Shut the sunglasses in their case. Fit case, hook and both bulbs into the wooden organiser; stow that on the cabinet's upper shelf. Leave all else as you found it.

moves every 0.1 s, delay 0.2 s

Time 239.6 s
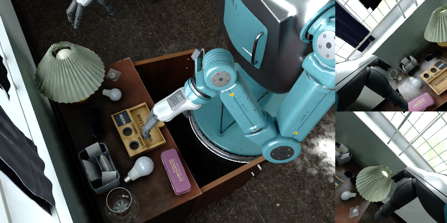C563 R454698427500600500410500456096t515488623i521606624m504606625e512695480 L508698341500600500590500544096t515512623i521394624m504394625e579699331

hold
B495498500
B483494501
B469490502
B461488502
B464488502
B476492501
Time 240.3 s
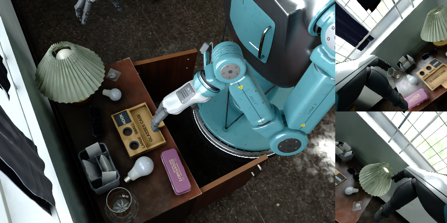C563 R459698432500600500410500456096t515488623i521606624m504606625e517695485 L514698346500600500590500544096t515512623i521394624m504394625e585699336

B491497500
hold
hold
hold
hold
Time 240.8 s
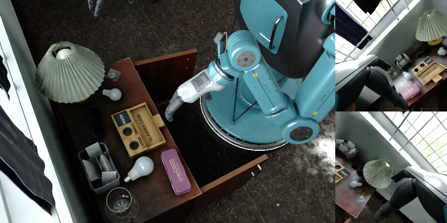C563 R467698439500600500410500456096t515488623i521606624m504606625e525695493 L523698353500600500590500544096t515512623i521394624m504394625e593699344

hold
R500501500 L500501500
R500507500e499505502 L500506500e500508506
R500515500e497513503 L500515500e498518510
R499522500500500499500e495520504 L499523500500500499500e498526511
R499527500e497522505 L499527499500500499500e500528518
R500527500e499522505 L498529500501500499500e501528521
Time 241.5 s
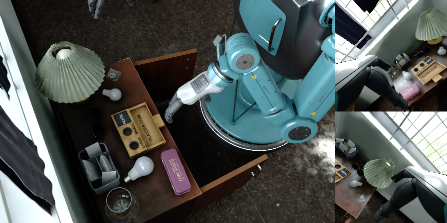C563 R467700439500600500410500456096t515488623i521606624m504606625e525698494 L523700353500600500590500544096t515512623i521394624m504394625e593703346

R500524500e498521503 L498531500501500498500e501526513
R500521500e496521502 L499531499501500497500e499523504
R500520500e495520502 L499530499502500496500e498523500
R500519500e495520503 L499529499502500497500e498522500
R500518500e495519503 L499529499501500497500e499522500
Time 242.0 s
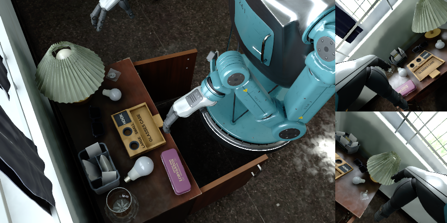C563 R467715439501600500410501456096t515488623i521606624m504606625e524710496 L522717353504600502590496544096t515512623i521394624m504394625e594717353

R500515500e492517505 L500524500501500497500e496521499
R500509500e490511505 L500514500e493516499
Le496507499
hold
hold
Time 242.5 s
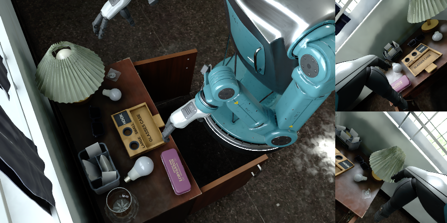C563 R467724439501600500410501456096t515488623i521606624m504606625e520719498 L522731353509599504589490544096t515512623i521394624m504394625e592729352

hold
hold
R503506490499500500500t500505501i500495501m500494500 L501506492502500501500t500495501i500505501m500506500e508499489
R507511479498500500500t500511501i500489501m500489500 L501513482504501501500t500489501i500511501m500511500e518498479
R514516468497501500500t500511501i500488501m500488500 L502521472507501501500t500489501i500512501m500512500e526496478
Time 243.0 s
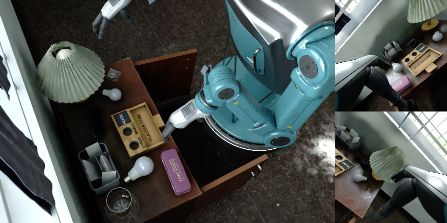C563 R467723439501600500410501456096t515488623i521606624m504606625e520719498 L522730353509600504589490544096t515512623i521394624m504394625e592729352

R522520460496501500500t500513500i500488500m500488500 L503525464509501502500t500487500i500512500m500512500e531495483
R529521456495501500500t500504500i500498500m500499500 L504529459509502503500t500496500i500502500m500501500
R534518457495501500500t500516501i500491501m500495500 L504531457509502503500t500484501i500509501m500505500
R537515460495501500500t500503500i500497500m500496500 L504531456510502503500t500497500i500503500m500504500
R538513462495501500500t500511500i500494500m500496500 L503531459510502503500t500489500i500506500m500504500
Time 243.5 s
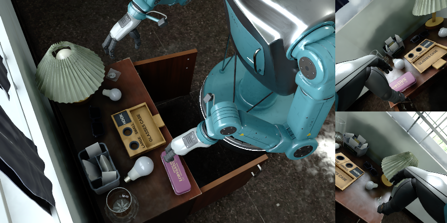C563 R476732421501600494410498457073t515503624i521590626m504592625e526725488 L523742338507598517591487540073t515497624i521410626m504408625e605726342

R536512462495501500500t501521497i500487499m500492499e518505484 L500533472508501503500t501479497i500513499m500508499
R532512461495501500500t500501500i500500499m500498500e500502488 L497533487505501502500t500499500i500500499m500502500
R528513459495501499500t500491500i500504500e486500487 L496526501t500509500i500496500m499500500
R524514456495501499500e488501481 L496517508m500497501
R521516454495501500500i500504500m500502500e501502473 L498509507i500496500
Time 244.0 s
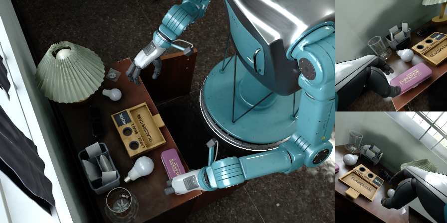C563 R495739399500599485409494460045t516522624i521579625m504585625e536728478 L523759321503595532592485535045t516478624i521421625m504415625e610724337

R519517453495501500500m500501500e510502470 L499503503
R517516452494501499500e512500468
R515516451494501499500e508498467
R515516451495501500500e495496467
R515517452495501500500e482493467
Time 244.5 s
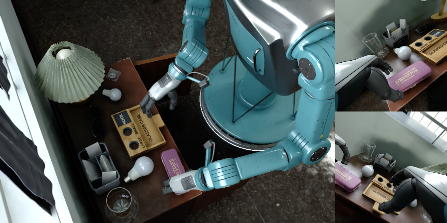C563 R506748373500597476408491462065t515507625i521587625m504587625e536729463 L522764323503595532592485535066t515493625i521413625m504412626e610725339

R512520459e480491470
R510522467497500499500e483490474
R508520477e486492481
R505516485e489494486
R502510493500500500500e493496493
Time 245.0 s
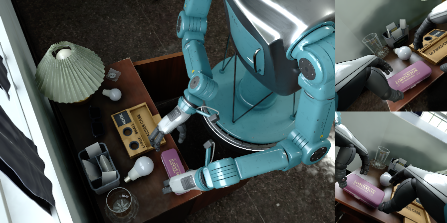C563 R513758349499595470407488465065t515507625i521587625m504587625e530725446 L522764323503595532592485535066t515493625i521413625m504412626e610725339

hold
hold
hold
R500507500e495499499
R500515499e490497497 L500501500
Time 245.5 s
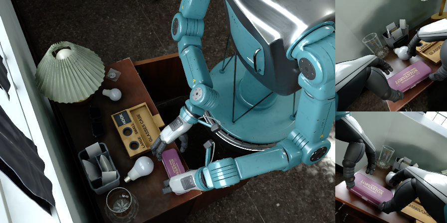C563 R514762345499595469407488465065t515507625i521587625m504587625e527723442 L522764323503595532592485535066t515493625i521413625m504412626e610725339

R500519498500500499500e489496496 L500508501
R500519498t500502500i500497500m500497500e490496495 L500515501501500500500t500497500i500503500m500503500
R500517499t500508500i500492500m500492500e493496496 L501517501t500492500i500508500m500509500
R500513499t500511500i500488500m500488500e496497497 L501515501500499500500t500488500i500512500m500512500
R500507499t500511500i500488500m500488500e498498498 L501509501t500489500i500512500m500513500
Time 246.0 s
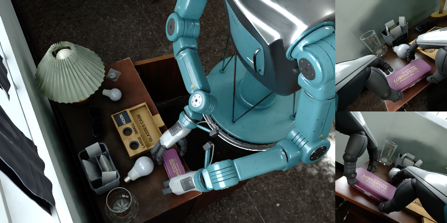C563 R514771345500595469407489465063t515508625i521586625m504586625e522721441 L522768323503594533592485535063t515492625i521414625m504414626e610725340

Rt500505500m500488500 Lt500499500i500512500m500506500
Rt500511498i500493499m500498499 Lt500488498i500506499m500504498
Rt502526494i499486497m500495497 Lt502473494i499513497m500507497
Rt503539489i499479494m500491496 Lt503460489i499519494m500510496
Rt503536490 L500501500t503462490i499521495m500511497
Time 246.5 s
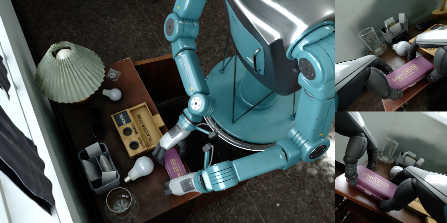C563 R514773344500595469407488465049t515513625i521577626m504577626e521721440 L522771324503595533592485536049t516488625i521424626m504423626e610725341

Rt503537490i499475494m500486497 Lt503462489i499524494m500514496
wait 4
L500501500501500499500
L499500499502500496500
L498499499503500492500
L498499499504500489500
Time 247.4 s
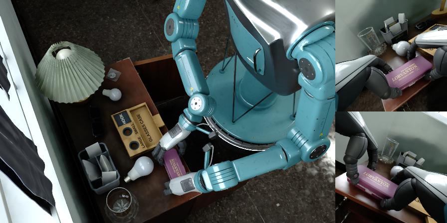C563 R514773344500595469407489464047t515515624i521577625m504577625e521721439 L522771324503594533592485535047t515485624i521423625m504422625e610725341

L498498499505500487500
R500502501 L497497499505500486500
L497498499506500486500
L497498499506500486500
L497499498506500486500
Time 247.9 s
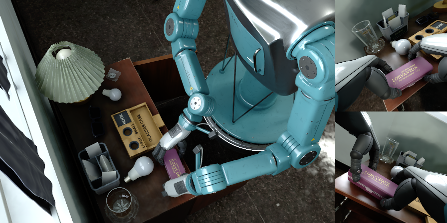C563 R515773344502595469407490464047t516516624i520578625m503578626e521721440 L521770323519590539588467534048t514486624i521424625m504422625e601725335

L496499498506500484500
L496499498506500483500
L496499498507500483500
L496499498507500484500i500522495m500516497
Rt501538489m501488497 L496500498505500487500
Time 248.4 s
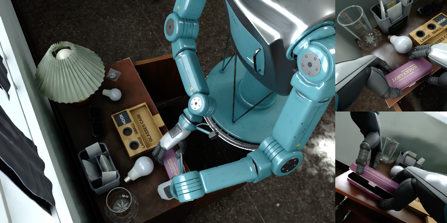C563 R514773344501595469407489464048t516515624i520578625m504577625e521721440 L520768323542577548575441529049t515486625i520424625m504420625e586722329

L497500499504499490500
hold
hold
Rm500491498
L500500500501500498500
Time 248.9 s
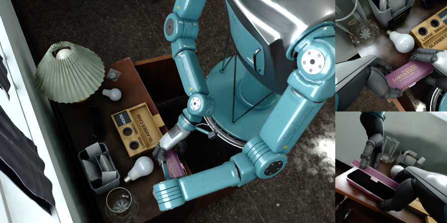C563 R514773344502595470407491464048t516513624i520578625m504575625e521721439 L519767323556564553563426524049t515487625i521425625m504419625e575718326

hold
Rt500531494i500481497m500493499 Lt503470494i499516497m500514498
Rt500511499i500494500m500498500 Lt501490499i500505499m500505499
Rt500499500i500500501m500501500e496498499 Lt500501500i500499500m500499500
Rt500499500i500501500 Lt500501500m500498500
Rm500501500 Li500499500
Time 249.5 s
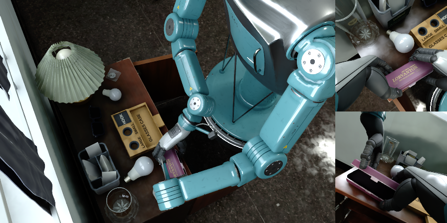C563 R514773344502595470407491464050t516512625i520578625m504575625e521721439 L519767323556564553563426524050t515487625i521425625m504419625e575718326

Rt500501500i500500499m500502500 Lt500496500i500501500m500501500
Rt500497500i500503500m500505500e495498498 Lm500501500
Rt500493499i500510500m500511500
Rt499490499i501514500m500513500
Ri501510500
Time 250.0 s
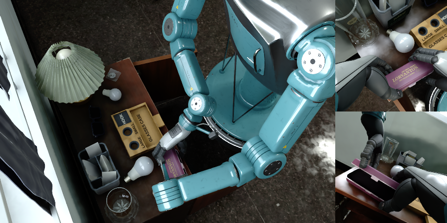C563 R514773344501595469407489464055t516509624i520581625m504578625e519720439 L519767323557563553561425523053t515489625i521423625m504418625e574718326

Rt499497500i501502500
Rt500502500i500497500
hold
hold
R500499500499500500500
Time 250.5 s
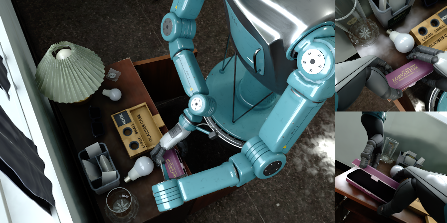C563 R514773345500595469407489465075t515501624i521592625m504590625e519719439 L519767323557563553561425523053t515488625i521423626m504418625e574718326

R502496501497502502500e499499500
R504493502495505505500e501501501
R505490503493506509500t500501501e507503500
R506488503492507512500
R507486501492507514500
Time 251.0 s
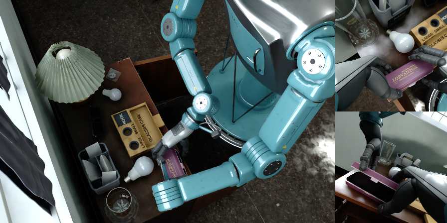C563 R515771345494593464406482470073t515503624i521590625m504590625e519720439 L519767323557563553561425523053t515488625i521423626m504418625e574718326

R507487499493506515500
R505488498493506516500e521501492
R502489497493506516500e523500491
R497493494494506516500e519496485
R492496492495506514500e512492479
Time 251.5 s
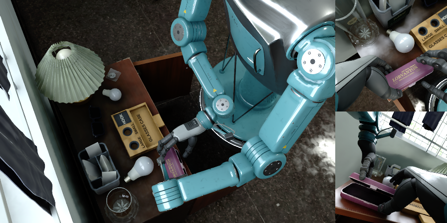C563 R517763344464581454413453485072t515504625i521590625m504590625e527721437 L519767323557563553561425523053t515488625i521423626m504418625e574718326

R493498494497504508500e501490482
R497499497498501503500e492491487
Re488492490
Re489492490
R498500499500501502500 Lt500499500i500501500
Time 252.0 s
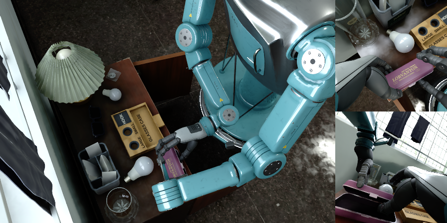C563 R514761342448571452421438494072t515504625i521590625m504590625e531717428 L519767323557563553561425523053t515488625i521423626m504418625e574718326

R496500497499502504500e504493490 Lt500501500i500499500m500499500
R497500497499502503500 L501500500m500498500
R498499499 L501499500t500502500i500498500m500497500
R500500500500500500500 L501498500t500503500i500497500m500497500
L501497500t500505500i500495500m500496500
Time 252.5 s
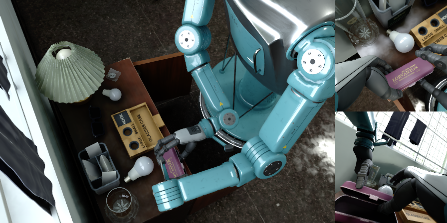C563 R512761341444568452424435497072t515504625i521590625m504590625e530714423 L519767323557563553561425523055t515489625i521422626m504417625e574718326

L496491496t500503500m500498500
L491483490i500495500
R500499500 L492476486t500506500i500491500m500494500
R499498500 L497472485499501501500t500502500i500495500m500498500e497488483
R497496499e498502504 L500475488498505504500t501507500i500492500m500493500e506489480
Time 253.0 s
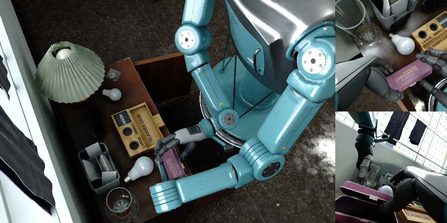C563 R513761341444568452424435497072t515504625i521590625m504590625e530714423 L517761320557563553561425523064t515493625i521415626m504414625e572717325

R496495498500499499500e496503505 L503482493498508506500t501510500i500490500m500490500e512492482
R492494497501499498500e493503506 L503487498497510507500t500515498i500485499m500485500e514495485
R488492495501499498500e492503506 L503489500497511508500t500512498i500489498m500487500e515494486
R486492494501499498500e494503506 L503491500497512509500e515494486
R485494494501499498500e495502505 L503492500497512509500i500498499e515493487
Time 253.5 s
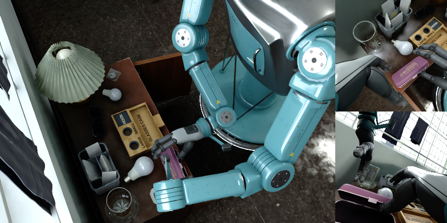C563 R510758340446570452423437495072t515504625i521590625m504590625e528714425 L517751315556570543571432518094t515507624i521398625m504399626e575712316

R485496494501499498500e496502504 L502492501497511508500e513495490
R485498494500499498500 L502492501497511508500i500499500
R487500495 L502492501497511508500
R490500496500500499500 L502491501497511508500
R494501497501500499500 L501491502497511508500
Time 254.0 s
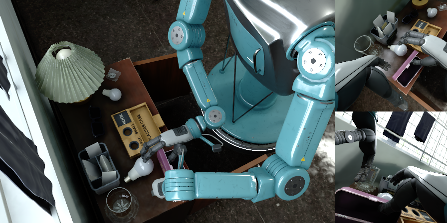C563 R502756337450572452420440493072t515504625i521590625m504590625e525715428 L519747315552581527583445504096t515512623i521394624m504393625e583709310

R498500499 L501492503497511508500
R506497503 L499491504496512509500
R514493508500499499500t500497500i500502501m500502501 L497491506496512509500
R515493520501498497500t500492500i500508501m500508501 L493490511496514511500
R510496532502496495500t500488499i500509500m500511500 L488487516495517513500
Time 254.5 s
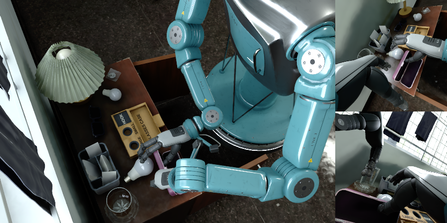C563 R501756336450573453420441493072t515504625i521590625m504590625e524715427 L518743316543589512590458490096t515512623i521394624m504393625e588708308

R504499542503494492500i500508500e473512545 L478485526494520514500
R499501547504493490500e470508550 L469484534494522515500
R496501549504493490500t500498500i500503500m500502500e471504552 L465486538493522516500
R497501550504493490500e474499553 L465490539493522517500
R497502550504493490500e476494553 L465497539493523517500
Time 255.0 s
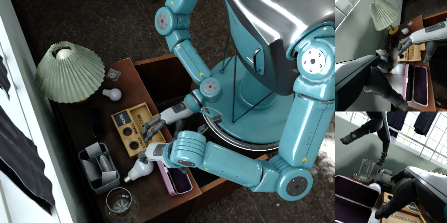C563 R506754354464580452414451483094t515492624i521602625m504601625e514721447 L508736327521598492590478462096t515512623i521394624m504393625e585709310

R497502549504493490500e478490552 L465504539493523517500
R496502549504493490500e479486552 L465513537494522517500
R496501548504493490500e481481552 L466520536494521516500
R497501544504493491500e484478547 L468526534494521516500
R498502538503494492500e487477541 L470530533494520515500
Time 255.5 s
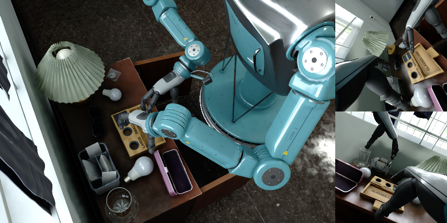C563 R505755381486588455410470468095t515491624i521601626m504602625e501717476 L488736347483596479570497429096t515512623i521394624m504393625e574713317

R498502529503496494500 L471533531495519514500
R498501519502497496500 L471532530495518514500
R499500509 L471530527496515512500
R500500503500500499500 L472527524497512509500
L472524521498507505500
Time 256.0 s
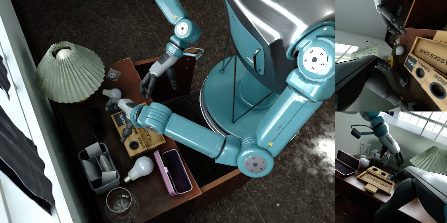C563 R505756400502591459411484458095t515491624i521601626m504602625e496707496 L469752367448583483537504407096t515512623i521394624m504393625e568716326

L471521518499503503500
L475517515
L482512511
L490506505
hold
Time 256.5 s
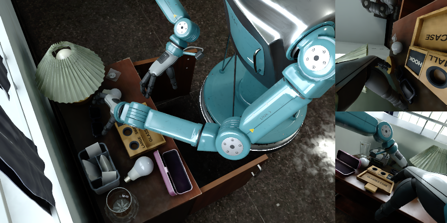C563 R505756401503591459410484458095t515491624i521601626m504602625e496706497 L454763378440579486528504404096t515512623i521394624m504393625e555713338

L500500500
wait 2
Lt500502499i500497499m500499499
Lt500510495i500489494m500493496
Lt500518490i500483490m500488492
Lt501520486i500481485m500481486
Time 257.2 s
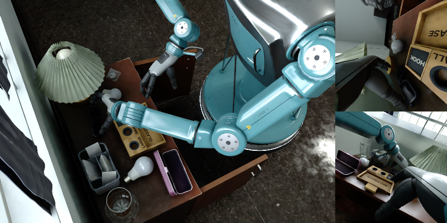C563 R505756401503591459410484458095t515491624i521601626m504602625e496706497 L452764379440579486528504404096t515513623i521393624m504393625e552713340

Lt499515487m500486489
Lt499507493i500491490m500488491
Lt499503496m500494495
Lm500496497
L499501500t500498502i500503502m500502502
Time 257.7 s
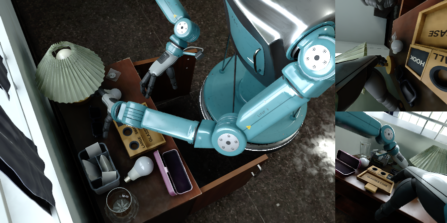C563 R505756400503591459410484458095t515491624i521601626m504602625e496706497 L453764379440579486528504404096t515535608i521372609m504373611e552713340

L495505499500501500500t500498502i500501501m500501500
L490510497t500496503i500503502m500501501
L489513497499501500500t500497503i500503503m500503503
L490513498499501500500t500499501i500501501m500500501
L492513499500501500500i500500501m500501501
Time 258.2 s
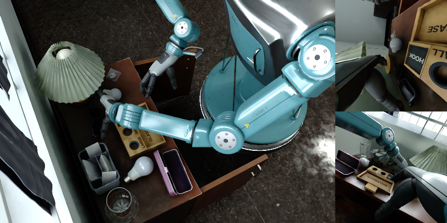C563 R505756401503591459410484458095t515491624i521601626m504602625e496706497 L450767378440579486527504404096t515534608i521372609m504372609e550711342

L494513499i500501500m500501500
L495511499t500497502i500503502m500503501
L495510499t500496503i500505504m500504504e489492509
Lt500491507i500509508m500509508e492493505
L499502500t500490507i500511508m500511509
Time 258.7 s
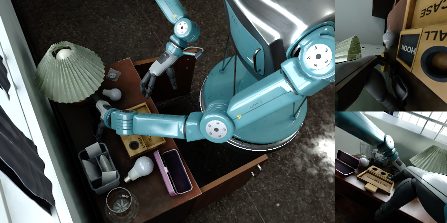C563 R505756400503591459410484458095t515491624i521601626m504602625e496706497 L446773377440579487526503403096t515533610i521374610m504373611e543708348

Lt501499502i500499499m500513508
Lt501503497i500504501m500499498
Lt501501499i500506503m500497497
Lt501496502i500509505m500496497
Lt501493503m500500499
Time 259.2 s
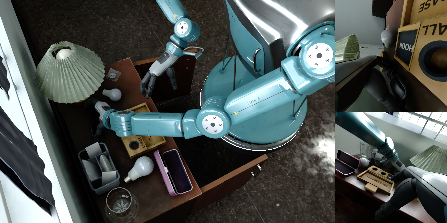C563 R505756401503591459410484458095t515491624i521601626m504602625e496706497 L445775377440579487526503403096t514528614i521378614m504387621e541706350

L500500499t500491504i501508503m500503501
L503494499t500493503i501509505m500504502
L506487501i501511505e510505478
L510482502
L512481503i499510504
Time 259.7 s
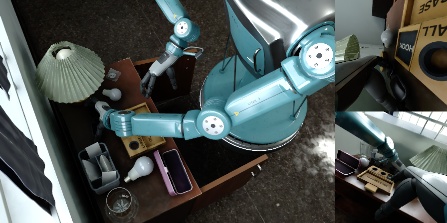C563 R505756400503591459410484458095t515491624i521601626m504602625e496706497 L446774377440579487526504403096t515525615i521381616m504384618e542706348

L513484503
L511487502
L507492501
hold
hold
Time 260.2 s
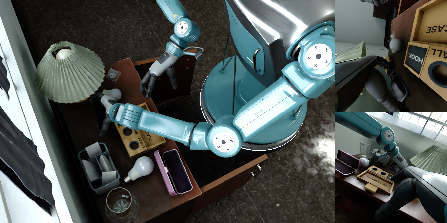C563 R505756400503591459410484458095t515491624i521601626m504602625e496706497 L451766378440579486526503403096t515524616i522380616m504387620e549709336

Lt499498501
L500500500
L507497496
L516494491500499500500
L527490486500498500500
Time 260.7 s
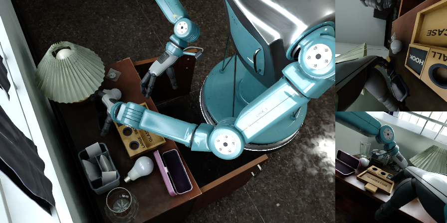C563 R505756401503591459410484458095t515491624i521601626m504602625e496706497 L453764378440579487526503403096t515523617i522380616m504387620e550709336

L535486482500497500500
L539484479500497500500
L541483478500497500500
L541483478500497500500
L542484478500498500500
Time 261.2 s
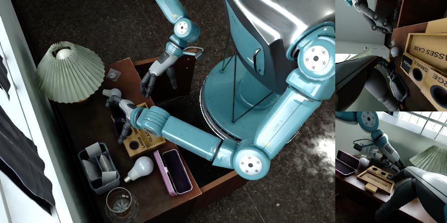C563 R505756400503591459411484458095t515491624i521601626m504602625e496706497 L470758369440579484530503405096t515523617i522380616m504387620e565713324

L542486477500498500500i499512505
L542487477500497500500
L543490477500497500500
L543494477500497500500
L542502477500497499500
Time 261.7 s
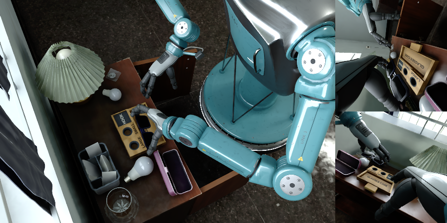C563 R505756400503591459410484458095t515491624i521601626m504602625e496706497 L493749356441578481535503406096t515523617i522380616m504387620e588710310

L541510478500497499500
L535517479500498500500
L527520479500498500500t500499500
L517521478
L510520478
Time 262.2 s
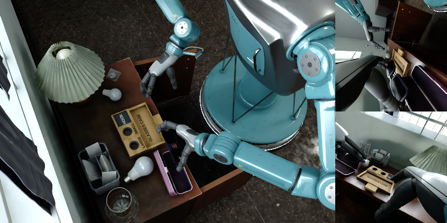C563 R505756401503591459411484458095t515491624i521601626m504602625e496706497 L512752345442579478539503408096t515523617i522380616m504387620e610699301

L504517480
L502512485
L501507491
Li499513506
hold
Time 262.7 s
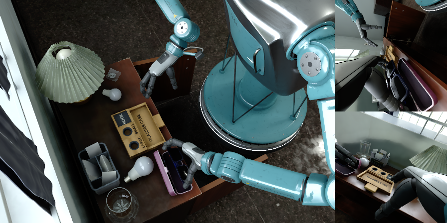C563 R505756401503591459410484458095t515491624i521601626m504602625e496706497 L518762333443579477540503408096t516524616i522380616m504387620e612692297

hold
L498506499500501500500
L497512498500503500500
L498514498
L499513498500501500500t497499500i500510504
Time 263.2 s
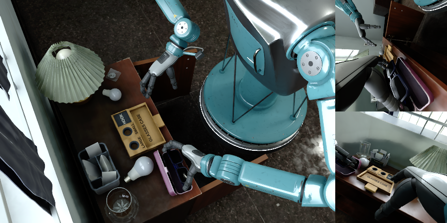C563 R505756401503591459410484458095t515491624i521601626m504602625e496706497 L517764333443579478539503408096t516524616i522380617m504387620e611692297

L500513499t499500500i500503501
L499511500t500501500i500499500m500499500
L500507500t500501499i500499499m500498499
Lt500502498i500499499m500497498
Lt500505497i500496496m500494496
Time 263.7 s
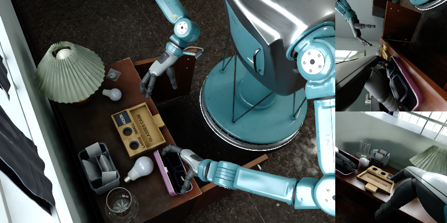C563 R505756400503591459410484458095t515491624i521601626m504602625e496706497 L516771332442579479537503407096t515524616i522378616m504386620e607693296

L501498500t501505497m500493495
L503491501i499498498m500494497
L505485502i499500500m500496498
L505483503i499501500
L504485502
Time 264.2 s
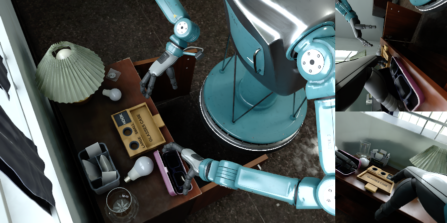C563 R505756400503591459410484458095t515491624i521601626m504602625e496706497 L517770332442579479538503407096t515530613i522375612m504379615e607692296

L502491501i500501500
hold
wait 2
Lt500498502i500502503m500501501
Lt500494505i500508507m500505504
Lt501488508i500512509m500511508
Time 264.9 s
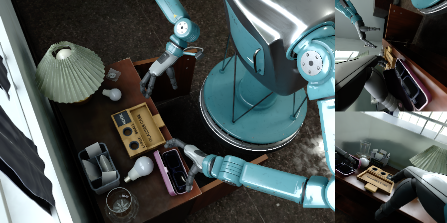C563 R505756401503591459410484458095t515491624i521601626m504602625e496706497 L519764333442579479538503407096t516530612i521377613m504377614e611690296

Lt498485508i500513508m500514509
Lt500488506i500511505m500512507
Lt501493503i500507503
Lt501497501
hold
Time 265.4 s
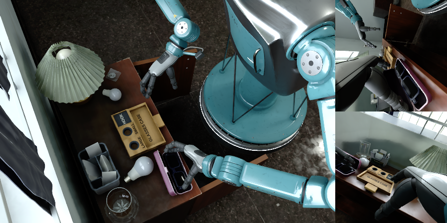C563 R505756401503591459410484458095t515491624i521601626m504602625e496706497 L519764333442579479538503407096t515515622i521391623m504390624e611690296

hold
L501497500503497500500
L503492499506493499500
L504487499509488498500
L504484499512484497500
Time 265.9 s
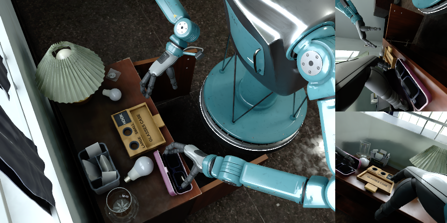C563 R505756400503591459410484458095t515491624i521601626m504602625e496706497 L519763333443579479539504408096t515512623i521394624m504393625e612690296

L504482499515480497500
L504482498517477497500
L503486496518476496500
L501491495518475496500
L500496494518475496500
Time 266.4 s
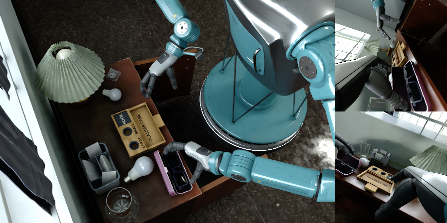C563 R505756401503591459410484458095t515491624i521601626m504602625e496706497 L522755332454587483566521428096t515512623i521394624m504393625e622692301

L499499493518475496500e513526534
L498500494518476497500e510527537
L499501494518476497500
L499502494518476496500
L499501494517476496500
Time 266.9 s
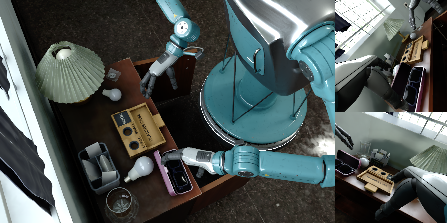C563 R505756401503591459410484458095t515491624i521601626m504602625e496706497 L522753330466594496591532475096t515512623i521394624m504393625e630704317

L499503495516478497500
L498506495514480499500
L497514495510485502500
L495521496505490505500
L496524497500495508500
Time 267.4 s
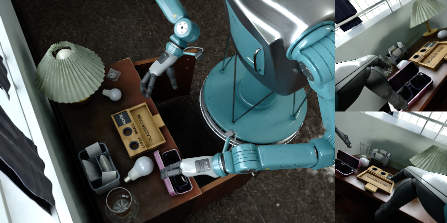C563 R505756401503591459410484458095t515491624i521601626m504602625e496706497 L522754328471595512594527521096t515512623i521394624m504393625e630716335

L498523499496499510500t500496501i500503501m500503500
L500518500496500509500i500504501m500505500
L501512500497500508500t500494502i500502501m500503501
L502507501497500507500i500504501m500501500
L504503502496500508500t500492501m500501500
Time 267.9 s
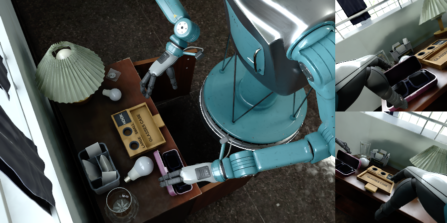C563 R505756400503591459410484458095t515491624i521601626m504602625e496706497 L519766326456589511586538533096t516509623i521396625m504396625e631718342

L505500503496500509500t500490501i500507502m500503500
L506500502496500509500i500506502
L506500502496500509500i500507502
L506501503497500509500t499495500i500507501m500502500
L505501503497500508500
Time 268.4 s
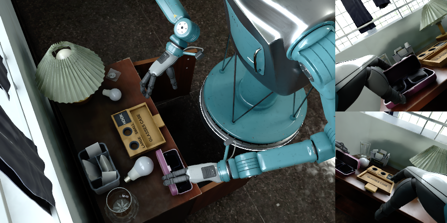C563 R505756400503591459410484458095t515491624i521601626m504602625e496706497 L521767326442582505579554531087t516501625i521399626m504399625e634715341

L505502502497500507500t500496500i500504500m500502500
L505501501497500507500t500496500i500502500m500503500
L504502502498501506500t500496500i500503500m500503500
L504502502498500504500t500496500m500503500
L504502502498500504500t500502499i500496499
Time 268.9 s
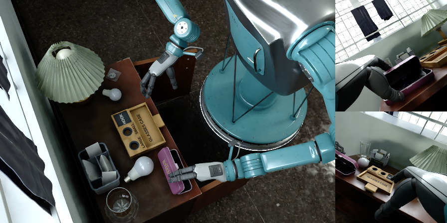C563 R505756401503591459410484458095t515491624i521601626m504602625e496706497 L524767327431572501569567527076t515495625i521406627m504402625e636714339

L504503501498500504500t500499499i500501499m500507500
L503502501499500504500t500507500i500499499m500502500
L504500504501500498500t500507500
L505498506504499491500t500509500
L506498508506498486500t500509499
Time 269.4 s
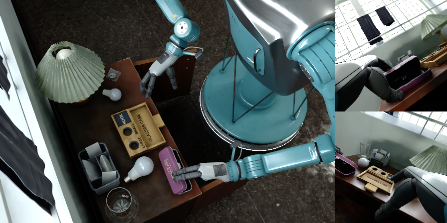C563 R505756400503591459410484458095t515491624i521601626m504602625e496706497 L525768328425566499564573525069t515492624i521408626m504408625e635714339

L507497509508498483500t500508499
L508495509508499482500t500501500
L508494509508499482500
L508495509508498482500t500497500
L508497509508498483500
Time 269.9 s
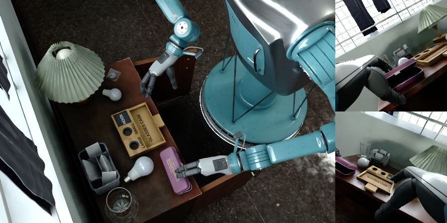C563 R505756401503591459410484458095t515491624i521601626m504602625e496706497 L530767332444583506579551533081t515502624i521407626m504406625e641712348

L506501509507498486500t500499500
L504506508504499490500
L502510507502500495500
L501511506
L501510504
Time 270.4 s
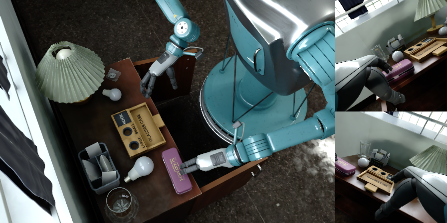C563 R505756401503591459410484458095t515491624i521601626m504602625e496706497 L534767337468594515588523540078t515500624i521407626m504406625e639715360

Lm500502501
Lm500503501
Lm499504502
hold
Ri499502499m500494500 Lm499505502
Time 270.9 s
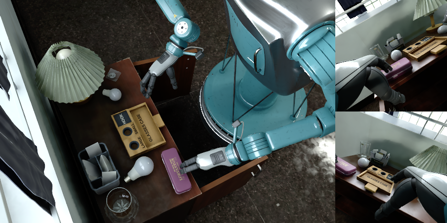C563 R505756401503591459410484458095t515491624i521601626m504602625e496706497 L534768338467593514588525541079t515500624i521407626m504404624e639715361

Rt500499500i497503499m500475494
Rt500498499i496504498m501451475 Lm500505502
Rt500497499i496505498m502450455 Lm500506502
Rm501469460
Rm501489477 Lm500506502
Ri499503499 Lm500506502
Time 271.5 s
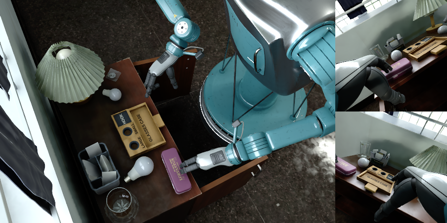C563 R505756401503591459410484458071t515489623i517602625m505549592e496706497 L534768338467593514588525540079t515500624i521407626m504405625e639715361

Rm500499494 L501508503m500507502
hold
Rm500500496
Rt500507501i500497501 L500507502t500497500i500502500m500505501
Rt500513501i500492501 L497502501502501495500t500495500i500504500m500505500
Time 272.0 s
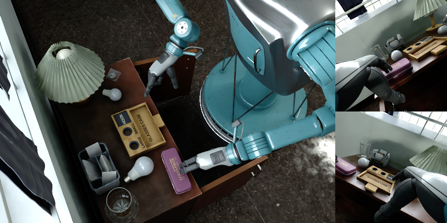C563 R505756401503591459411484458071t515488623i515605624m506544575e496706497 L534768338467593513588525541078t515500624i521407626m504405626e639715362

Rt500515501i500489501 L493495500501501492500i500504500
Rt500513500i500488500 L484490497499501489500i500503500m500505500e478515492
Rt500513500i500487500 L475488493497501488500t500497500m500500499e468519480
Rt500514500i500487500 L471492490496501488500t500492500i500505500m500501500e461519474
Rt500515500i500486500 L471498490496501489500t499500500i500501500m500501500e458517480
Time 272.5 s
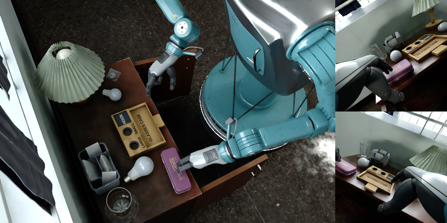C563 R505756401503591459410484458048t515505624i516592625m506544574e496706497 L530765338478597512591515539069t515495624i521411626m504410626e634719361

Rt500512500i500487500 L479506493497500491500t500502500i500499500e467511489
Rt500509500i500488500 L488512496499500495500t500498500i500502500m500502500e481505496
R500500500t500508500i500489500 L495514499t500491500i500509500m500508500
R499501500t500499500i500498500 L498514500t500489500i500511500m500512500
R494502503501504499500t500505499i500493499m500500499 L500509500499500500500t500491500i500510500m500512500
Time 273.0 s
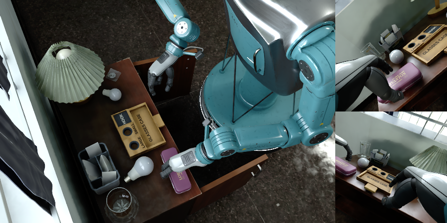C563 R505756400503591459411484458020t515523624i516572625m506544574e496706497 L519767334493599507592504538064t515492625i521414626m504412625e616726353

R488502507502508499500t500502500i499497500m500500501 Lt500499500i500501500m500500499
R480504512503513498500t500503499i500497499m500499500 Lt500493499i500503499m500498499
R472505516504518498500t501508498i501493498m500500498 Lt501486498i500507499m500500499
R466506520505523498500t500499500i500501500m500501500e499500499 Lt501485498i500509499m500503500
R461507522506526497500t500504500i500496500m500500499e497500496 L500500500t501484498i500512499m500506500
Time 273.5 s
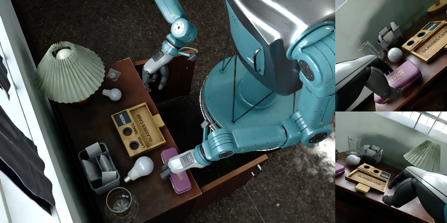C563 R498757405499592462405487472012t515527624i515566625m506543574e496706498 L519769334493600507592504538050t515485624i521421625m504419625e615726354

R459507522507528497500t501508498i501492498m500500497e497501494 L500491501m500506499
R459507522507528497500t501513496i502487496e498501493 L498482504
R459507522506527497500t499498501i499503501m500500502e497501492 L493475510t501484497i499512498e494501492
R461507522506526497500t499492503i498509503e496502491 L488474518e489502490
R466506519505523498500e496502490 L482482528500499500500e483504493
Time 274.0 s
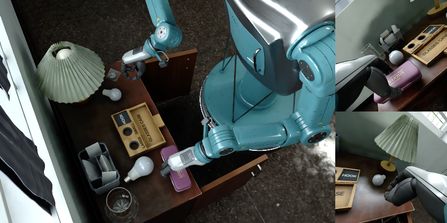C563 R477761417489596476402494519000t516538621i517555622m506544570e495706496 L518764335493600507592504538048t515484625i521422626m504421625e615726354

R472504515504519498500 L477492538501498500500e477504495
R480503511503513498500 L474498541501498500500e473504494
R487502507502508499500t500499500 L473498542500498500500e469503493
R494501503501504500500 L474499542500498500500e465501493
L475500540500498500500e464500494
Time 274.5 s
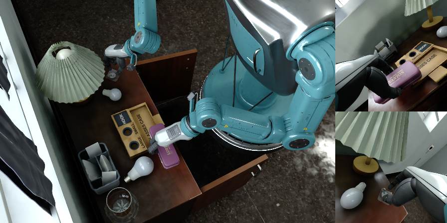C563 R463764426487598487414496550010t515529625i515565625m506544574e493706492 L508758351493600507591504540048t515484624i521422625m504421625e605728350

L478502535e467499496
L482505528501499500500e474499502
R500500500 L487507520e484499507
L491507515
L495505508
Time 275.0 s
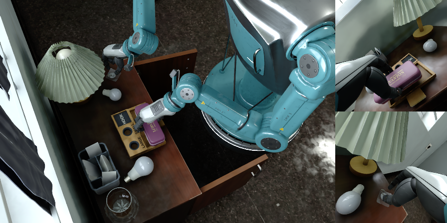C563 R461764427487598488416495553011t515528625i515565625m506544574e493707491 L496759371493600506590504544048t515484624i521422625m504421625e587728349

hold
hold
hold
R494504498500502500500 L500504499500499500500t501486498i500509499
R490507495500504500500 L500509498501497501500t501488498i500508499m500503500
R491510495500504500500 L500511499t501489499
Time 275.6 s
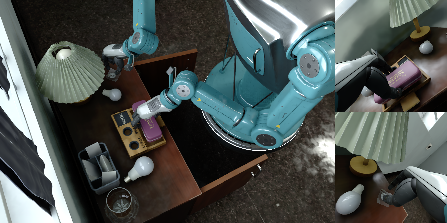C563 R461764427487598488415495553011t515528625i515565625m506544574e493706491 L494761375493600507590503544048t515484624i521422625m504421625e585728352

R495511497t500504500i500497500 L500510500500499500500t500492499i500506499m500502500
R498512499t500506500i500495500 L499510500t500497500i500502500m500501500
R499511500 L500509500t501500500i500499500m500500499
R500507500t500505500i501495500 Lt500501500i500499500m500499500
Rt500505500i501495500 L500501500t500501500i500498500m500498500
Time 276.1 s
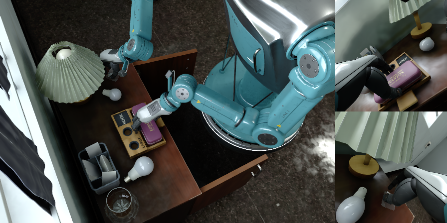C563 R457769425486598489418495557007t515531625i515563625m506544574e494709487 L494767375492599507589504546049t515485624i521422625m504420625e586728353

Rt500505500i501495500 Lt500502500i500498500m500497500
Rt500505500i501495500 Lt500506500i500494500m500494500
Rt499505500i500495500 Lt500509500i500493500m500494500
Rt500504500i500496500 L500498500t500506500
Rt500504498i500496498m500500499 L500489500
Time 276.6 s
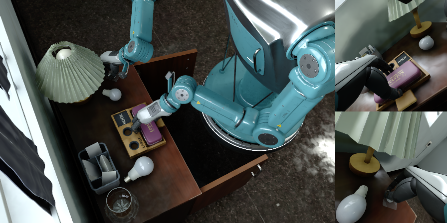C563 R457771425486598488418495557000t515538625i516556626m506544574e494709487 L494768375492599507589504546054t515487625i521419626m504418625e586728353

R500498500i501496498m500500497 L501480499499502501500t500502500i500497500m500497500
R501490500t501507498i501494498 L506479494493507503500t500504500i500495500m500495500
R505481500500499500500i501493498m500500497 L510482490487512505500t500504500
R517476498500496500500m500500497 L513486487483516507500e516496470
R528475496500492500500t501507498m500500497 L515489485481518508500e520493464
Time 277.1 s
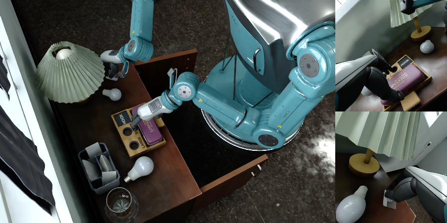C563 R457770425486598489418495557000t515540624i516554625m506544572e494709487 L494762374491599506590506544068t515495625i521412626m504411625e587728351

R536475490500488500500i501493498m500500497 L514492483480519509500
R537476482500485500500t501508498i501492498m500500497e497500495 L512494483480520509500
R527483467500481499500t501509497i502491497m500500497e493501483 L509497481481520508500
R514492453500478499500i502490497m500500497e491501474 L506499478481519508500
R503500447500477499500t501510497e491499470 L502501476480519508500
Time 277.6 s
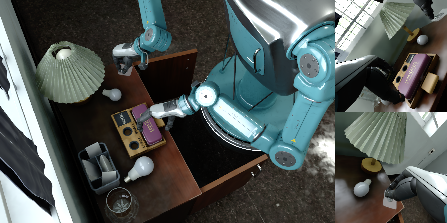C563 R472756421488598486409495542000t515541625i516554626m506544567e494708489 L501755364471592476595531503075t515498625i521408626m504408625e597724333

R496505446499478499500m500501498e491497470 L499504474480519509500
R493507447499480499500m500501498e492496470 L496507472481519509500
R492508450499481499500e494496471 L494508471481519508500
R494509458499484499500e496497475 L493507474483517507500
R496510467499489499500e499498479 L494506477486514507500
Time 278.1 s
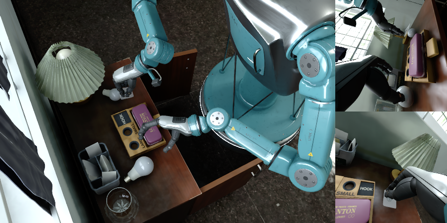C563 R474756393496598483400497503000t515540625i517552626m506545564e489707473 L500755350445573460582538457075t515498625i521408626m504408625e604714315

R499512476499494500500e502501483 L496505483489511505500
R502512484 L498504489493507503500
R502509492 L498502495497503501500
hold
L500500501500500500500
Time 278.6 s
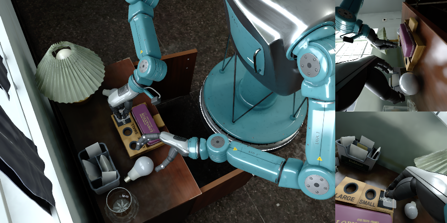C563 R473761377500598482401497485000t515540625i517552626m506545563e488707462 L497758339428556460564533431075t515498625i521408626m504408625e606710311

hold
hold
R499503501499502499500
R498507501499504499500t502508498i501494498
R499509500t501503499i500498499
R500508499500501499500t500499500i500501500
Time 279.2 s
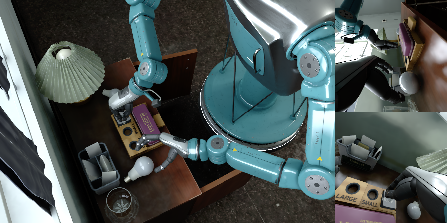C563 R473762376500598481401497486000t515540625i517552626m506545563e489707461 L497758339427556460564532430075t515498625i521408626m504408625e606710311

R500505500t500498500i500501500
Rt500498500i500501500
Rt500498500i500502500
Rt500495500i499506500m500500502
Rt500494499i499507499m500499505
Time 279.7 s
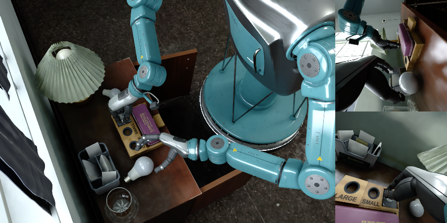C563 R473766376501598481401499489000t515538625i517554626m506545563e490709461 L497758339427556460564532430075t515498625i521408626m504408625e606710311

R500498500m500499504
R500490500i499503500m500499507
R500481500500500501500i499502500
R499476503502498503500t500494500i499506500m500500505
R499477507505494505500t500488500i499511500e488488503
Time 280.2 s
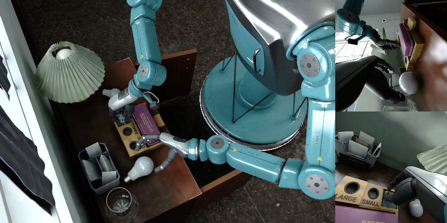C563 R473765376501598481401499489004t515533624i516561625m506544567e490708461 L497758339427556460564532430075t515498625i521408626m504408625e606710311

R498487511509489508500t500484500i499516500m500500502
R497497515513485511500t500482500i500518500
R497503517515483512500m500500501
R498505518515482513500
R497505518514482513500i500502500
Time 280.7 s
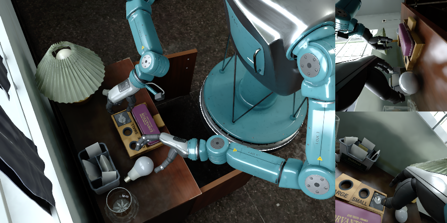C563 R471756381491599493404489474028t515517624i515577626m506543574e485703463 L497758339427556460564532430075t515498625i521408626m504408625e606710311

R498505518514482513500
R498505518515483513500e492490508
R498506519515483513500e492490508
R497506519514482513500e493491509
R498506518514482512500e495492510
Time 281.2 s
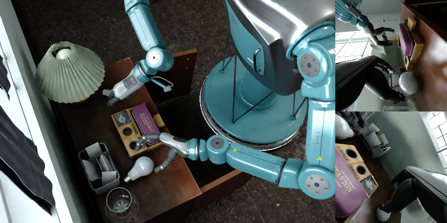C563 R470758391469594511421480442039t515509624i515584625m506543574e482699468 L497758339427556460564532430075t515498625i521408626m504408625e606710311

R498505517513485511500e496493508
R498504514511487509500
R498504511508491507500
R499502507505494505500
R500501503
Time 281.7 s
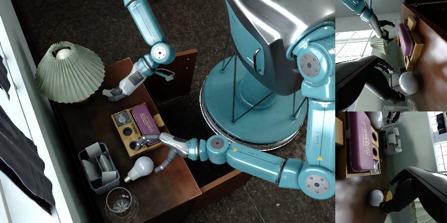C563 R467760402442579520449485415039t515509624i515584625m506543574e479695473 L497758339427556460564532430075t515498625i521408626m504408625e606710311

hold
hold
Ri500501500m500500501
Rt500495501i501507501m499501512
Rt500487501i503512501m498512533
Rt500482499i505518499m498541547
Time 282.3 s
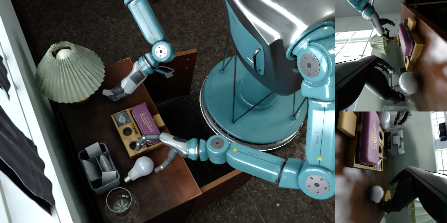C563 R467761403438575521455487412039t515509624i515584625m506543574e479695474 L497758339427556460564532430075t515498625i521408626m504408625e606710311

Rt501484498i505513499m499555539
Ri503509498m500546518
Rm500525502
Rm500513499
hold
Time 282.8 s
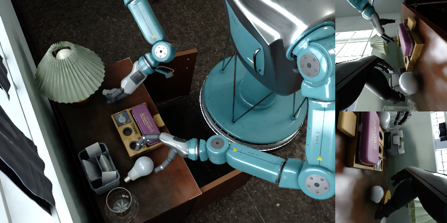C563 R467761403438576521454487412094t515489623i521604625m504593626e479695474 L497758339427556460564532430075t515498625i521408626m504408625e606710311

Rm500505500
hold
Rt500506501i500498500m500498500
R499501501t499511501i500493501m500492500
R499503501t499515501i500488501m500488500
R500504501t500513500m500488500
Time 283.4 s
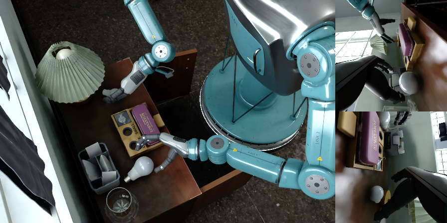C563 R467761403438576521454487412096t516489623i521605625m504606625e479695474 L497758339427556460564532430075t515498625i521408626m504408625e606710311

R500505500t500511500i501495498m500488500
R500505500t500505500i501494499m500489500
R499504500t500504500i500497500m500495500
R499504500i500495500m500496500
R499504501t500501500i499500500m499500500
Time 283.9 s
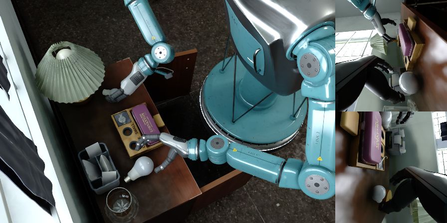C563 R467763404438576521454487412067t515508624i521591625m504588625e479695474 L497758339427556460564532430075t515498625i521408626m504408625e606710311

R500504501t500505500i500497500m500498500
R499504500t500501500i500497500
R499504500t500504500m500498500
R499504500t500498500m500499500
R499506501
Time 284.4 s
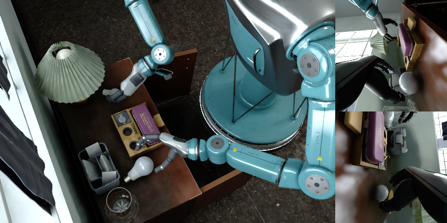C563 R467765404438576521454487412060t515511624i521587626m504585625e480696474 L497758339427556460564532430075t515498625i521408626m504408625e606710311

R499509501t500501500i500499500m500498500
R499511501t500507500i500493500m500493500e502502496
R498512501t500512500i500488500m500488500e502503495
R499508500t500511500i500488500m500488500
Rt500501500i500499500m500499500
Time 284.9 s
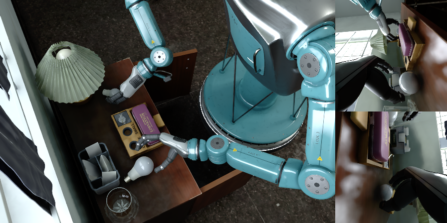C563 R466769404438576521454487412054t515513624i521583625m504581625e481698473 L497758339427556460564532430075t515498625i521408626m504408625e606710311

Rt501505499i500498499m500500499
Rt501512498i500495499m500498499
Rt501515497i500491498m500495498
hold
R501492498500500499500t501515497i500489498m501493498
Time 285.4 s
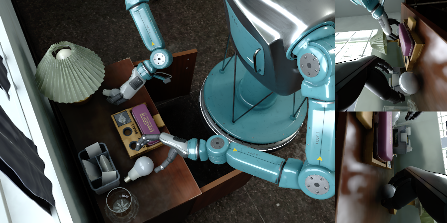C563 R466771404438576521454487412041t515519624i521576625m504575625e481698473 L497758339427556460564532430075t515498625i521408626m504408625e606710311

R502483496499501497500m501493499
R503477490495502491500
R504477484491503483500
R504475479488505477500e489482506
R505474476487506474500e489481505
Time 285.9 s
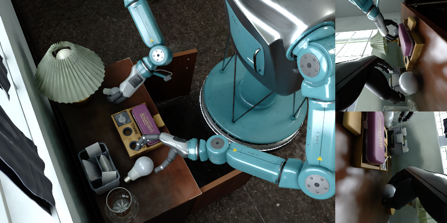C563 R466767403441578520453487413039t515520624i522575625m504574625e479696474 L497758339427556460564532430075t515498625i521408626m504408625e606710311

R505473475486505473500e491482506
R505475475485505472500e493485506
R504478475485506472500
R504482475485506472500
R505490475485505472500
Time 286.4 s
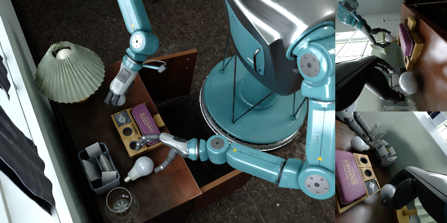C563 R471753389487599499439492421039t515520624i522574625m504574625e474686478 L497758339427556460564532430075t515498625i521408626m504408625e606710311

R505500476486505472500
R505510478487505476500
R504517480489505480500t502515497
R505519484493503487500e504510487
R504516487497501494500
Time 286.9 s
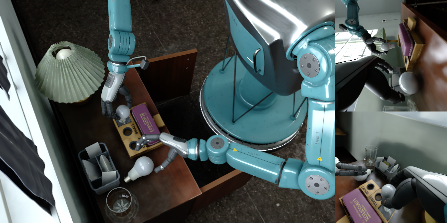C563 R475749374534589472430504429039t515520624i522574625m504574625e475687477 L497758339427556460564532430075t515498625i521408626m504408625e606710311

R503510492
hold
hold
hold
R500501500499500501500 L498509498
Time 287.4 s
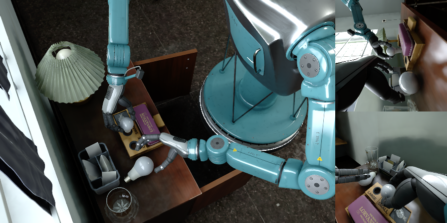C563 R477756368545582465429509430039t516520624i522574625m504574625e476691471 L497758339427556460564532430075t515498625i521408626m504408625e606710311

R500503501498500501500 L496518497
R500507501498500501500 L496521497
R500509500 L497519498t500498500i500502500m500503500
R500509500 L497517498t500493500i500507500m500509500
R500509500t501512498i499493499m500496499 L497514498t500489500i500511500m500512500
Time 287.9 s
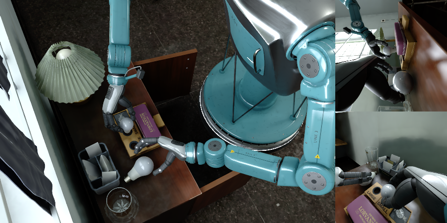C563 R477757369543582463429506430039t516520624i522574625m504574625e477692472 L495764338427556460564532430075t515498625i521408626m504408625e606714315

R500509500t500504500i500497500m500498500 L499508499t500489500i500511500m500512500
R500508500t500499500i500501500m500501500 Lt500491500i500505500m500505500
R500505500t500499500i500501500m500501500 Lt500499500i500501500m501501500
R500502500t500499500i500502500m500502500 Lt501493499i500504499m501502499
Rt500498500i500502500m500503500 Lt501487499i499508499m501505499
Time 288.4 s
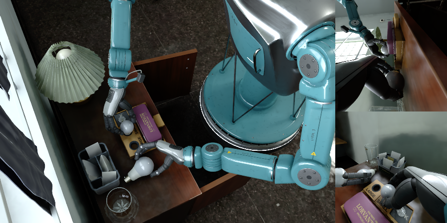C563 R477761369543582463429506430040t516519625i522575625m504574625e478695471 L494769338427556460564533430057t515490625i521418626m503418625e605716318

Rt500494500i500506500m500506500 L500499500t501485499i499509499m500506499
Rt500491500i500508500m500508500 L501492501501499499500t501483498i499511499m500508499
R500498500m500507500 L501483503503498498500
R500490500 L498478505508496496500i500511499e493487480
R500481500t500499500i499500500m500501500 L495478506513493493500
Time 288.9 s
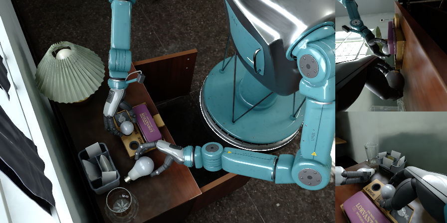C563 R477763369543582463429506430053t516513625i522581625m504581626e478695471 L494768338428556460564532431056t515489625i521418625m504418625e606716319

R505476501500495503500t500497500i499503500m500503500 L493479507518490490500
R513475503500489507500 L492478508522488487500
R518481505500483512500 L492478509524487486500
R523488506500478514500e490480499 L492480509524487486500
R525492506500476515500 L491482509523487487500
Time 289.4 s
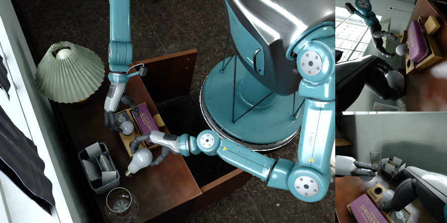C563 R479753369542584466434502425064t516507625i521586625m504586626e476690474 L492757341443576467579537451056t515489624i522419625m504419625e598708308

R525494507500476515500 L491483508523487487500
R525497507500476515500 L491487508524486487500
R525500507500476515500 L491490508524486487500
R526504507500477515500 L491492507523487487500e481496500
R526508507500477515500 L491494507523488487500e482496501
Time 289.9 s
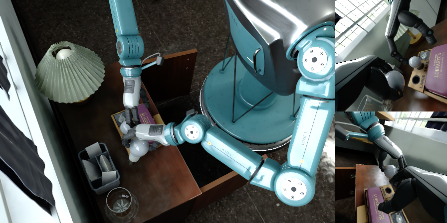C563 R492749373527594482473489404066t516507625i521587625m504587625e472682472 L489749347471596494595528487056t515489624i522419625m504419625e586705305

R526513507501476515500 L492497508521488488500e485499503
R526517507501476515500 L493499508518490490500
R526520508500477515500 L493503508512493494500
R525521508500477515500 L494507508505497497500
R523520507500479514500 L496506506502499499500
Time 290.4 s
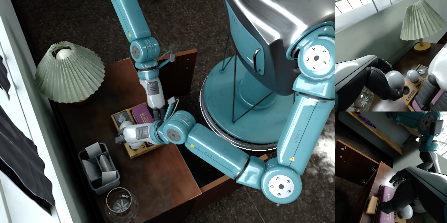C563 R505755377505599490521489403066t516507625i521587625m504587625e471679465 L485746353492595529599504516056t515489624i522419625m504419625e577704306

R520518506500482512500e504503482 L498503502
R516514505500487508500
R510509503500491505500
R505505502500495503500
hold
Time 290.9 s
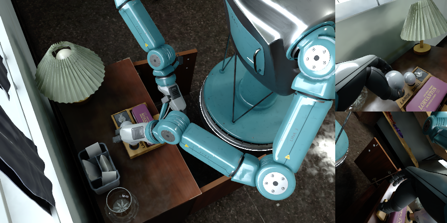C563 R515764380486598488554498416066t516507625i521587625m504587625e472681457 L483748355493594534598500519056t515489624i522419625m504419625e575705309

hold
hold
L500501500498500499500
L500502500497500498500
L500505500
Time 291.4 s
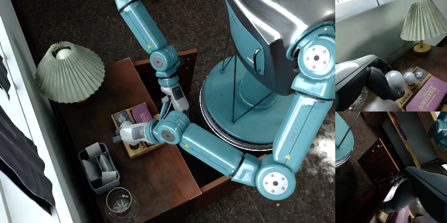C563 R517766381483598487559500419066t516507625i521587625m504587625e473682455 L484748355493594533598500519056t515489624i522419625m504419625e575705309

R499500500 L500508500499500500500
R495502500500503501500 L500510500
R491505502500507502500 L500510500t500488499i499508499m500505499
R486508503499510502500 L500509500t500496500i500503500m500502500
R483509503498511502500 L500507500t500501500i500499500m500499500
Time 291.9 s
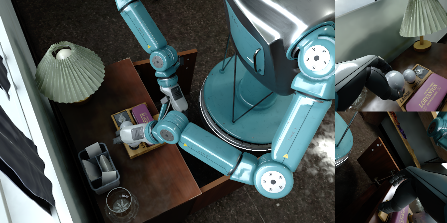C563 R515766381482598488556500417066t516507625i521587625m504587625e473682456 L484752355495595531598499519056t515489624i521419625m504419625e575706310

R484509501498508502500 L500505500t500501500i500498500m500498500
R487510499499505502500t500502500i500497500m500497500 Lt500501500i500498500m500498500
R490510498t500508500i500491500m500492500 Lt500502500i500498500m500497500
R492508497t500511500i500488500m500488500 Lt500505500i500494500m500494500
R495504498t499511500i500488500m500488500 Lt500508500i500491500m500491500
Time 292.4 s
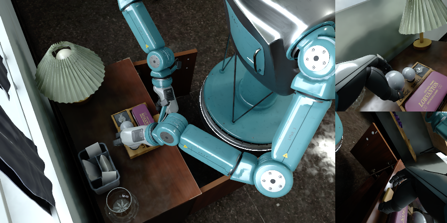C563 R508771382477597489544500410063t516507625i521586625m504586626e475689463 L484755355494595531598499519060t515492624i521416625m503417625e575707311

Rt499509500i500495500m500495500 L500498500
R499501500t500501500i500499500m500500499 L500489500t500504500m501496500
Rt501508499i500496499m500499499 L501478500t500501500i500499500
Rt501514497i500492498m500496498 L505470500502497500500t500499500
R501500501i500491499m500495499 L512468500506494499500t500499500
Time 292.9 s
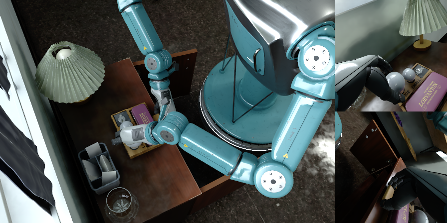C563 R506773381477597489544500410047t515515625i521577626m504577625e476689462 L484751355494595531598499519077t515500624i522408625m504408625e575707310

R507500503t501516497i500489498m500493499 L525476500512489498500
R514500506 L536486500517484498500e538499490
R518500509 L544497500521480497500
R519500510 L547504500523478497500
R519500510 L549510501523478497500
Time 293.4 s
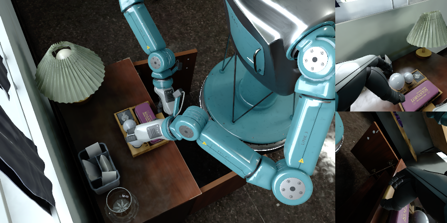C563 R510773383477597489544500410045t515516624i521576625m504576625e476691464 L496739355489587548592491538076t515499624i522407625m504408625e584705306

R519500510 L549513502523478497500
R519500509e504507504 L547515503523478497500
R519500509 L543516504523478497500
R516500508 L536518507523478497500
R513500507t501512498i500492499m500495499 L529519510523478497500
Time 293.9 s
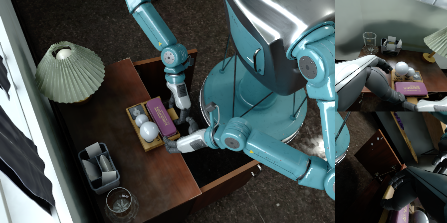C563 R520773388477597489543500410045t515516624i521576625m504576625e479696467 L521744357468562572569464562076t515499624i522407625m504408625e617703307

R508499504t500504500i500497500m500498500 L523520513523478497500
Rt500499500i500501500m500501500 L518521514523478497500
R500500500t500499500i500501500 L515521515523478497500
Rt500499500i500502500m500502500 L513521516523478497500
Rt500498500i500503500m500503500 L512521517523478497500
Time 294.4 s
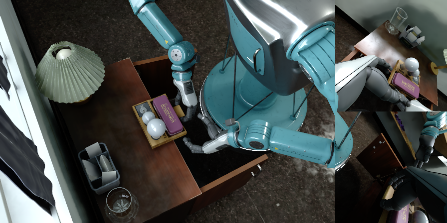C563 R524773390477597489544500410048t516514624i521577625m504577625e481699469 L533753363440532573540432562076t515499624i522407625m504408625e639703323

R501498501t500495500i500506500m500506500 L512520518523477497500e514505548
R504491504t500492500i500509500m500509500 L512520518523477497500e511502547
R507483508500501499500t500494500 L512520518523478497500e508500546
R504479517500505498500 L512519518522479497500
R499481526500510495500 L511518518522479497500
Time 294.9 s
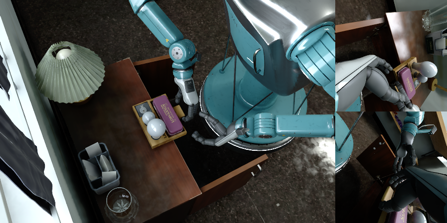C563 R526770391477597489543500410061t516508625i521585625m504585625e481699469 L539763371414509550513408538076t515499624i522407625m504408625e648706349

R491488534499516492500 L509516516519481498500
R484494540498521491500e510492558 L507513513516484498500
R480497542498523490500 L505509509512489498500
R480497541499522490500 L503506506507493499500
R483498537499519491500 L502503503503497499500
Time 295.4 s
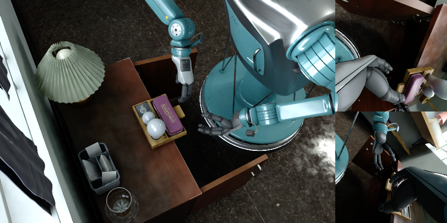C563 R522763408487599492517494402066t515506624i521587625m504587625e483696490 L544771378402500519500400505076t515499624i522407625m504408625e650705369

R486498531499516493500
R490499522499512495500
R494500514499508497500
R497500506
R499500502
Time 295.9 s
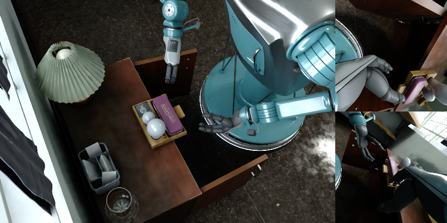C563 R516762424498600492487492401066t515506624i521587625m504587625e492687514 L544772379401501515499400500076t515499624i522407625m504408625e649705372

hold
hold
L490500501t500497500i500503500m500503500
L479500503500500501500t500495500i500505500m500505500
L468501505i500505500
L461501506501501500500t500495500i500505500m500505500
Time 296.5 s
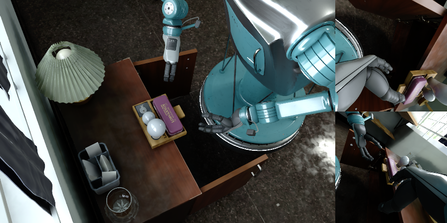C563 R515762426498600491484491402066t515506624i521587625m504587625e493686515 L543772379401501515499400501075t515498624i522408625m504408625e648706372

R500500500500500499500 L461500505t500495500i500505500m500505500
L466500505t500499500i500501500m499500500
L473500504500500500500t500492500i500506500m500503500
L478500503t500498500i500503500e483509504
L482500502t500493500i500508500m500509500e486508499
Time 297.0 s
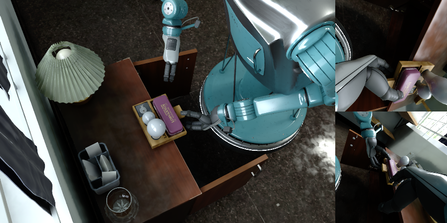C563 R515762426499600491484491402066t515506624i521587625m504587625e493686515 L524772382401500516500400500061t515492624i521415625m504415625e635714380

L486500502t500491500i500511500m500512500e489507498
L492500502t500489500i500512500m500512500
Lt500490500i500512500m500512500
L499499500t500497500i500501500m500501500
Lt500491498i499506498m500503498
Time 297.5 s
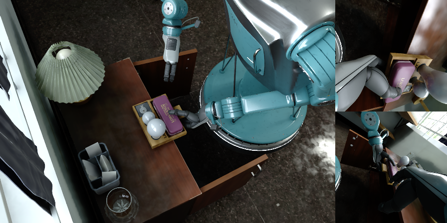C563 R515762426499600491484491402066t515506624i521587625m504587625e493686515 L515773384401500516500400500040t515481625i521427626m504426626e628718381

Lt501479494i499513496m500506497
Lt503469490i499522493m500512496
hold
L500499500t503470490i499524493m501514496
L500495500
L500492500
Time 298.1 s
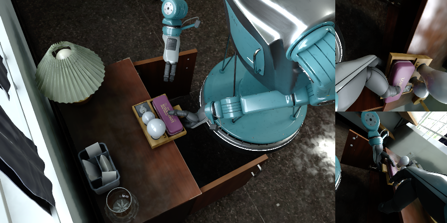C563 R515762426499600491484491402066t515506624i521587625m504587625e493686515 L515773384401500516500400500036t515478624i521428625m504427625e628718381

L500491500t502469490m500513496
L500492499500500501500m500512496e503499497
L500495500e503500495
L500498500t500469490
hold
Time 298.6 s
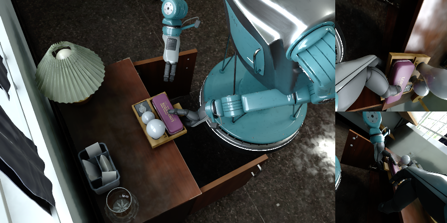C563 R515762426499600491484491402066t515506624i521587625m504587625e493686515 L515770384401500516500400499035t517479624i521428625m504428625e629718382

hold
L500499500
Lt500469490
hold
hold
Lt499469490
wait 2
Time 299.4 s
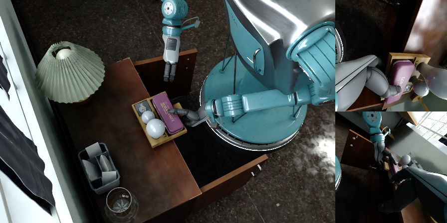C563 R515762426499600491484491402066t515506624i521587625m504587625e493686515 L515769383401500516500400499036t517479624i521428625m504428625e629718381

L511499499
L522499498
L533500498
L539500497
L543500496
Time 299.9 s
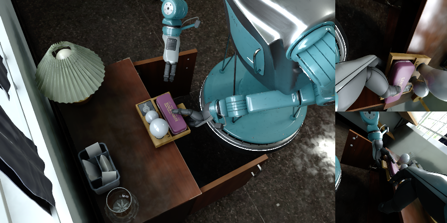C563 R515762426499600491484491402066t515506624i521587625m504587625e493686515 L520769383401500516500400499036t516479624i521428625m504428625e633716380

L542501496i500523493
L539508497
L533518497500499501500
L520531499
L506542500
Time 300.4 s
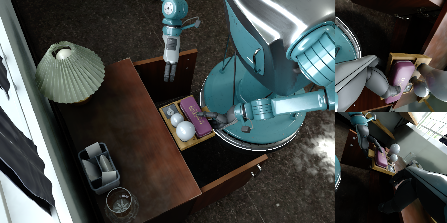C563 R515762426499600491484491402066t515506624i521587625m504587625e493686515 L542770381401500516500400499036t516479624i521428625m504428625e648706372

L499546500
L499547500
L500547500
L498545499
L489536494
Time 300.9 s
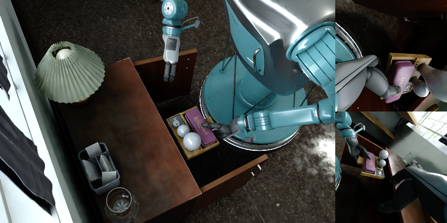C563 R515762426499600491484491402066t515506624i521587625m504587625e493686515 L546792380401499515501400499036t515479624i521428625m504428625e640714364

L479526489
L471514486
L467504484
L465500482
L465500482
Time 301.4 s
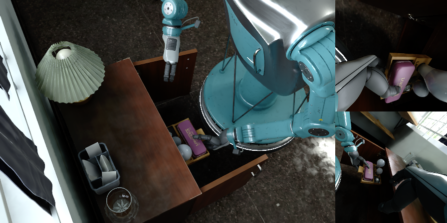C563 R515762426499600491484491402066t515506624i521587625m504587625e493686515 L538810376401499515501400499036t515479624i521428625m504428625e621724358

L466500482e475505486
L468500484e475504486
L476502487e477503489
L484505492
L492508497
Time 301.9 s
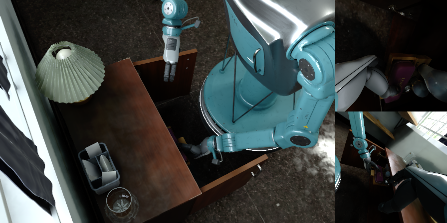C563 R515762426499600491484491402066t515506624i521587625m504587625e493686515 L520810367401499515500400499036t515479624i521428625m504428625e608728352

L497509499
L499505500
L500501500
hold
hold
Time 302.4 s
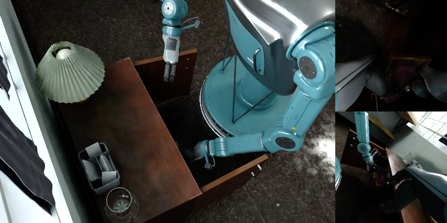C563 R515762426499600491484491402066t515506624i521587625m504587625e493686515 L515814365401499515500400499036t515479624i522428625m504428625e599728350

hold
hold
hold
hold
hold
hold
hold
hold
hold
hold
hold
hold
hold
hold
hold
hold
Lt501469490
hold
hold
hold
Lt502469490
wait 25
Lt503469490
hold
hold
hold
hold
hold
Le497500494
Le495499490
Le494499489
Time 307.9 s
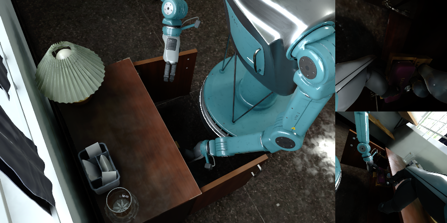C563 R515762426499600491484491402066t515506624i521587625m504587625e493686515 L515814365401500515500400499036t515479624i522428625m504428625e599728350

Le493499490
Lm500513496e492498490
Le491498490
Le491498489
Le490498489
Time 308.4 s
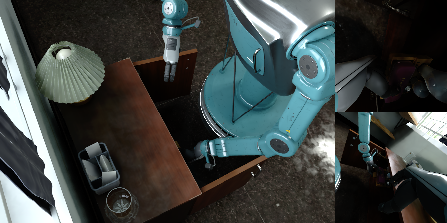C563 R515762426499600491484491402066t515506624i521587625m504587625e493686515 L515814365401499515500400499036t515479624i522428625m504428625e596728345

Lt502475493i499519495m501510497e489497491
Lt500490498i499507499m500504499
Lt500501500i500499500m500499500
Lt500501500i500499500
Lt500502500i500499500m500499500
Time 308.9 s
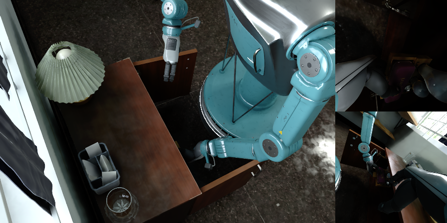C563 R515762426499600491484491402066t515506624i521587625m504587625e493686515 L516814365401500515500400500036t515479624i521428625m504427625e591727341

Lt500502500i500499500m500498500
Lt500506500i500496500m500496500
Lt500509500i500490500m500491500
Lt500507500
Li500496500m500496500
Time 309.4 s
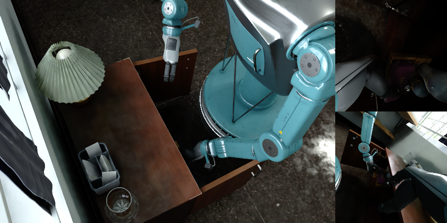C563 R515762426499600491484491402066t515506624i521587625m504587625e493686515 L515814365401499515501400500044t515483624i521424626m504423626e591727341

Lt500501500
Li500502500m500501500
hold
hold
Lt500499500
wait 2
L505500503500499497500
L512500507499497495500
L521500511499495492500e525501502
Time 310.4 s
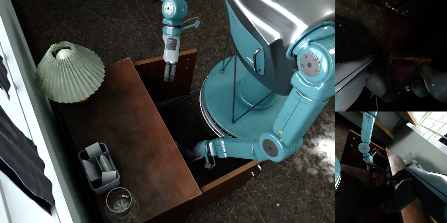C563 R515762426499600491484491402066t515506624i521587625m504587625e493686515 L516814365401500515500400500056t515489624i521418626m504417626e591727341

L526500515499494489500e529500504
L528500517499493488500e527499507
L527502516499494489500
L519511511500496492500
L510519506500498496500
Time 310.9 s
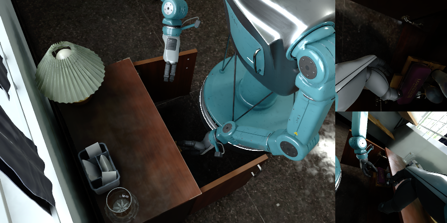C563 R515762426499600491484491402066t515506624i521587625m504587625e493686515 L528814372402518505482402500056t515489624i521418626m504417626e604727342

L503521502500499498500
L501518500
L499510500
L498504499
L496501497
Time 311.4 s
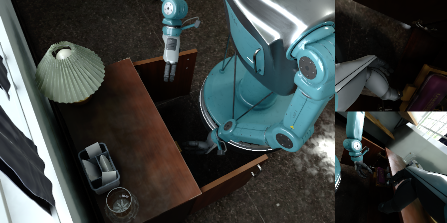C563 R515762426499600491484491402066t515506624i521587625m504587625e493686515 L532823374403524502476403500056t515489624i521418626m504417626e602728350

L493500497
L491500496
L489500494
L487500493
L486500493
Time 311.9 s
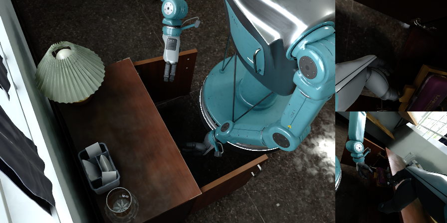C563 R515762426499600491484491402066t515506624i521587625m504587625e493686515 L530824373403524502476403500056t515488624i521418626m504417626e600728350

L485500493
L483500492
L483500492t501501500
L484500491
L485500492e485499497
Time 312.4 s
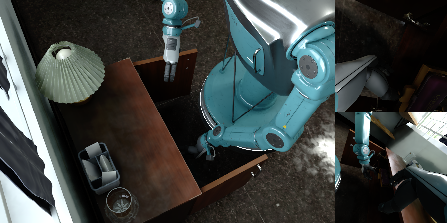C563 R515762426499600491484491402066t515506624i521587625m504587625e493686515 L522824369403524502476403500056t515488624i521418626m504417626e595729350

L486500493
L486500493
L488501494
L490501495t502501501
L492500496
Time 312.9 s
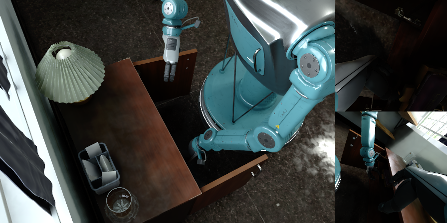C563 R515762426499600491484491402066t515506624i521587625m504587625e493686515 L513824365403524502476403500056t515489624i521418626m504417626e588728349

L494500497
Lt501500500
L506500503e503500497
L515499507t500504500i500496500m500497500e511501495
L525497510498500503500t499509500i500491500m500491500e522502497
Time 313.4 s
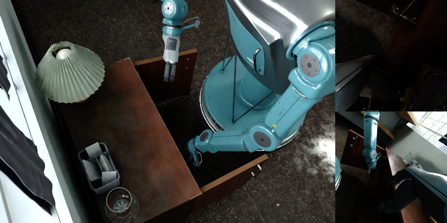C563 R515762426499600491484491402066t515506624i521587625m504587625e493686515 L510824363403524502476403500056t516489625i521418626m504417626e585728350

L532494511496500507500t499514500i500486500m500486500e528502500
L535490510495500511500t499513500i500487500m500486500e528501501
L534487507494500513500t500509499e523500502
L529486506494500513500
L525488503494499513500
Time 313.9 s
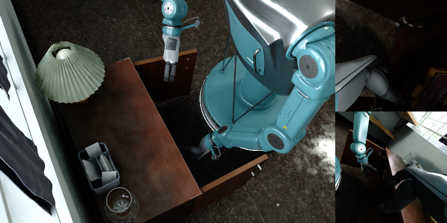C563 R515762426499600491484491402066t515506624i521587625m504587625e493686515 L523821367401515501485401505083t515502625i522404626m504404626e596728349

L519491503496499510500
L512494503497500506500
L506497500498500503500
hold
hold
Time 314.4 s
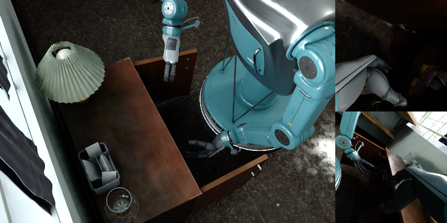C563 R515762426499600491484491402066t515506624i521587625m504587625e493686515 L536814369400495500505401514090t515506624i522401626m504400626e602728351

hold
hold
hold
hold
hold
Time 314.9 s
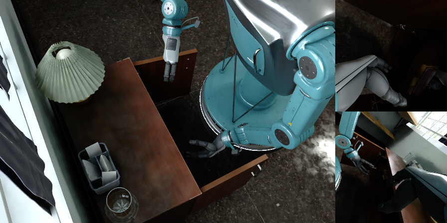C563 R515762426499600491484491402066t515506624i521587625m504587625e493686515 L536814369400494500505401514090t515506624i522401626m504400626e602728352

hold
hold
hold
hold
hold
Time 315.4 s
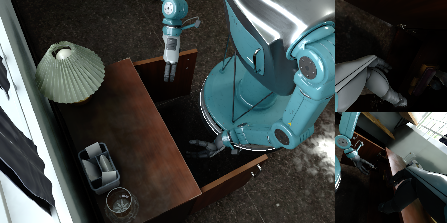C563 R515762426499600491484491402066t515506624i521587625m504587625e493686515 L536814369400494500505401514090t515506624i522401626m504400626e602728352

done
